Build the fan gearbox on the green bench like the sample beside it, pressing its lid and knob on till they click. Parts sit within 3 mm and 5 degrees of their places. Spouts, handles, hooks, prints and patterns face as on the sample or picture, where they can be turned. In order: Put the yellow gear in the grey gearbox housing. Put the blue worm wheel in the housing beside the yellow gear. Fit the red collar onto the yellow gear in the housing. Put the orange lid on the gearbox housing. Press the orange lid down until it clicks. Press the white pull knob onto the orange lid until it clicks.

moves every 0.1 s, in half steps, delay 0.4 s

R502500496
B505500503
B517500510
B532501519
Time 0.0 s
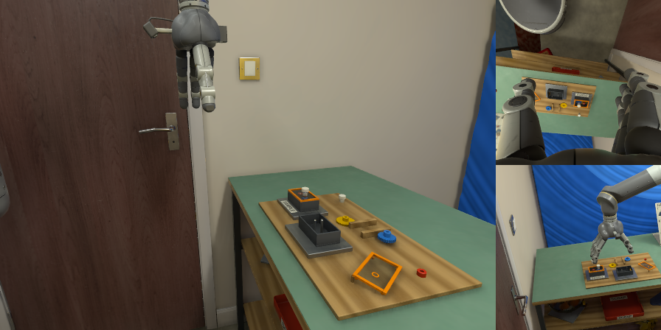C515 R478498399500600500468500595152t500408676i530590678m500590678r470590678e456392304

B545501526
R502504500 B551501529
B551501530
B546501528
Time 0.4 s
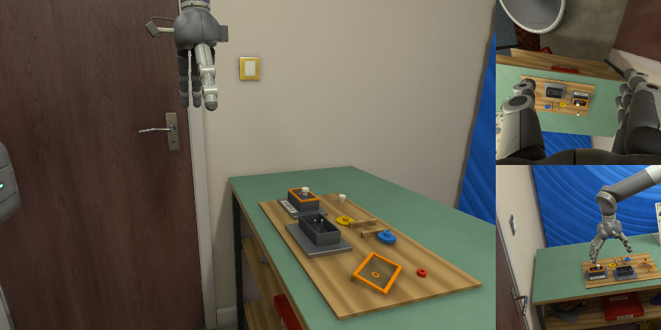C515 R481497403501600500465500594152t500408676i530590678m500590678r470590678e462392308

B535501521
B520500512
R500500494
hold
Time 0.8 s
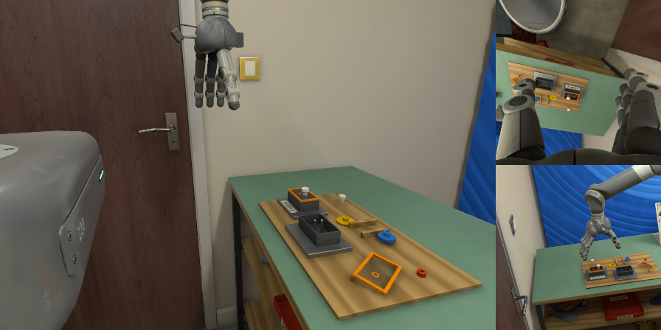C515 R488498415500600500457500591152t500408676i530590678m500590678r470590678e474392317

hold
hold
hold
hold
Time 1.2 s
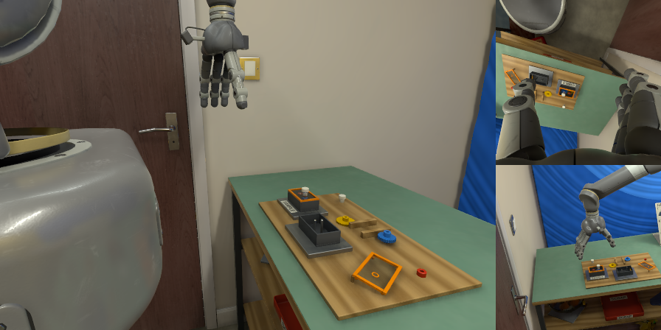C515 R490498419500600500455500589152t500408676i530590678m500590678r470590678e482392323

hold
R502500496
hold
hold
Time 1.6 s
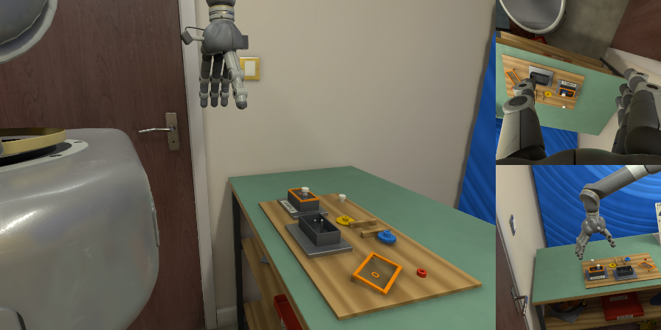C515 R490498419500600500455500589152t500408676i530590678m500590678r470590678e482392323

R500502496i500502499r500502499
Ri500510495r500510495
Ri500520490r500520490
Ri500523487r500523487
Ri500524484r500524484
hold
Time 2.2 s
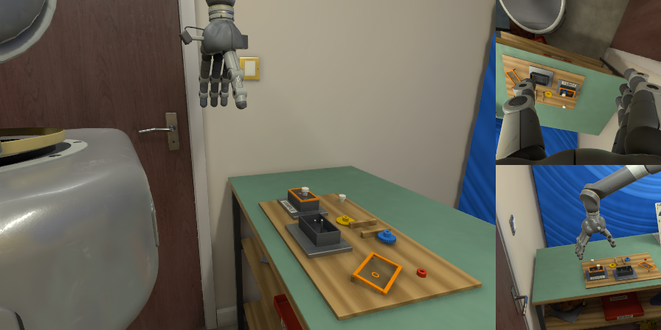C515 R490498419500600500455500589152t500408676i530591678m500590678r470591678e481392323

Ri500510492r500510492
hold
hold
R518514494500508500500t500508500m500493500
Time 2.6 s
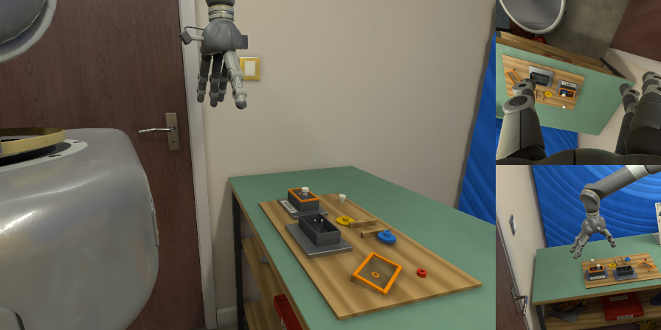C515 R490498419500600500455500589152t500407676i530618662m500590678r470618662e481392323

R538528490500518500500t500512500m500488500
R558542488500532500500t500511500m500489500
R570552486502544500500t500509499m500490499
R576558484502550500500t500508499m500489499
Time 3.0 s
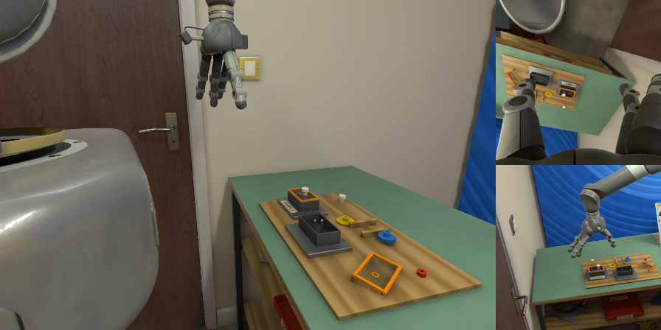C515 R490498419501600500455500589152t500408676i530625657m500590678r470625657e481392323

R578560482500552500500t500507500m500489500
R580560484500552500500t500507500m500488500
R580560484502552500500t500507500m500488500
R578560484502554500500t500507500m500488500
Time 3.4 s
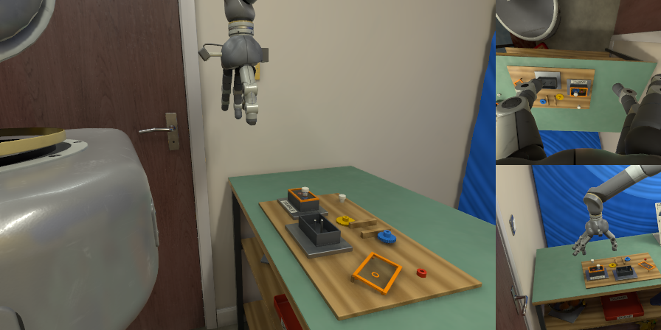C515 R503508417501600500482500598130t500421676i530625657m500575678r470625657e485394325

R580560484502554500500t500508499m500488500
R578560484502552500500t500508499m500488499
R578558484502552500500t500509499m500488494
R580558484500552498500t500509500m500488488
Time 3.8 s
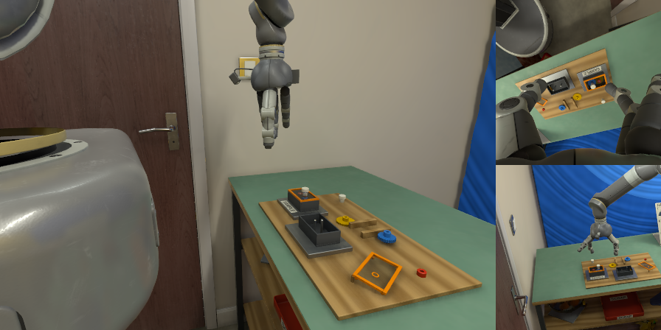C515 R521521414500600500523500597107t500430676i530625657m500560678r470625657e492399330

R580560484500554498500t500510500m500487484
R578562484502554500500t500510500m500489488
R578562484502552500500t500510499m500489494
R574566484502552498500t500512491m500490498
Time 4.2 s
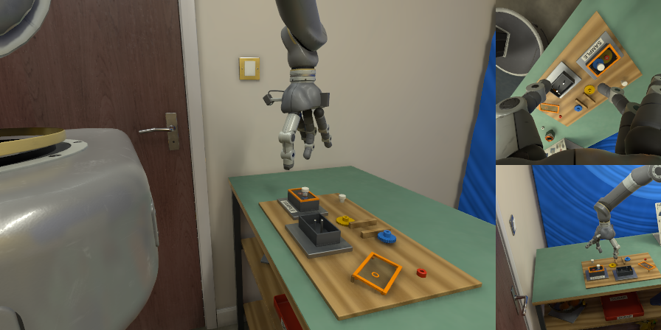C515 R539535410500600500561500579082t500438675i530625657m500544674r470625657e500406336

R564572486502552498500t500512487m500487499
R550578490500550500500t500512484m500495500
R538580492500544500500t500511489m500495500
R522566494502532498500t500509494m500497500
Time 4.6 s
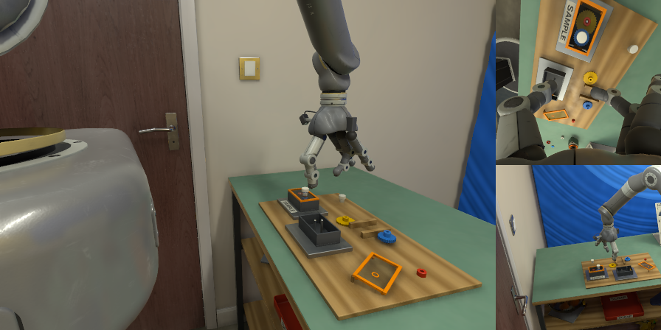C515 R558550407500600500591500542052t500452674i530625657m500528660r470625657e510420344

R508548496502518498500t500507499
R500524498502508498500t500505500m500498500
R500508498t500505501
Rt500506500
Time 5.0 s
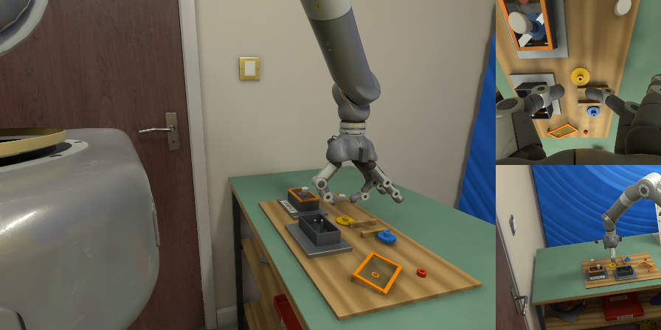C515 R567567406499600499600501510030t500467657i530625657m500520660r470625657e516432349

Rt500506500
Rt500505500
Rt500505500
R500502496t500501499i500499500m500496499r500499501
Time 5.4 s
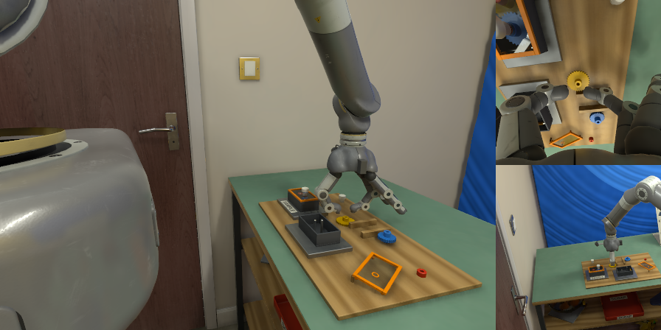C515 R567570406500600500600500506022t500473658i530625657m500518660r470625657e516434350

Rt500502500i500500499m500499500r500500499
Rt500501499i500499501m500497499r500499501
Rt500501500i500501499m500502500r500501499
Rt500501500
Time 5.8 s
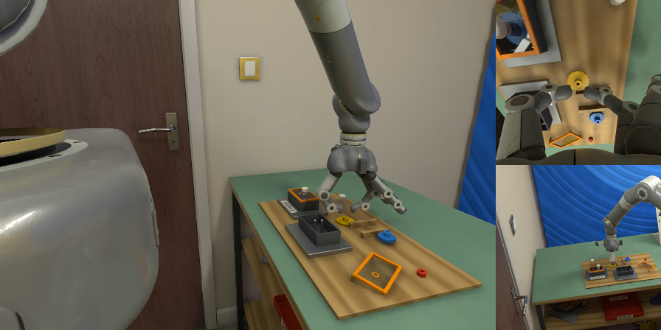C515 R567570406500600500600500506017t500478658i530625657m500518660r470625657e516434350

Rm500502501r500502498
R502508498r500502498
R502522500i500501500
R500528502r500503497
R500522500
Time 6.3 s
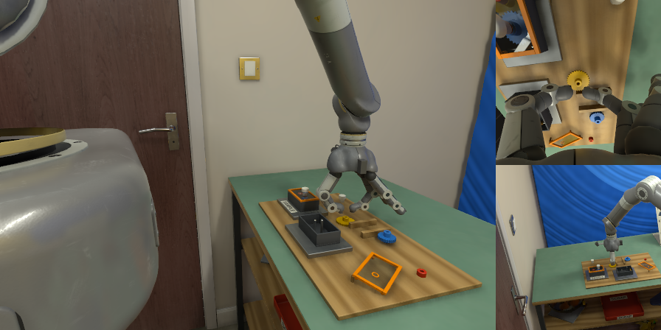C515 R567570405500600500600500506015t500479658i530624657m500518660r470623658e516434350

R500514498
hold
hold
hold
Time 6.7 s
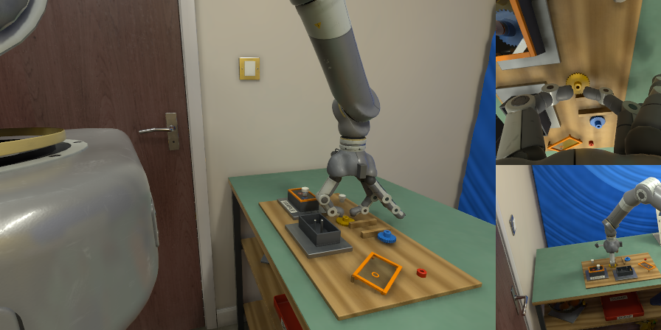C515 R567574406500600500600500506015t500479658i530625656m500518660r470623659e517437351

Rt500504500m500496500r500502498
Rt500505500m500495500
Rm500495500
Rt500504500m500495500
Rt500500499m500497498
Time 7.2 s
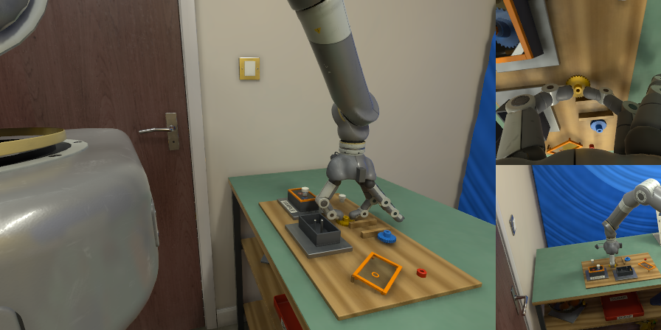C515 R567575406500600500600500506015t500480658i530625657m500518660r470622659e517438351

Rt500501498i500497503m500495496r500500499
R500500498i500494505r500498502
R500486498t500503498i500493506m500495498r500497502
R498468496i500493505r500498502
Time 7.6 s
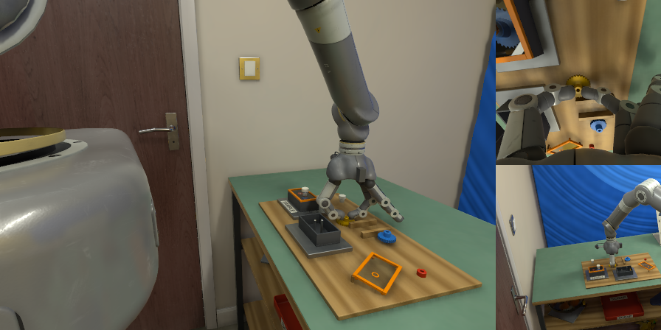C515 R567575406500600500600500506008t500483658i530625657m500515661r470621660e517438351

R490446490500512500500t500504498i500492506m500495498r500497502
R476434480500526500500t500505498i500492506m500494497r500497502
R450444466500536500500i500492505m500493497r500496503
R428464452500544502500i500492505r500493505
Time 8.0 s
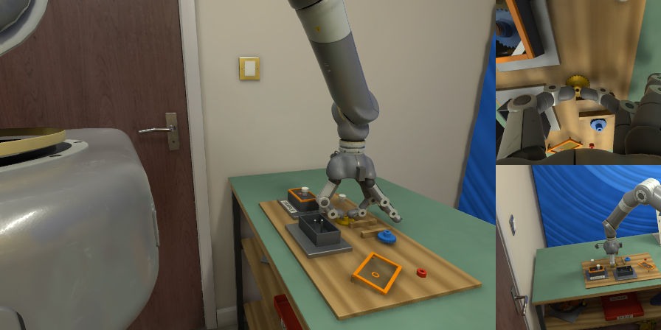C515 R567572406500600500600500506007t500483657i530619662m500513659r470616665e516435351

R422486446500546502500i500492505
R428502450500546502500t500505497i500492505r500497502
R446510462498542502500
R466512476498532500500i500496502r500499500
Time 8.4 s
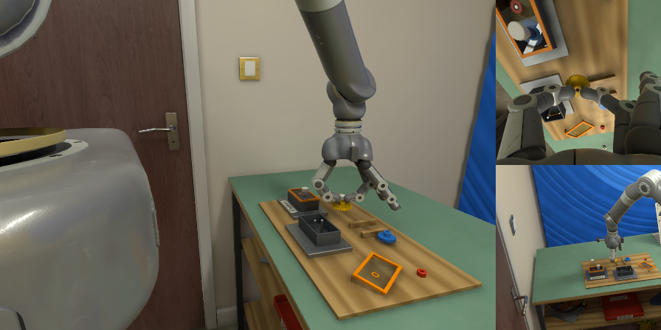C515 R560561402501600501599499489007t500483658i530611668m500513660r470613667e510424348

R484510486498518500500
Ri500498501r500497501
Ri500498501r500495503
Rr500493504
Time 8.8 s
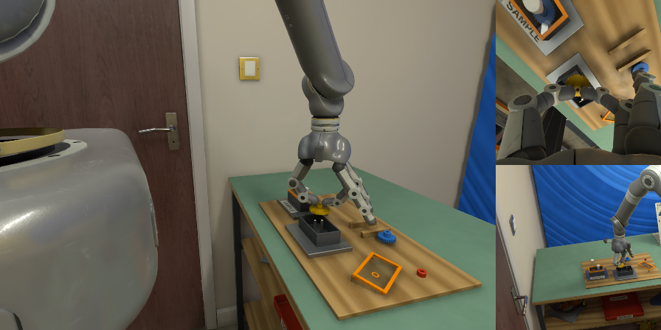C515 R545559392500600501589500455007t500483658i530601674m500513660r470608670e499414346

R502504498
R502514498
R504522500
R504522500
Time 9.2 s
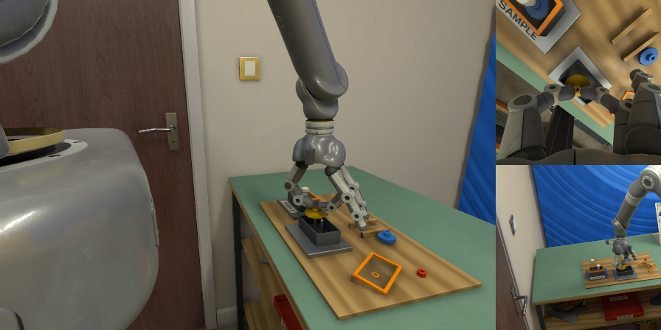C515 R543560390500600500585500448007t500483658i530599675m500513660r470604672e497414346

R502520498
R500520496
R500520498
R500516498
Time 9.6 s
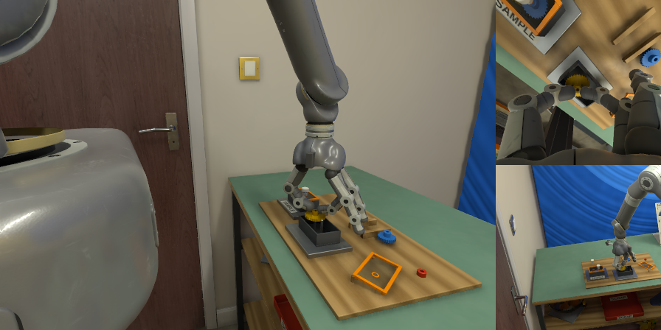C515 R543563391500600500586500448007t500483658i530598675m500513660r470599675e498415347

R502512498
R502506498502500500500
hold
hold
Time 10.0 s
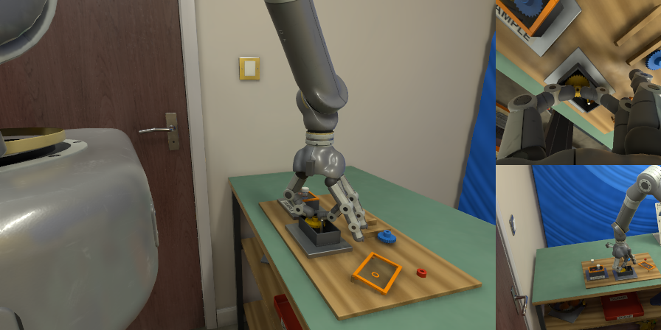C515 R543567391500600500586500448007t500483658i530598675m500513660r470599675e500418349

Rt500504498i500499500m500495498r500499500
R502500498t500501499m500498499
Rt500499500i500501500m500501500r500501500
R502498498t500498500i500501500m500502500r500501500
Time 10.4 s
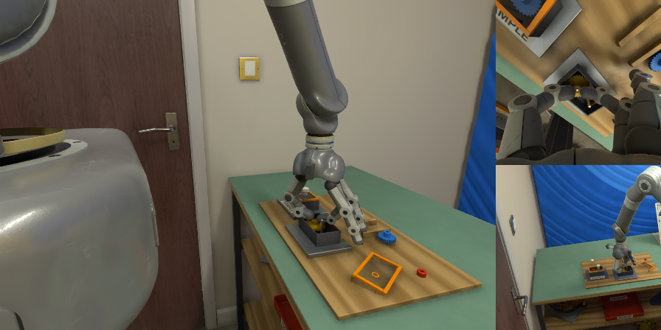C515 R543568391500600500586500448007t500483658i530598675m500513660r470599675e500419349

R500482498t500496500m500504500
R506466496t500497500i500510494m500505500r500509495
R538468488i500515491r500517489
R576482480500504502500i500516490m500502500r500518488
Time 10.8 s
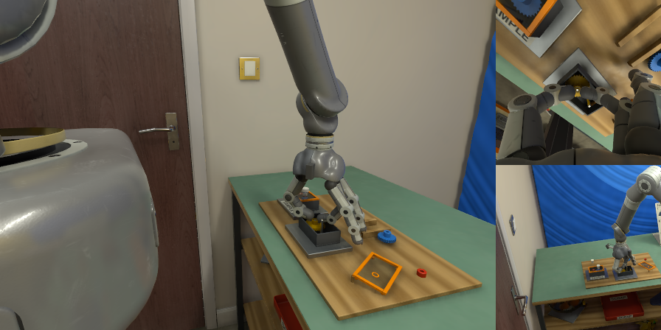C515 R543568391500600500586500448007t500483658i530598675m500513660r470599675e500418349

R598496476500506502500i500515489r500515489
R604504476500506500500i500512490r500510492
R602510476500508500500i500509493r500506495
R600518478500508500500i500506495
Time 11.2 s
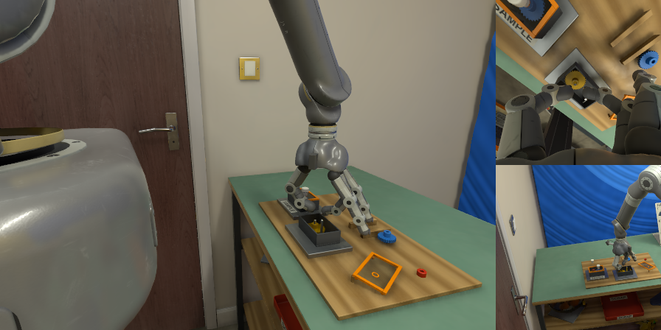C515 R549561390501600501585500448015t500480658i530609669m500518660r470611668e503416346

R582536482500506500500r500502498
R556548486
R528546492502502498500i500502498
R506534496r500503497
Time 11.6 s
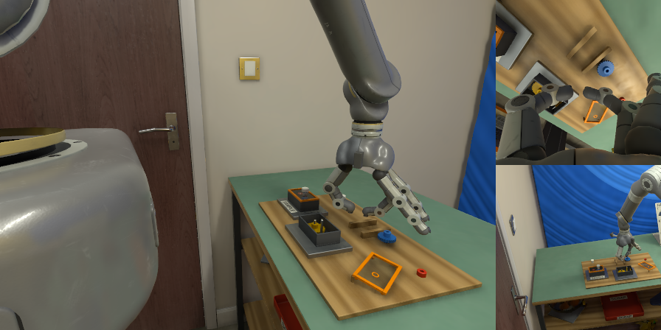C515 R571562385500600500582500443015t500479658i530624658m500518660r470623659e515425344

R500518498
R500506498500500500500
hold
hold
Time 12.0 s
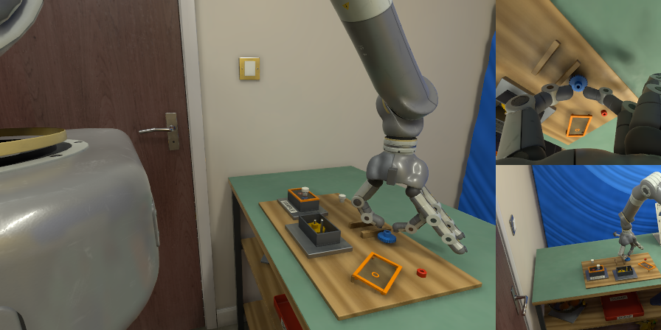C515 R582571382499600500581501441015t500479658i530622659m500518660r470622659e522433345

Rt500504500i500502498m500496500r500502498
Rt500505500m500495500
Rm500495500
Rt500501500m500498500r500503497
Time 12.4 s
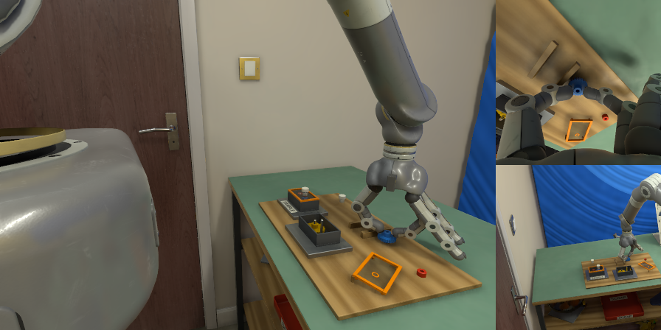C515 R582573382500600500581500441015t500479658i530622659m500518660r470622659e522434345

R500502498t500500499m500497498r500503497
Rt500501498i500499500m500495496r500500499
R500500498i500497502m500495497r500498502
R500486498t500503499i500497502r500497502
R498470498i500499501m500496499r500498502
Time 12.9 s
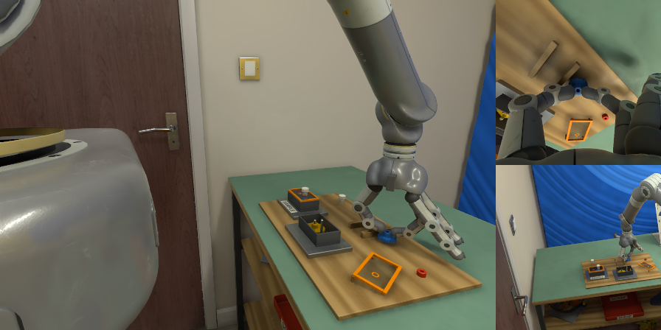C515 R582572382500600500581500441009t500482658i530621660m500515661r470621660e522434345

R490448496t500504498i500499500m500495498r500497502
R478432496t500504498i500499501m500494497r500498502
R452434498t500505498i500497502m500493497r500496503
R426448500i500493504r500495504
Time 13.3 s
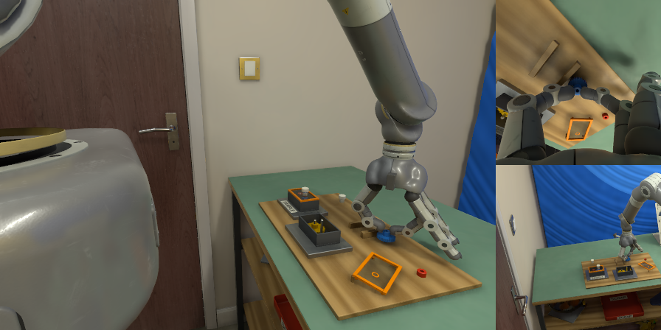C515 R582570383500600500581500441008t500482657i530613666m500513659r470615665e521431344

R410470500i500496503
R404490500
R408502500
R416506500
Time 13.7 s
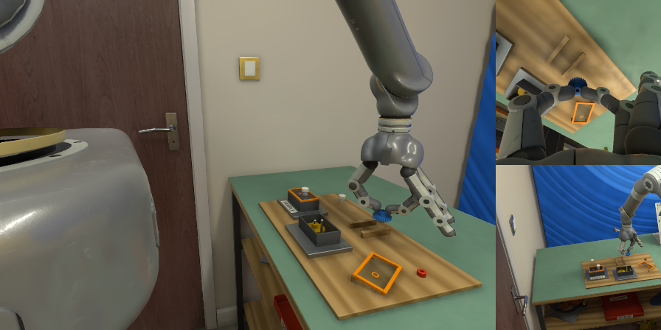C515 R573556382500600501581500441007t500483658i530611668m500513660r470612668e511418341

R436510498
R460514498t500505497i500499500r500499501
R482510498
hold
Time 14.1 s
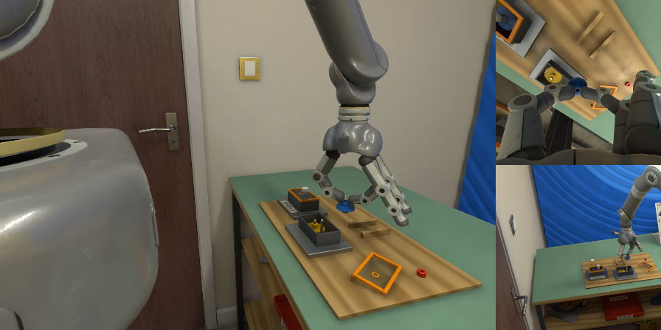C515 R552553383500600501581500441007t500483658i530608670m500513660r470609670e499410341

Ri500495503
Ri500493504
hold
hold
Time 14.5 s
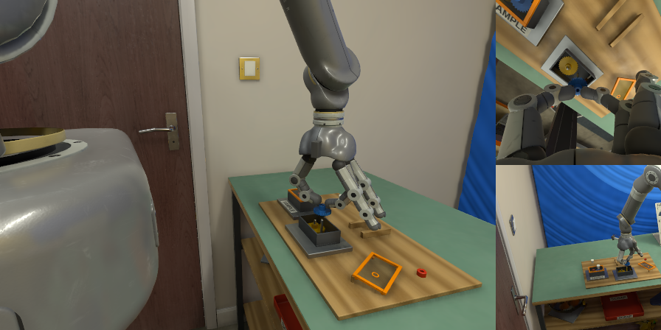C515 R544555383500600500581500441007t500483658i530607671m500513660r470607671e497409341

R502510500i500497501
R504516500
R504518500
R502516498i500497501
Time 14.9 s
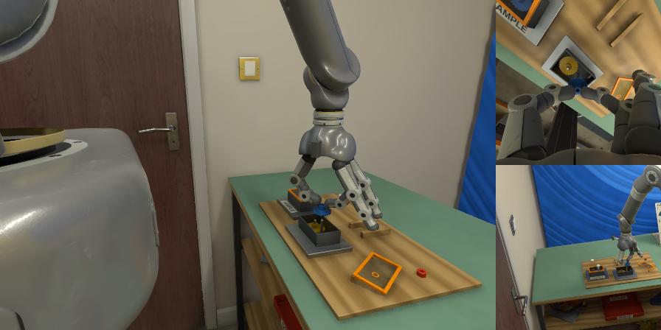C515 R545555383500600500581500441007t500483658i530601674m500513660r470606672e497409341

R500518496
R500520498
R502522498
R502522498
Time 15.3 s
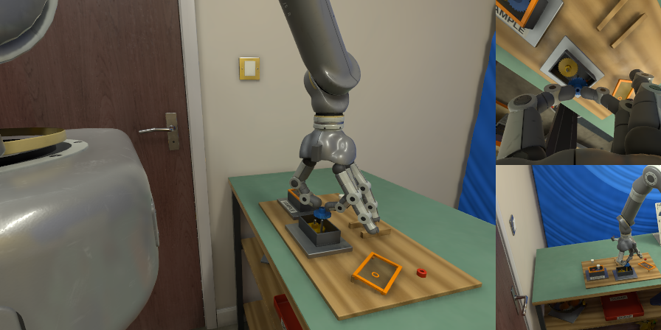C515 R545558384500600500581500441007t500483658i530598675m500513660r470606672e498411342

R500522498
R502522498
R502522498
R502522498
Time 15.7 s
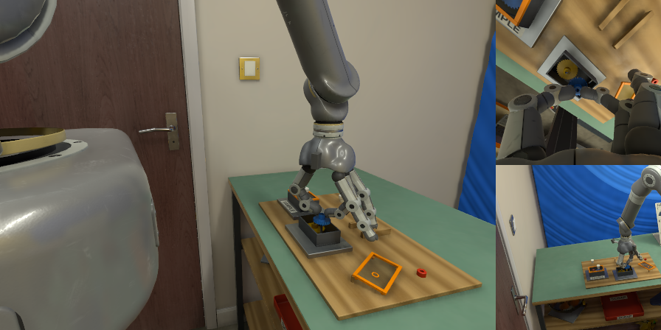C515 R545562383500600500581500441007t500483658i530596676m500513660r470606672e500413344

R502516498
R502510500
hold
R502504498
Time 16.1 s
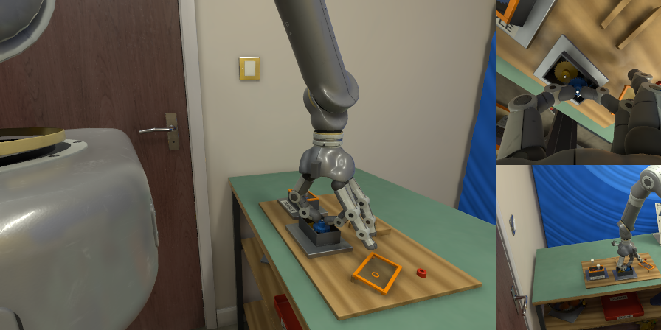C515 R545567383500600500581500441007t500483658i530596676m500513660r470606672e502416346

hold
hold
Rt500504498i500499500m500494498
R500500500t500501499m500498499r500501500
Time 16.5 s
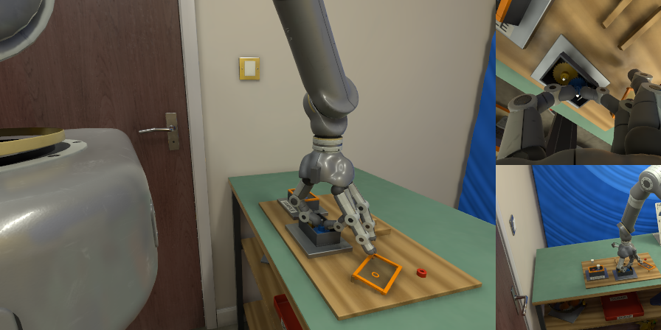C515 R545568383500600500581500441007t500483658i530596676m500513660r470606672e502417346

Rt500499500i500501500m500501500
R502498498t500497500i500501500m500502500
R502482496t500496500m500504500r500500501
R506466492500502500500t500497500i500510495m500504500r500507496
R530468474500506500500i500517491r500511492
R560482452500510500500i500519488r500509494
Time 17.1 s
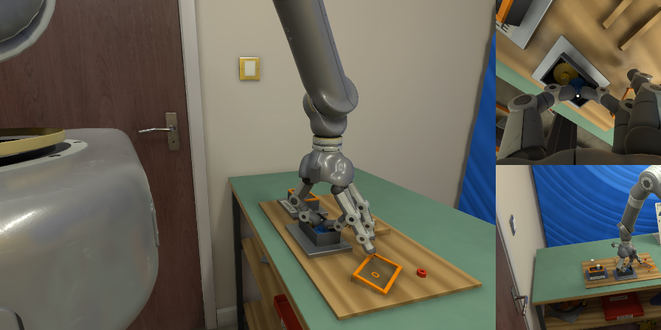C515 R545568384500600500581500441007t500483658i530595676m500513660r470606672e502417346

R580496438500518502500i500515490m500501500r500512490
R586502434500526502500i500512491r500509492
R584506434500528500500i500509493r500508493
R584508434500528500500r500505495
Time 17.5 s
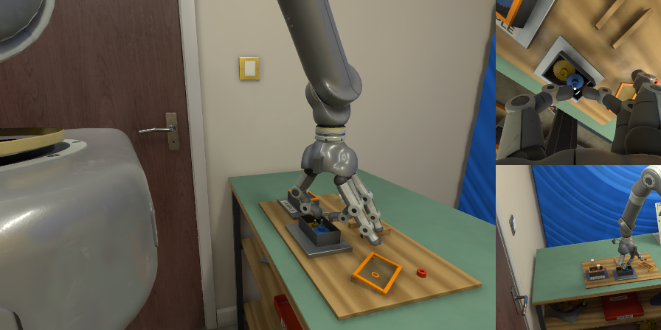C515 R547562381500600500580500440014t500480658i530605672m500517660r470610669e501413343

R582520434500530500500
R578532438500528500500r500502499
R556550456500522500500i500501499
R532562476500516498500
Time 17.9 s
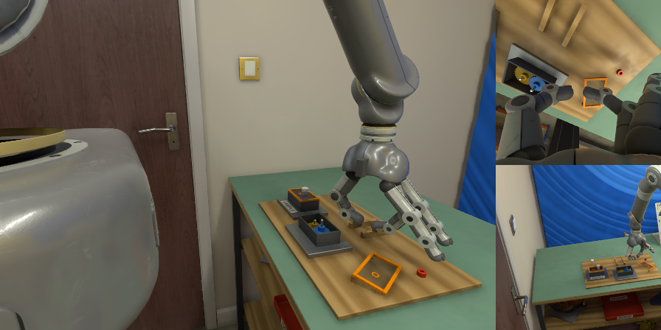C515 R568562366500600500566500425015t500479658i530623659m500518660r470622659e514416337

R514554488500508498500
R504538496
R500518498
R500506498
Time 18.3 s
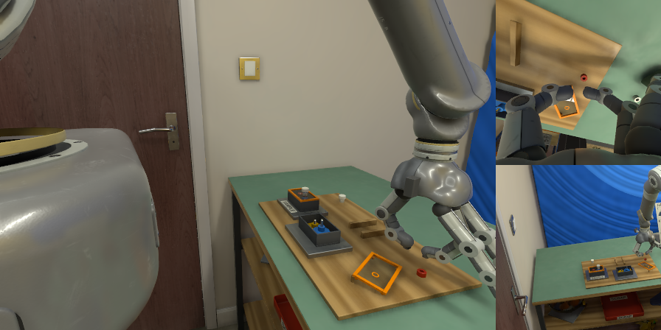C515 R582568355499600500551501414015t500479658i530624658m500518660r470625656e523423336

hold
hold
Rt500505500m500495500
hold
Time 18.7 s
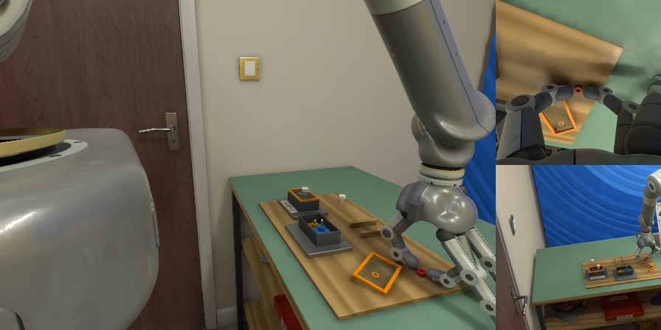C515 R583577354500600500548500412015t500479658i530625657m500518660r470625657e527429337

Rm500495500
Rt500501500m500495500
Ri500499501m500497498r500499501
Rt500501499i500496503m500495497r500496503
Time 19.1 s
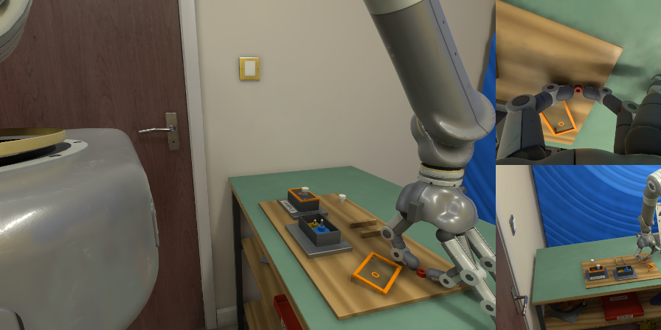C515 R583577354500600500548500412009t500482658i530625657m500515660r470625657e527429337

R500494498t500502498i500494505r500494505
R500476498t500503498i500493506m500495498r500493506
R496452502500498500500t500504498i500492506r500492506
R486430512500496500500i500492506m500494497r500492506
R466432530500488500500t500505498i500492506m500493497r500492506
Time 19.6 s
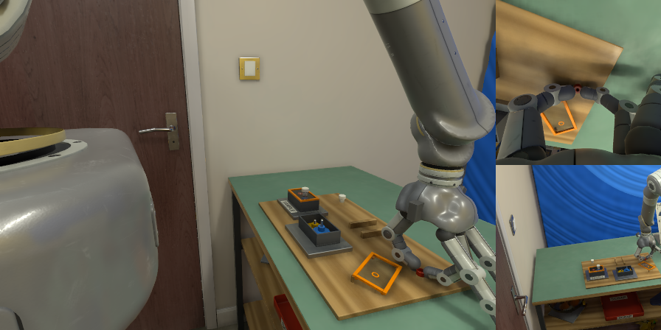C515 R583576354500600500548500412007t500483658i530623658m500513660r470623658e527429337

R442450552500476500500i500492505m500492496r500492505
R426474566500470502500t500506497i500492505r500492505
R422492570500470502500
R420504572498470500500i500493504r500493504
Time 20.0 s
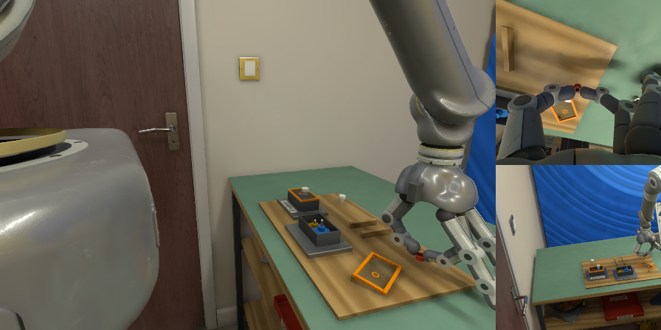C515 R581564356501600501551500414007t500483658i530613666m500513660r470613666e518419336

R418506572500470500500
R422506572500470502500
R426510566500470502500i500496502r500496502
R440516554500476500500
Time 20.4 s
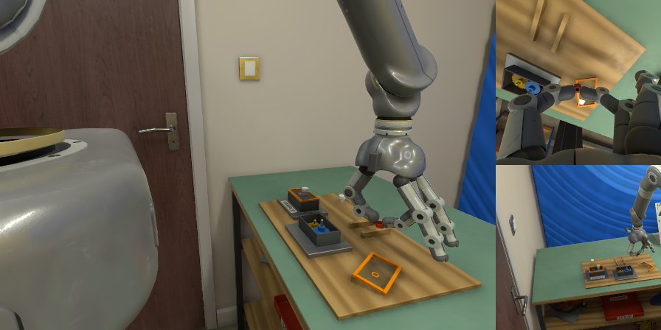C515 R564558371500600500569500427006t500483658i530605672m500513660r470605672e507414340

R460522536500488500500
R478520520502496500500
R494510506502498500500i500498501r500498501
R500502498
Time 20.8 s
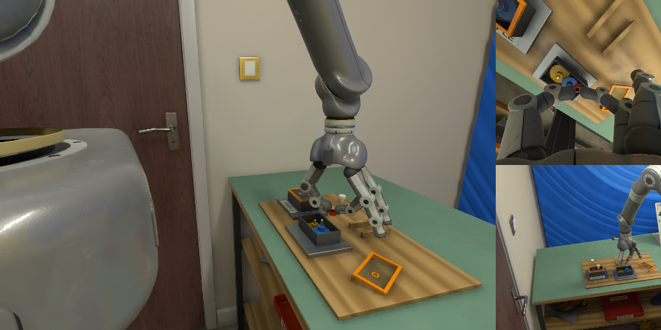C515 R547560387500600500583500445006t500483658i530599675m500513660r470599675e499414346

hold
hold
hold
R502512496496500502500
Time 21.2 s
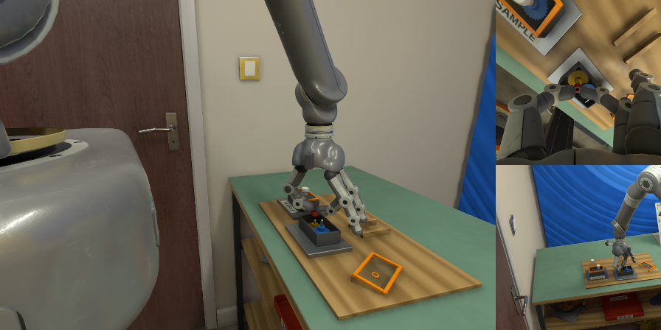C515 R543563391501600500586499448006t500483658i530598675m500513660r470598675e498415348

R502520494494500504500
R502522496496500502500
R502518498
R500514498
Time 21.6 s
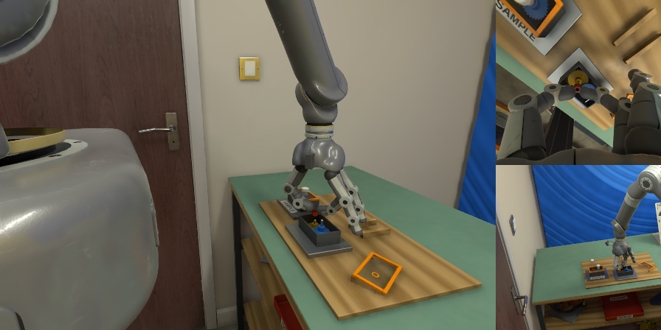C515 R543563391500600500586500448006t500483658i530596676m500513660r470596676e498415347

R500514498
hold
hold
hold
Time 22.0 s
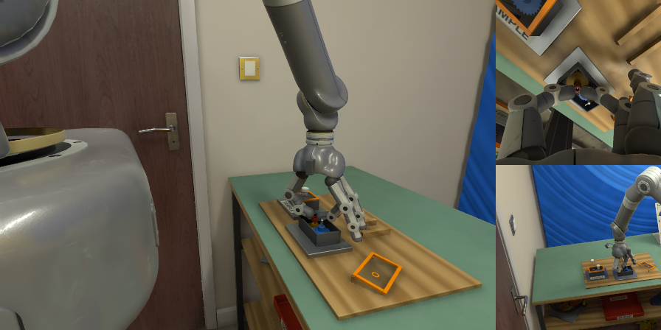C515 R543567391499600497586499448006t500483658i530596676m500513660r470596676e499419350

Rt500504498m500495498
R502500498t500501499m500498499
Rt500499500m500501500
R502498498t500497500m500502500
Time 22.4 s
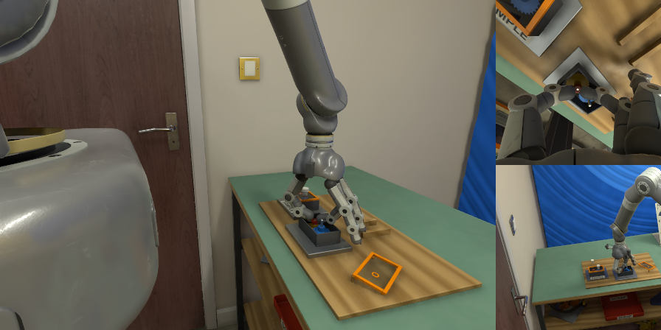C515 R543568391499600497586499448006t500483658i530596676m500513660r470596676e499420351

R500482496t500496500m500504500
R504466492502500502500t500497500i500512494m500505500r500512494
R518462468504502502500i500517490r500517490
R534472438504506502500i500515490r500515490
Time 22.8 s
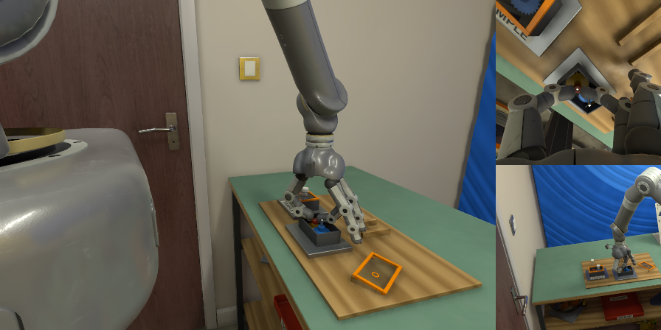C515 R543568391499600497586499448007t500483658i530596676m500513660r470596676e499420351

R544486418502510502500i500511492r500511492
R548498410502514504500i500513490r500512490
R550508408502514502500i500511492r500511492
R550512408502516502500i500507494
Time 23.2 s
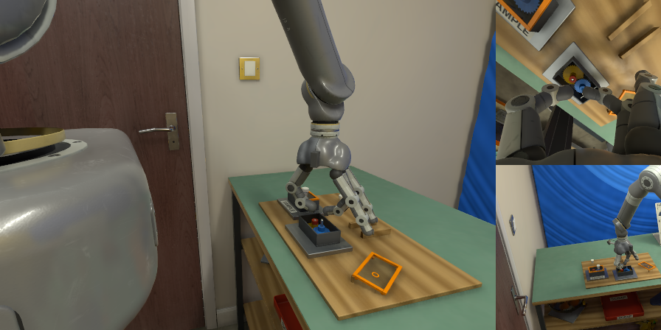C515 R545561386499600499585500447015t500479658i530609670m500518660r470609670e499415346

R546522414502516502500r500504497
R540534428502514502500t500501500i500502498
R524542454502512502500i500504497
R512538478504508502500
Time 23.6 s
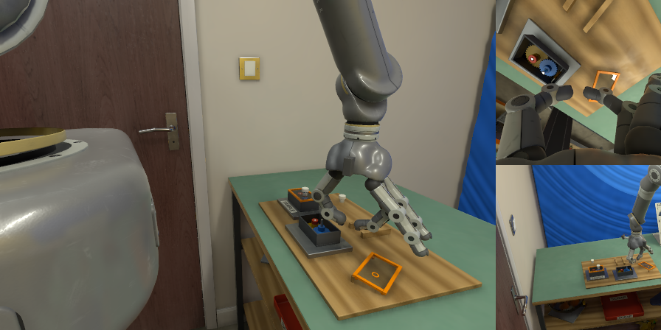C515 R556560366497600501579503439016t500479658i530623658m500518660r470622659e507411336

R504522492i500502498
R500508496
hold
R500502498
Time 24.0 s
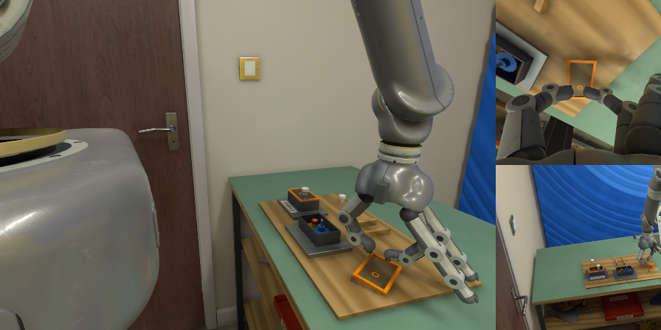C515 R563568354495600503572506431015t500480658i530624658m500518660r470625657e518414330

Rt500496500m500504500
R502504498500500498500t500487501m500512500
R502504498502500498500t500481504m500520506
R502506498t500481510m500519510
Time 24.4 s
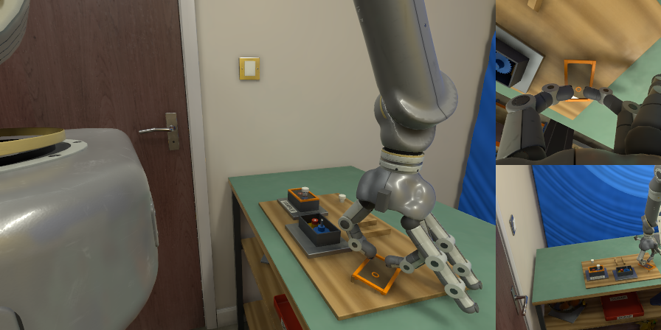C515 R563569353495600504572506431015t500480658i530625657m500518660r470625657e520415329

R502512496t500486510m500513510
R502518498m500506505
R500520500
R500514498t500497502
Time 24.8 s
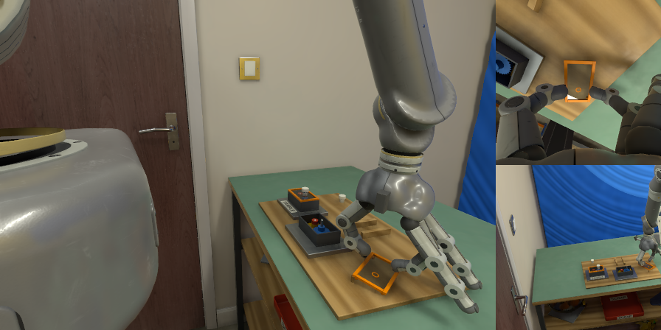C515 R563569353496600505572506431042t500467660i530625657m500533664r470625657e520415329

Rt500499500
Rt500501499
hold
R502504498t500503497m500496494
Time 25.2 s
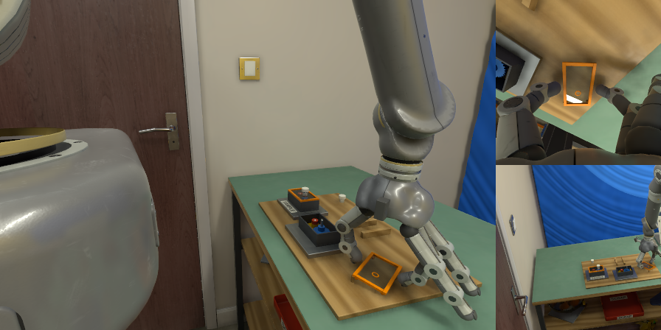C515 R563573353496600505572506431062t500456670i530625657m500542671r470625657e522417330

R502514498504500502500t500505491m500495492
R500522500506500504500m500495492
R502518498504502504500t500503494m500496494
Rt500501502m500498501
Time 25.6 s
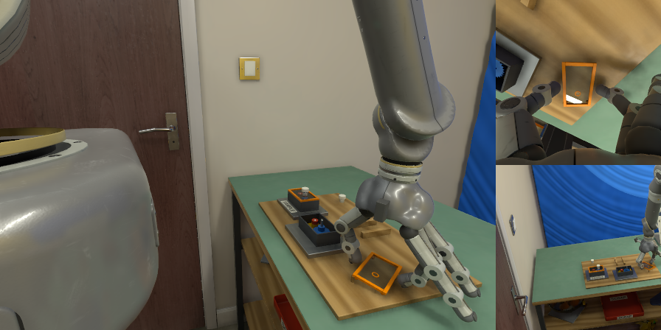C515 R563573353496600505572506431062t500456670i530625657m500542671r470625657e523417330

Rt500501506i500495504m500495502r500497502
Rt500504505i500493506m500491500r500493506
Rt500506502i500493506m500489498r500493506
R500502498t500507498i500492506m500489494r500492506
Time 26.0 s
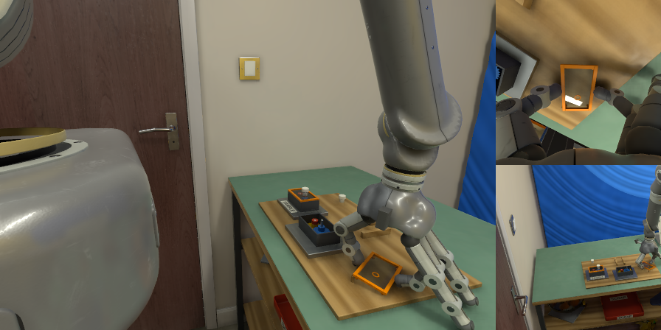C515 R563576353494600508571509431053t500460662i530625657m500537662r470625657e526420328

R500488500t500508495i500492506r500492506
R498472502498498498500i500492506m500490495r500492506
R492450510496486496500i500492505m500491497r500492505
R484436526498470496500i500492505r500492505
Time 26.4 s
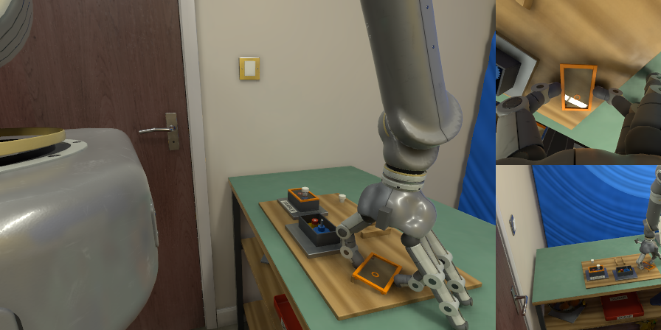C515 R563575353494600508571509431052t500460667i530617663m500535663r470617664e526419327

R474444548498454496500i500492505r500494504
R462464568498442496500i500492505r500493504
R454484580498438496500
R452496582498438496500r500498501
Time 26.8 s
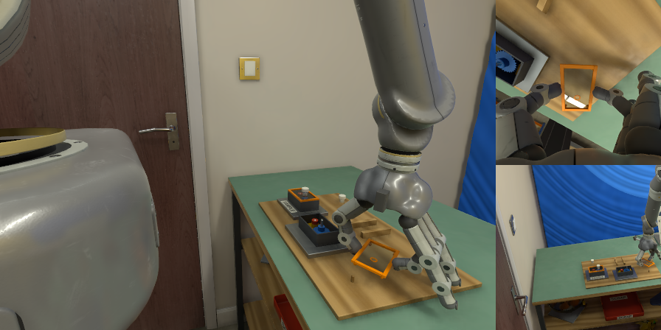C515 R561565357496600506579507439052t500460664i530607670m500535662r470607671e518412328

R454502578498438496500i500499500r500498501
R460506572498440496500
R470510554498450498500
R480514534498462498500i500498501
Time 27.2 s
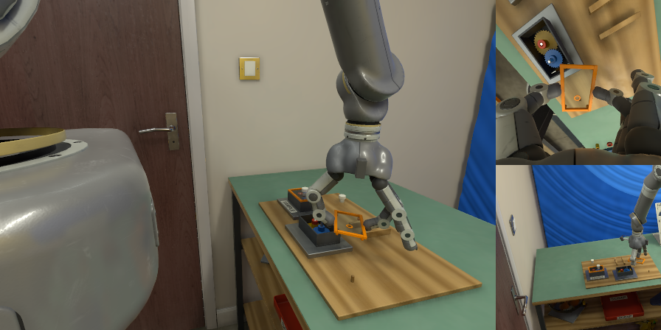C515 R551559374498600503598503482052t500460664i530599675m500535662r470601674e509410333

R492510516500480498500
R498504504500494500500
hold
hold
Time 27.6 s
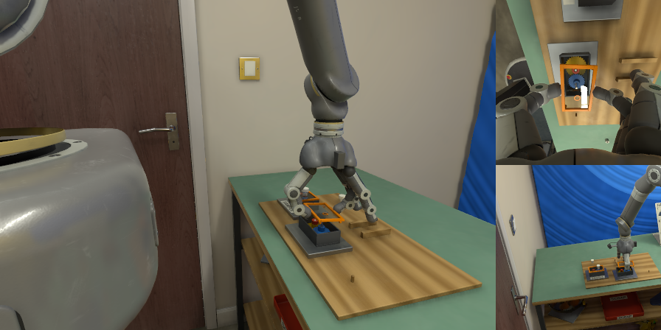C515 R544561386500600500598500521052t500460664i530599675m500535662r470599675e506412339

hold
hold
R502510496504500494500
R502518496508500490500
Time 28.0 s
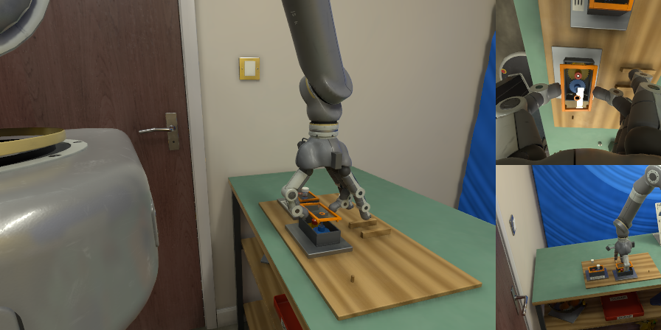C515 R544561387500600500597500524052t500460664i530597676m500535662r470599675e506413340

R500518496506500494500
R500516498
R502516498
R502514498
R502512498
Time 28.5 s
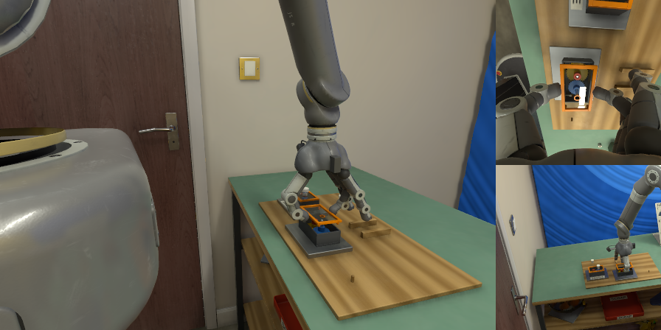C515 R544564387504600503597495524052t500460664i530597676m500535662r470599675e506413340

R502512498
R502510496
R502510496
hold
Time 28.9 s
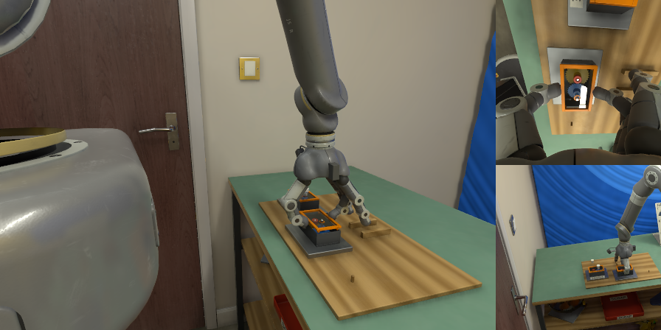C515 R544567387505600503597495524052t500460664i530597676m500535662r470599675e507415341

hold
R502504498t500506499i500499500m500493499r500499500
R502502498t500502500m500498500
Rt500500501i500501500m500501502r500501500
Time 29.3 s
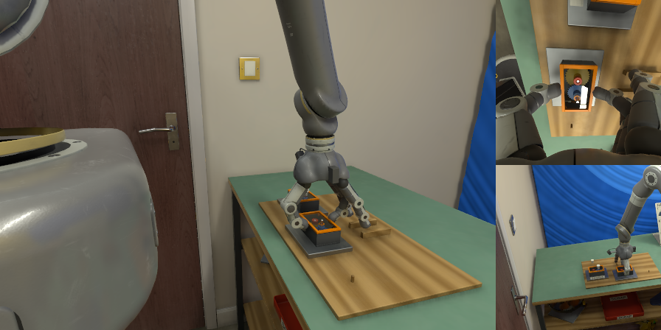C515 R544568387505600504597495524052t500460663i530597676m500535661r470599675e507415342

R502502496t500499502i500501500m500502503r500501500
R502494498496500504500t500497506m500503506
R502482498494500510500t500496506m500504507
R502472498496500508500t500495507i500513492m500505509r500512493
R504468496t500498503i500520487m500504506r500514491
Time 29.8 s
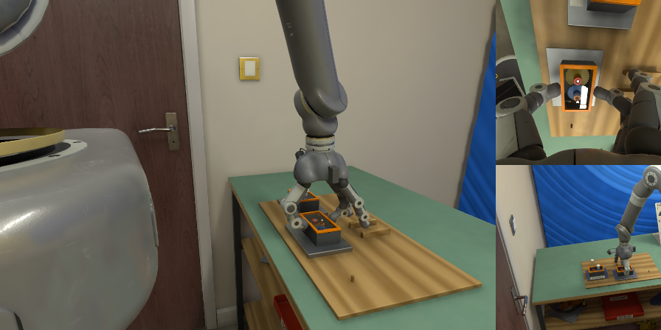C515 R544568387505600503597495524055t500459664i530597676m500537663r470600675e507415341

R506470500i500520487m500502503r500513492
R512480502i500515490r500509493
R526490506i500509493r500511491
R540498510t500501499i500505496r500510492
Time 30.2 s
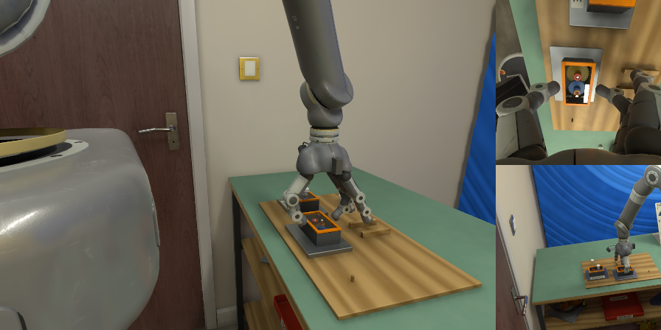C515 R544563387500600501597500524066t500454672i530603672m500543672r470606672e507414340

R542504512t500501499i500503497
R536510510i500504496
R522512504r500501499
R508516500i500504496
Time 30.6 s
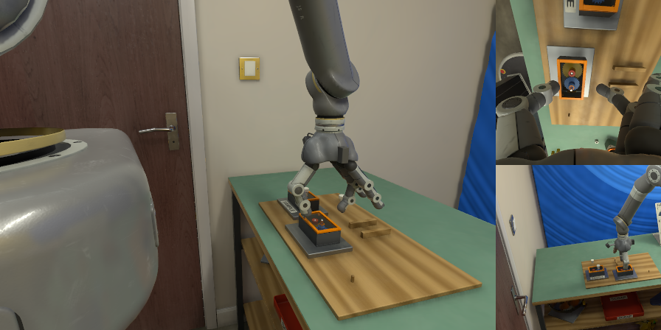C515 R548559388500600501597500524067t500454672i530621660m500544674r470619662e507412338

R502518500
R502520498
R502520496
R500526496
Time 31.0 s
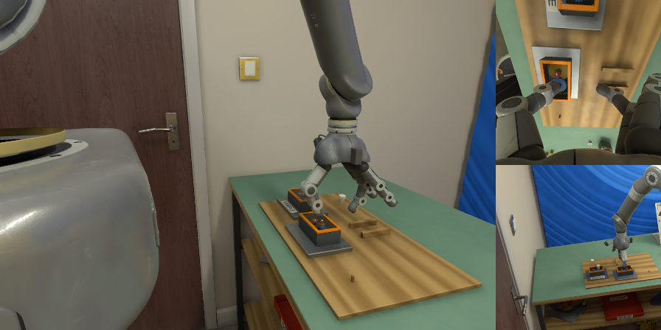C515 R555560390500600500597500524066t500455671i530621660m500544674r470624658e511416340

R502530496
R502534496
R502538496
R502538496
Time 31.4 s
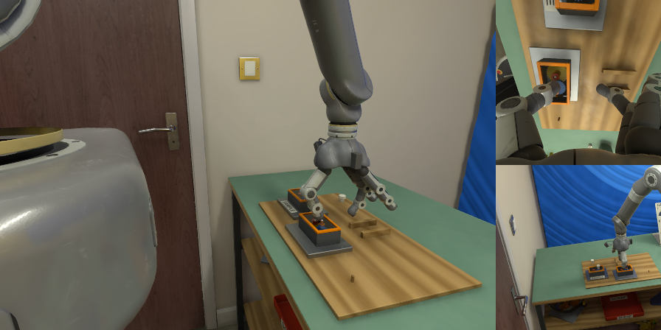C515 R554563391499600500597501524065t500455670i530622660m500544674r470625657e512418341

Rt500500503
hold
Rt500500504
hold
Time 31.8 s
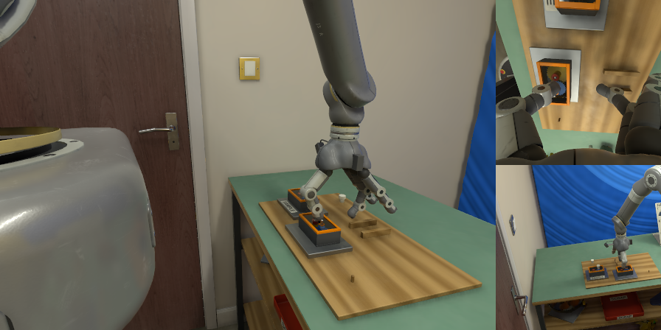C515 R555564391496600500597504524066t500454669i530622660m500544674r470625657e514420341

R500534496t500503500i500503497m500496494
R500518496t500509493m500488487
R502500496t500513489m500488488
R504476498t500512490m500490493
R504456506m500492498
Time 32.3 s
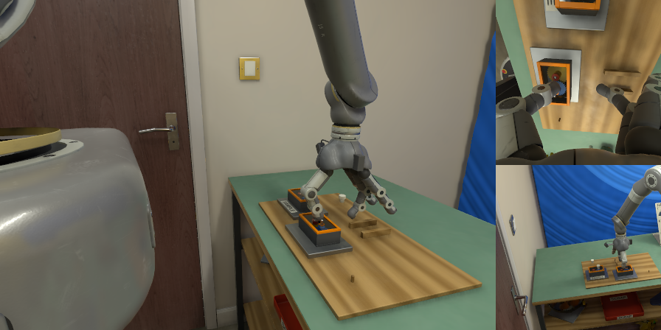C515 R555564391495600500597505524066t500455670i530622660m500544674r470625657e515420341

R520464540t500503497m500494499
R536484578m500494499
R544498598t500503501
R544502600t500503501m500497500
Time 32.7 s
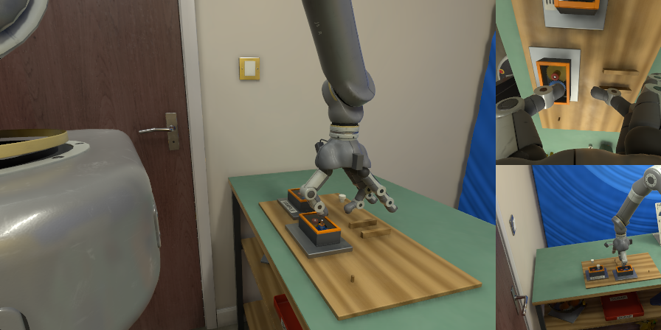C515 R555560391499600500597501524039t500467659i530621661m500530661r470625657e511416340

R542504594t500505501
R540506590m500498499
R536510576t500501500m500499500
R530516560m500498499
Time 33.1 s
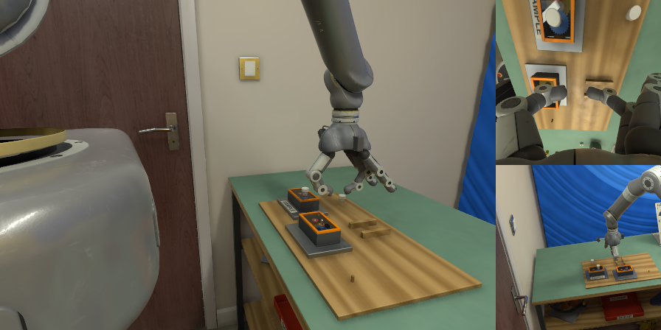C515 R563556408500600500597500524030t500470657i530620661m500523660r470625657e513428348

R526520552t500503499i500502499m500494498r500496503
R522524546t500500501i500504496m500500501r500500499
R514534532t500503499i500503497m500498499r500499501
R508544518500500500500t500502500i500503497m500504501r500503498
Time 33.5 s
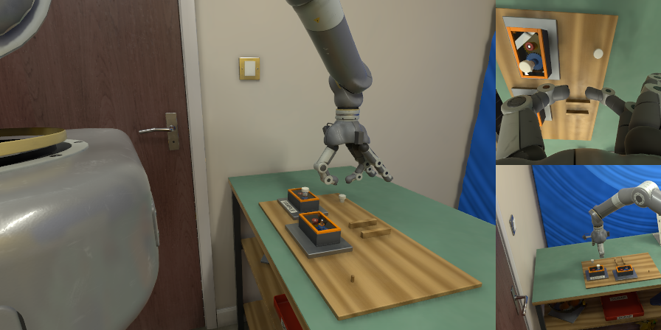C515 R571557428500600500597500524025t500473658i530620661m500521660r470625657e517446356

R506548512
R504546504m500503501
R500538496
R496522490
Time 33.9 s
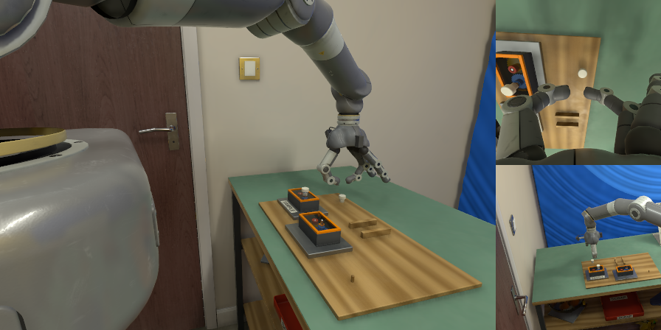C515 R575562437500600500597500524022t500474658i530623658m500519659r470623658e519461359

hold
R498500492
hold
hold
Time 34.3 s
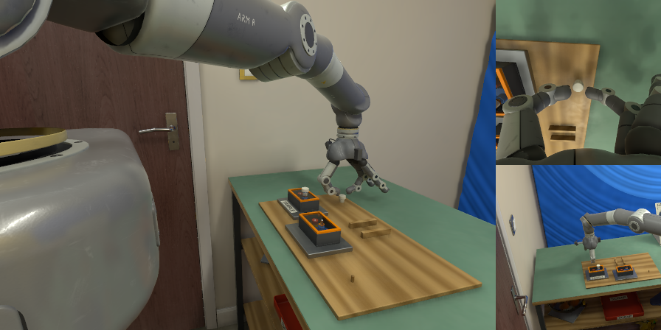C515 R576572439499600499597501524023t500476658i530624657m500522660r470625657e520477360

Rt500503500m500498500
Rt500505500m500495500
hold
Rt500504500m500495500
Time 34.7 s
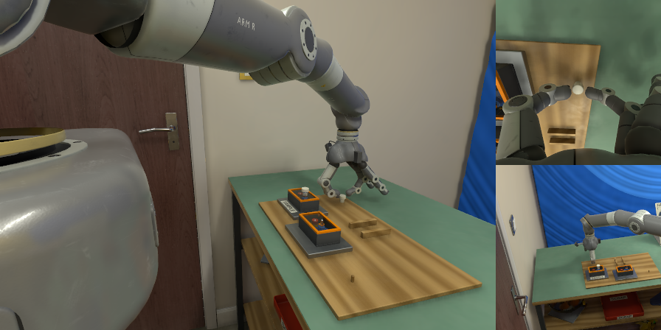C515 R576573439500600499597501524023t500476658i530624657m500522660r470625657e520478360

R494500490t500503500m500495500
Rt500499500m500499500
Rt500500499i500499501m500497498r500499501
Rt500503497i500494505m500493496r500495504
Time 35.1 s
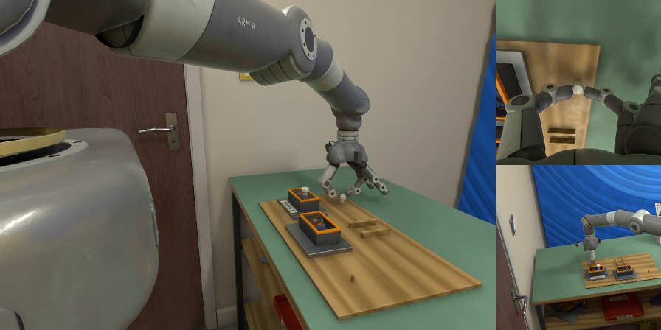C515 R576573440500600499597500524015t500480658i530624657m500518660r470625657e520478360

R496500490t500506496i500493506m500490494r500491507
R496488492i500492506m500491495r500492506
R498470492t500507497i500492506m500489495r500492506
R494454486i500492506r500492505
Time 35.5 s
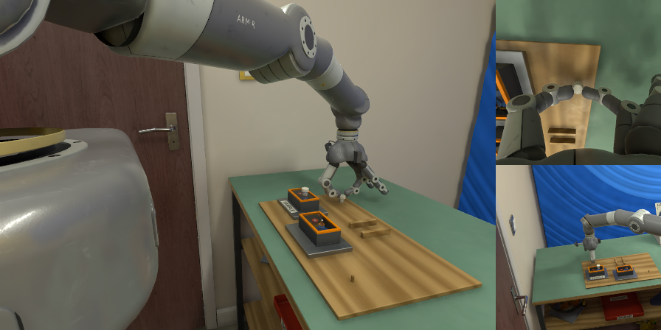C515 R576573440500600500597500524012t500480658i530624657m500516660r470625657e520477360

R490444478t500508496i500492505r500492505
R488442474i500492505r500492505
R484454466i500492505r500492505
R476468456500500500500i500492505r500492505
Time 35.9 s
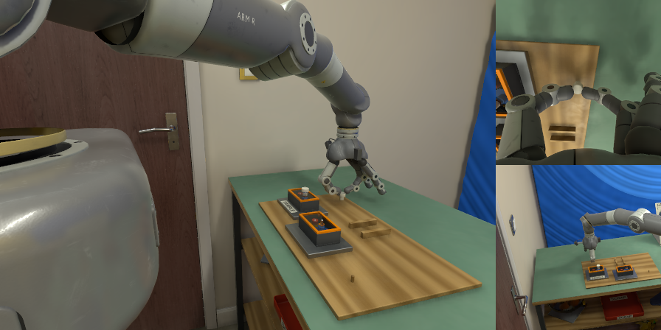C515 R576570440500600500597500524012t500480658i530616664m500516659r470615664e520475360

R472474448i500492504r500492504
R468480440i500492504r500492504
R464492428
R458500418
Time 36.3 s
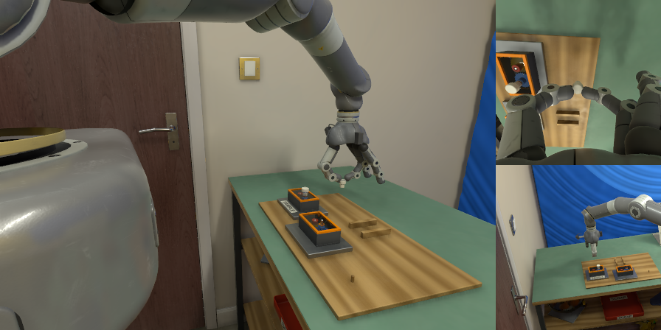C515 R573557434500600500597500524012t500480658i530605671m500516660r470604672e516448357

R454500410
R450500406
R450502404
R450504406
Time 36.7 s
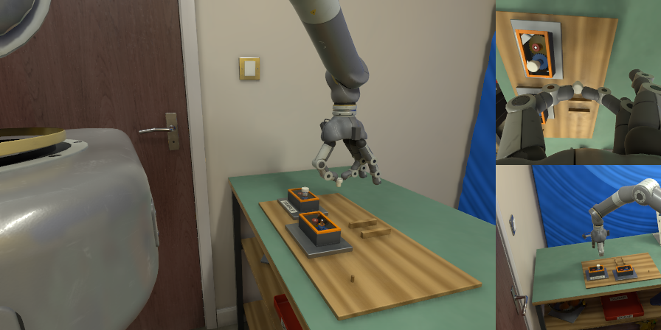C515 R566554422500600500597500524012t500480658i530597675m500516660r470596675e513434352

R452504410
R460506422
R470512442
R482514462
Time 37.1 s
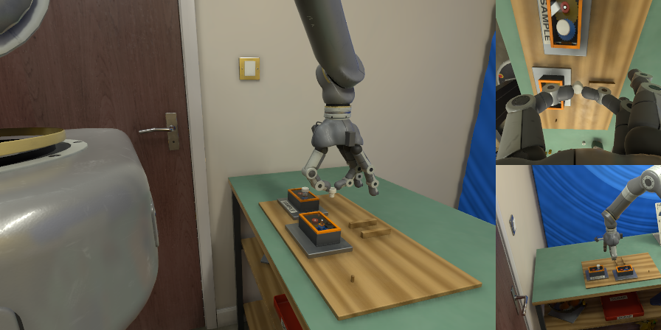C515 R555554402501600501597499524012t500480658i530596676m500516660r470595676e508417343

R492508482
hold
R502502498
hold
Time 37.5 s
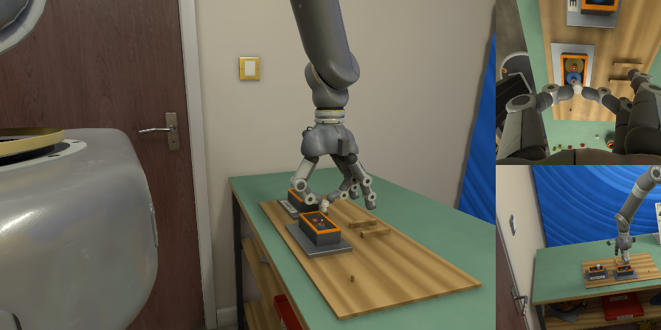C515 R546555385501600501597499524012t500480658i530596676m500516660r470595676e505409336

hold
R502510498
R504518498t500511494i500501499m500483491r500501499
R504520498t500515492m500478487
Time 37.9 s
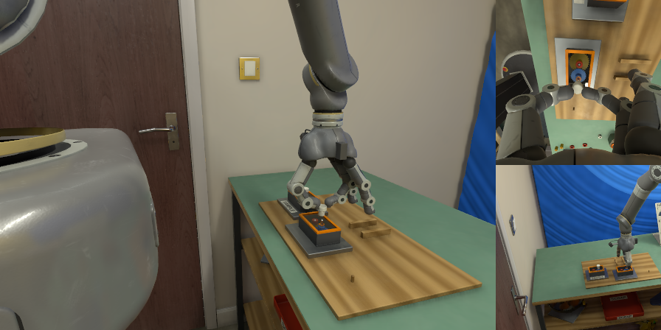C515 R544556383500600500597500524012t500480658i530596676m500516660r470595676e505408335

R502516498t500515491i500499500
R500516496t500516491m500477486r500499500
R502518496r500499501
R502518498
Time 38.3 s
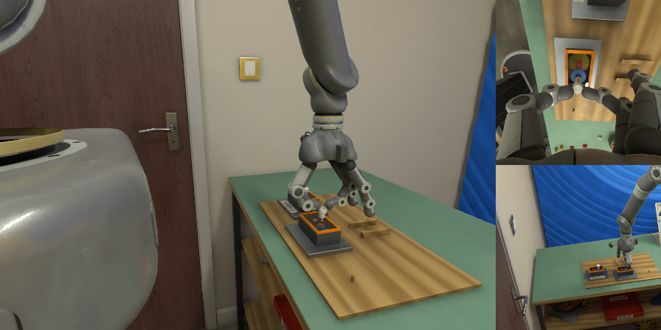C515 R545558383500600500597500524012t500480658i530596676m500515660r470595676e506410337

R502520498
R502526498
R502530498
hold
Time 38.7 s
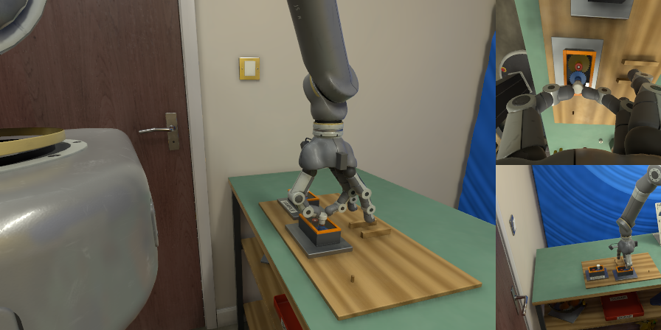C515 R545561383500600500597500524012t500481658i530595676m500516660r470595676e507411337

hold
R502518498
R502510496
R502502498
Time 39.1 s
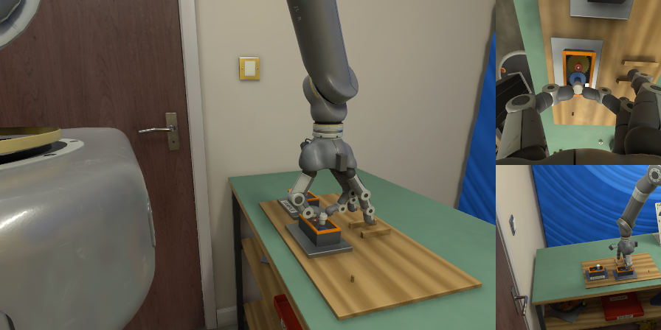C515 R545561383500600500597500524012t500480657i530595676m500516659r470595676e507412338

R502496498
hold
Rm500476485
hold
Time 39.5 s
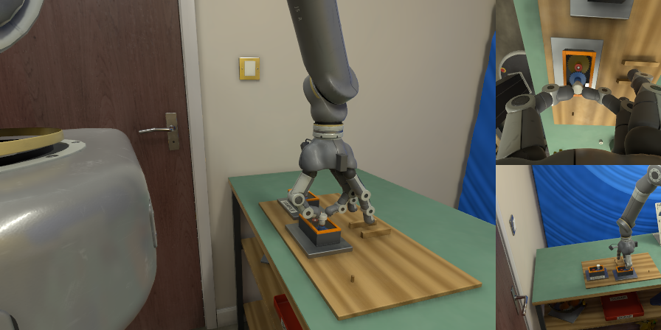C515 R545561383500600500597500524012t500480657i530595676m500516659r470595676e507412338

hold
Rt500508496m500487493
R502502498t500500499m500499500
Rt500498500m500502500
Rt500497500m500503500
Rt500496500m500505500
R500500496t500492500i500510495m500509500r500510495
R500486496t500485501i500519489m500516500r500517491
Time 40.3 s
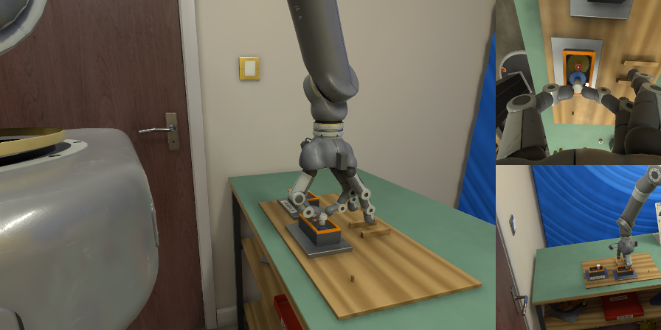C515 R545561383500600500597500524012t500480659i530595676m500515661r470595676e507411337

R500468498t500483505i500518490m500522509r500517490
R500444498t500483510i500514491m500517510r500516489
R502426496i500511492m500510508r500513490
R500418496t500494506i500510492r500510492
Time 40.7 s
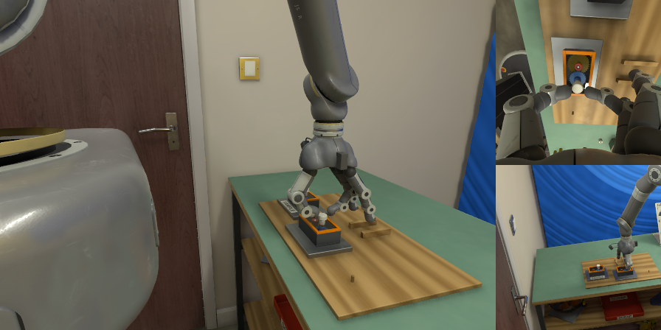C515 R545559383500600500597500524029t500473659i530604671m500525661r470604672e506410337

R500422498t500496504r500506495
R502438498t500499501
R502460498r500502498
R502482498t500502498i500501499
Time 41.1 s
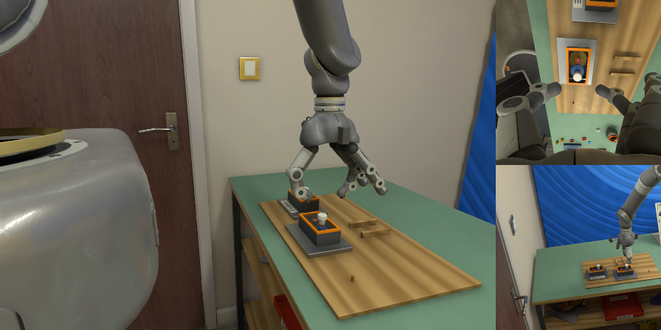C515 R545544383500600500597500523063t500456668i530620660m500542671r470621660e500402330

hold
Rt500501499
hold
hold
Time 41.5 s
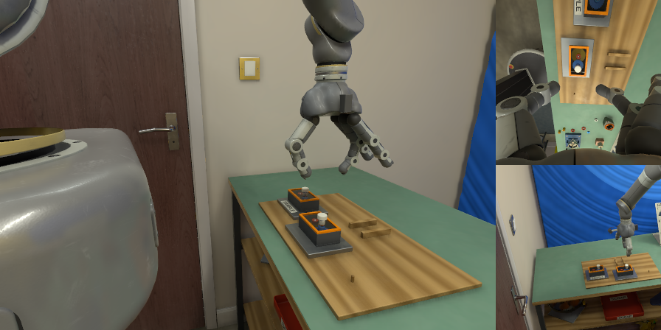C515 R545534383500600500597500523065t500454670i530624657m500542671r470624658e497398326

hold
hold
hold
hold
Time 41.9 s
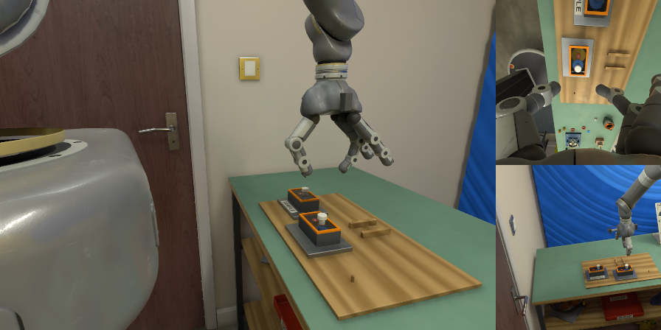C515 R545533383500600500597500524063t500456669i530624657m500542671r470624657e496398326

hold
hold
hold
hold
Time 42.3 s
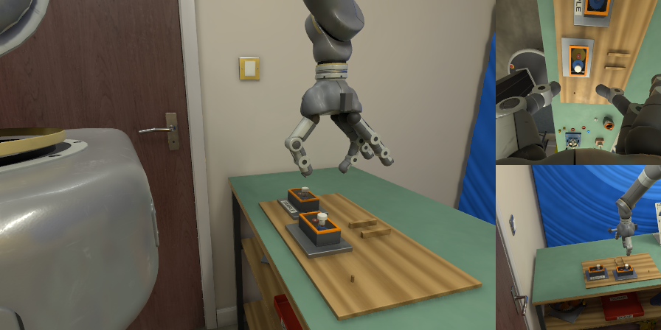C515 R545534383500600500597500524063t500456669i530624657m500542671r470624657e496398326

hold
hold
hold
hold
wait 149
done
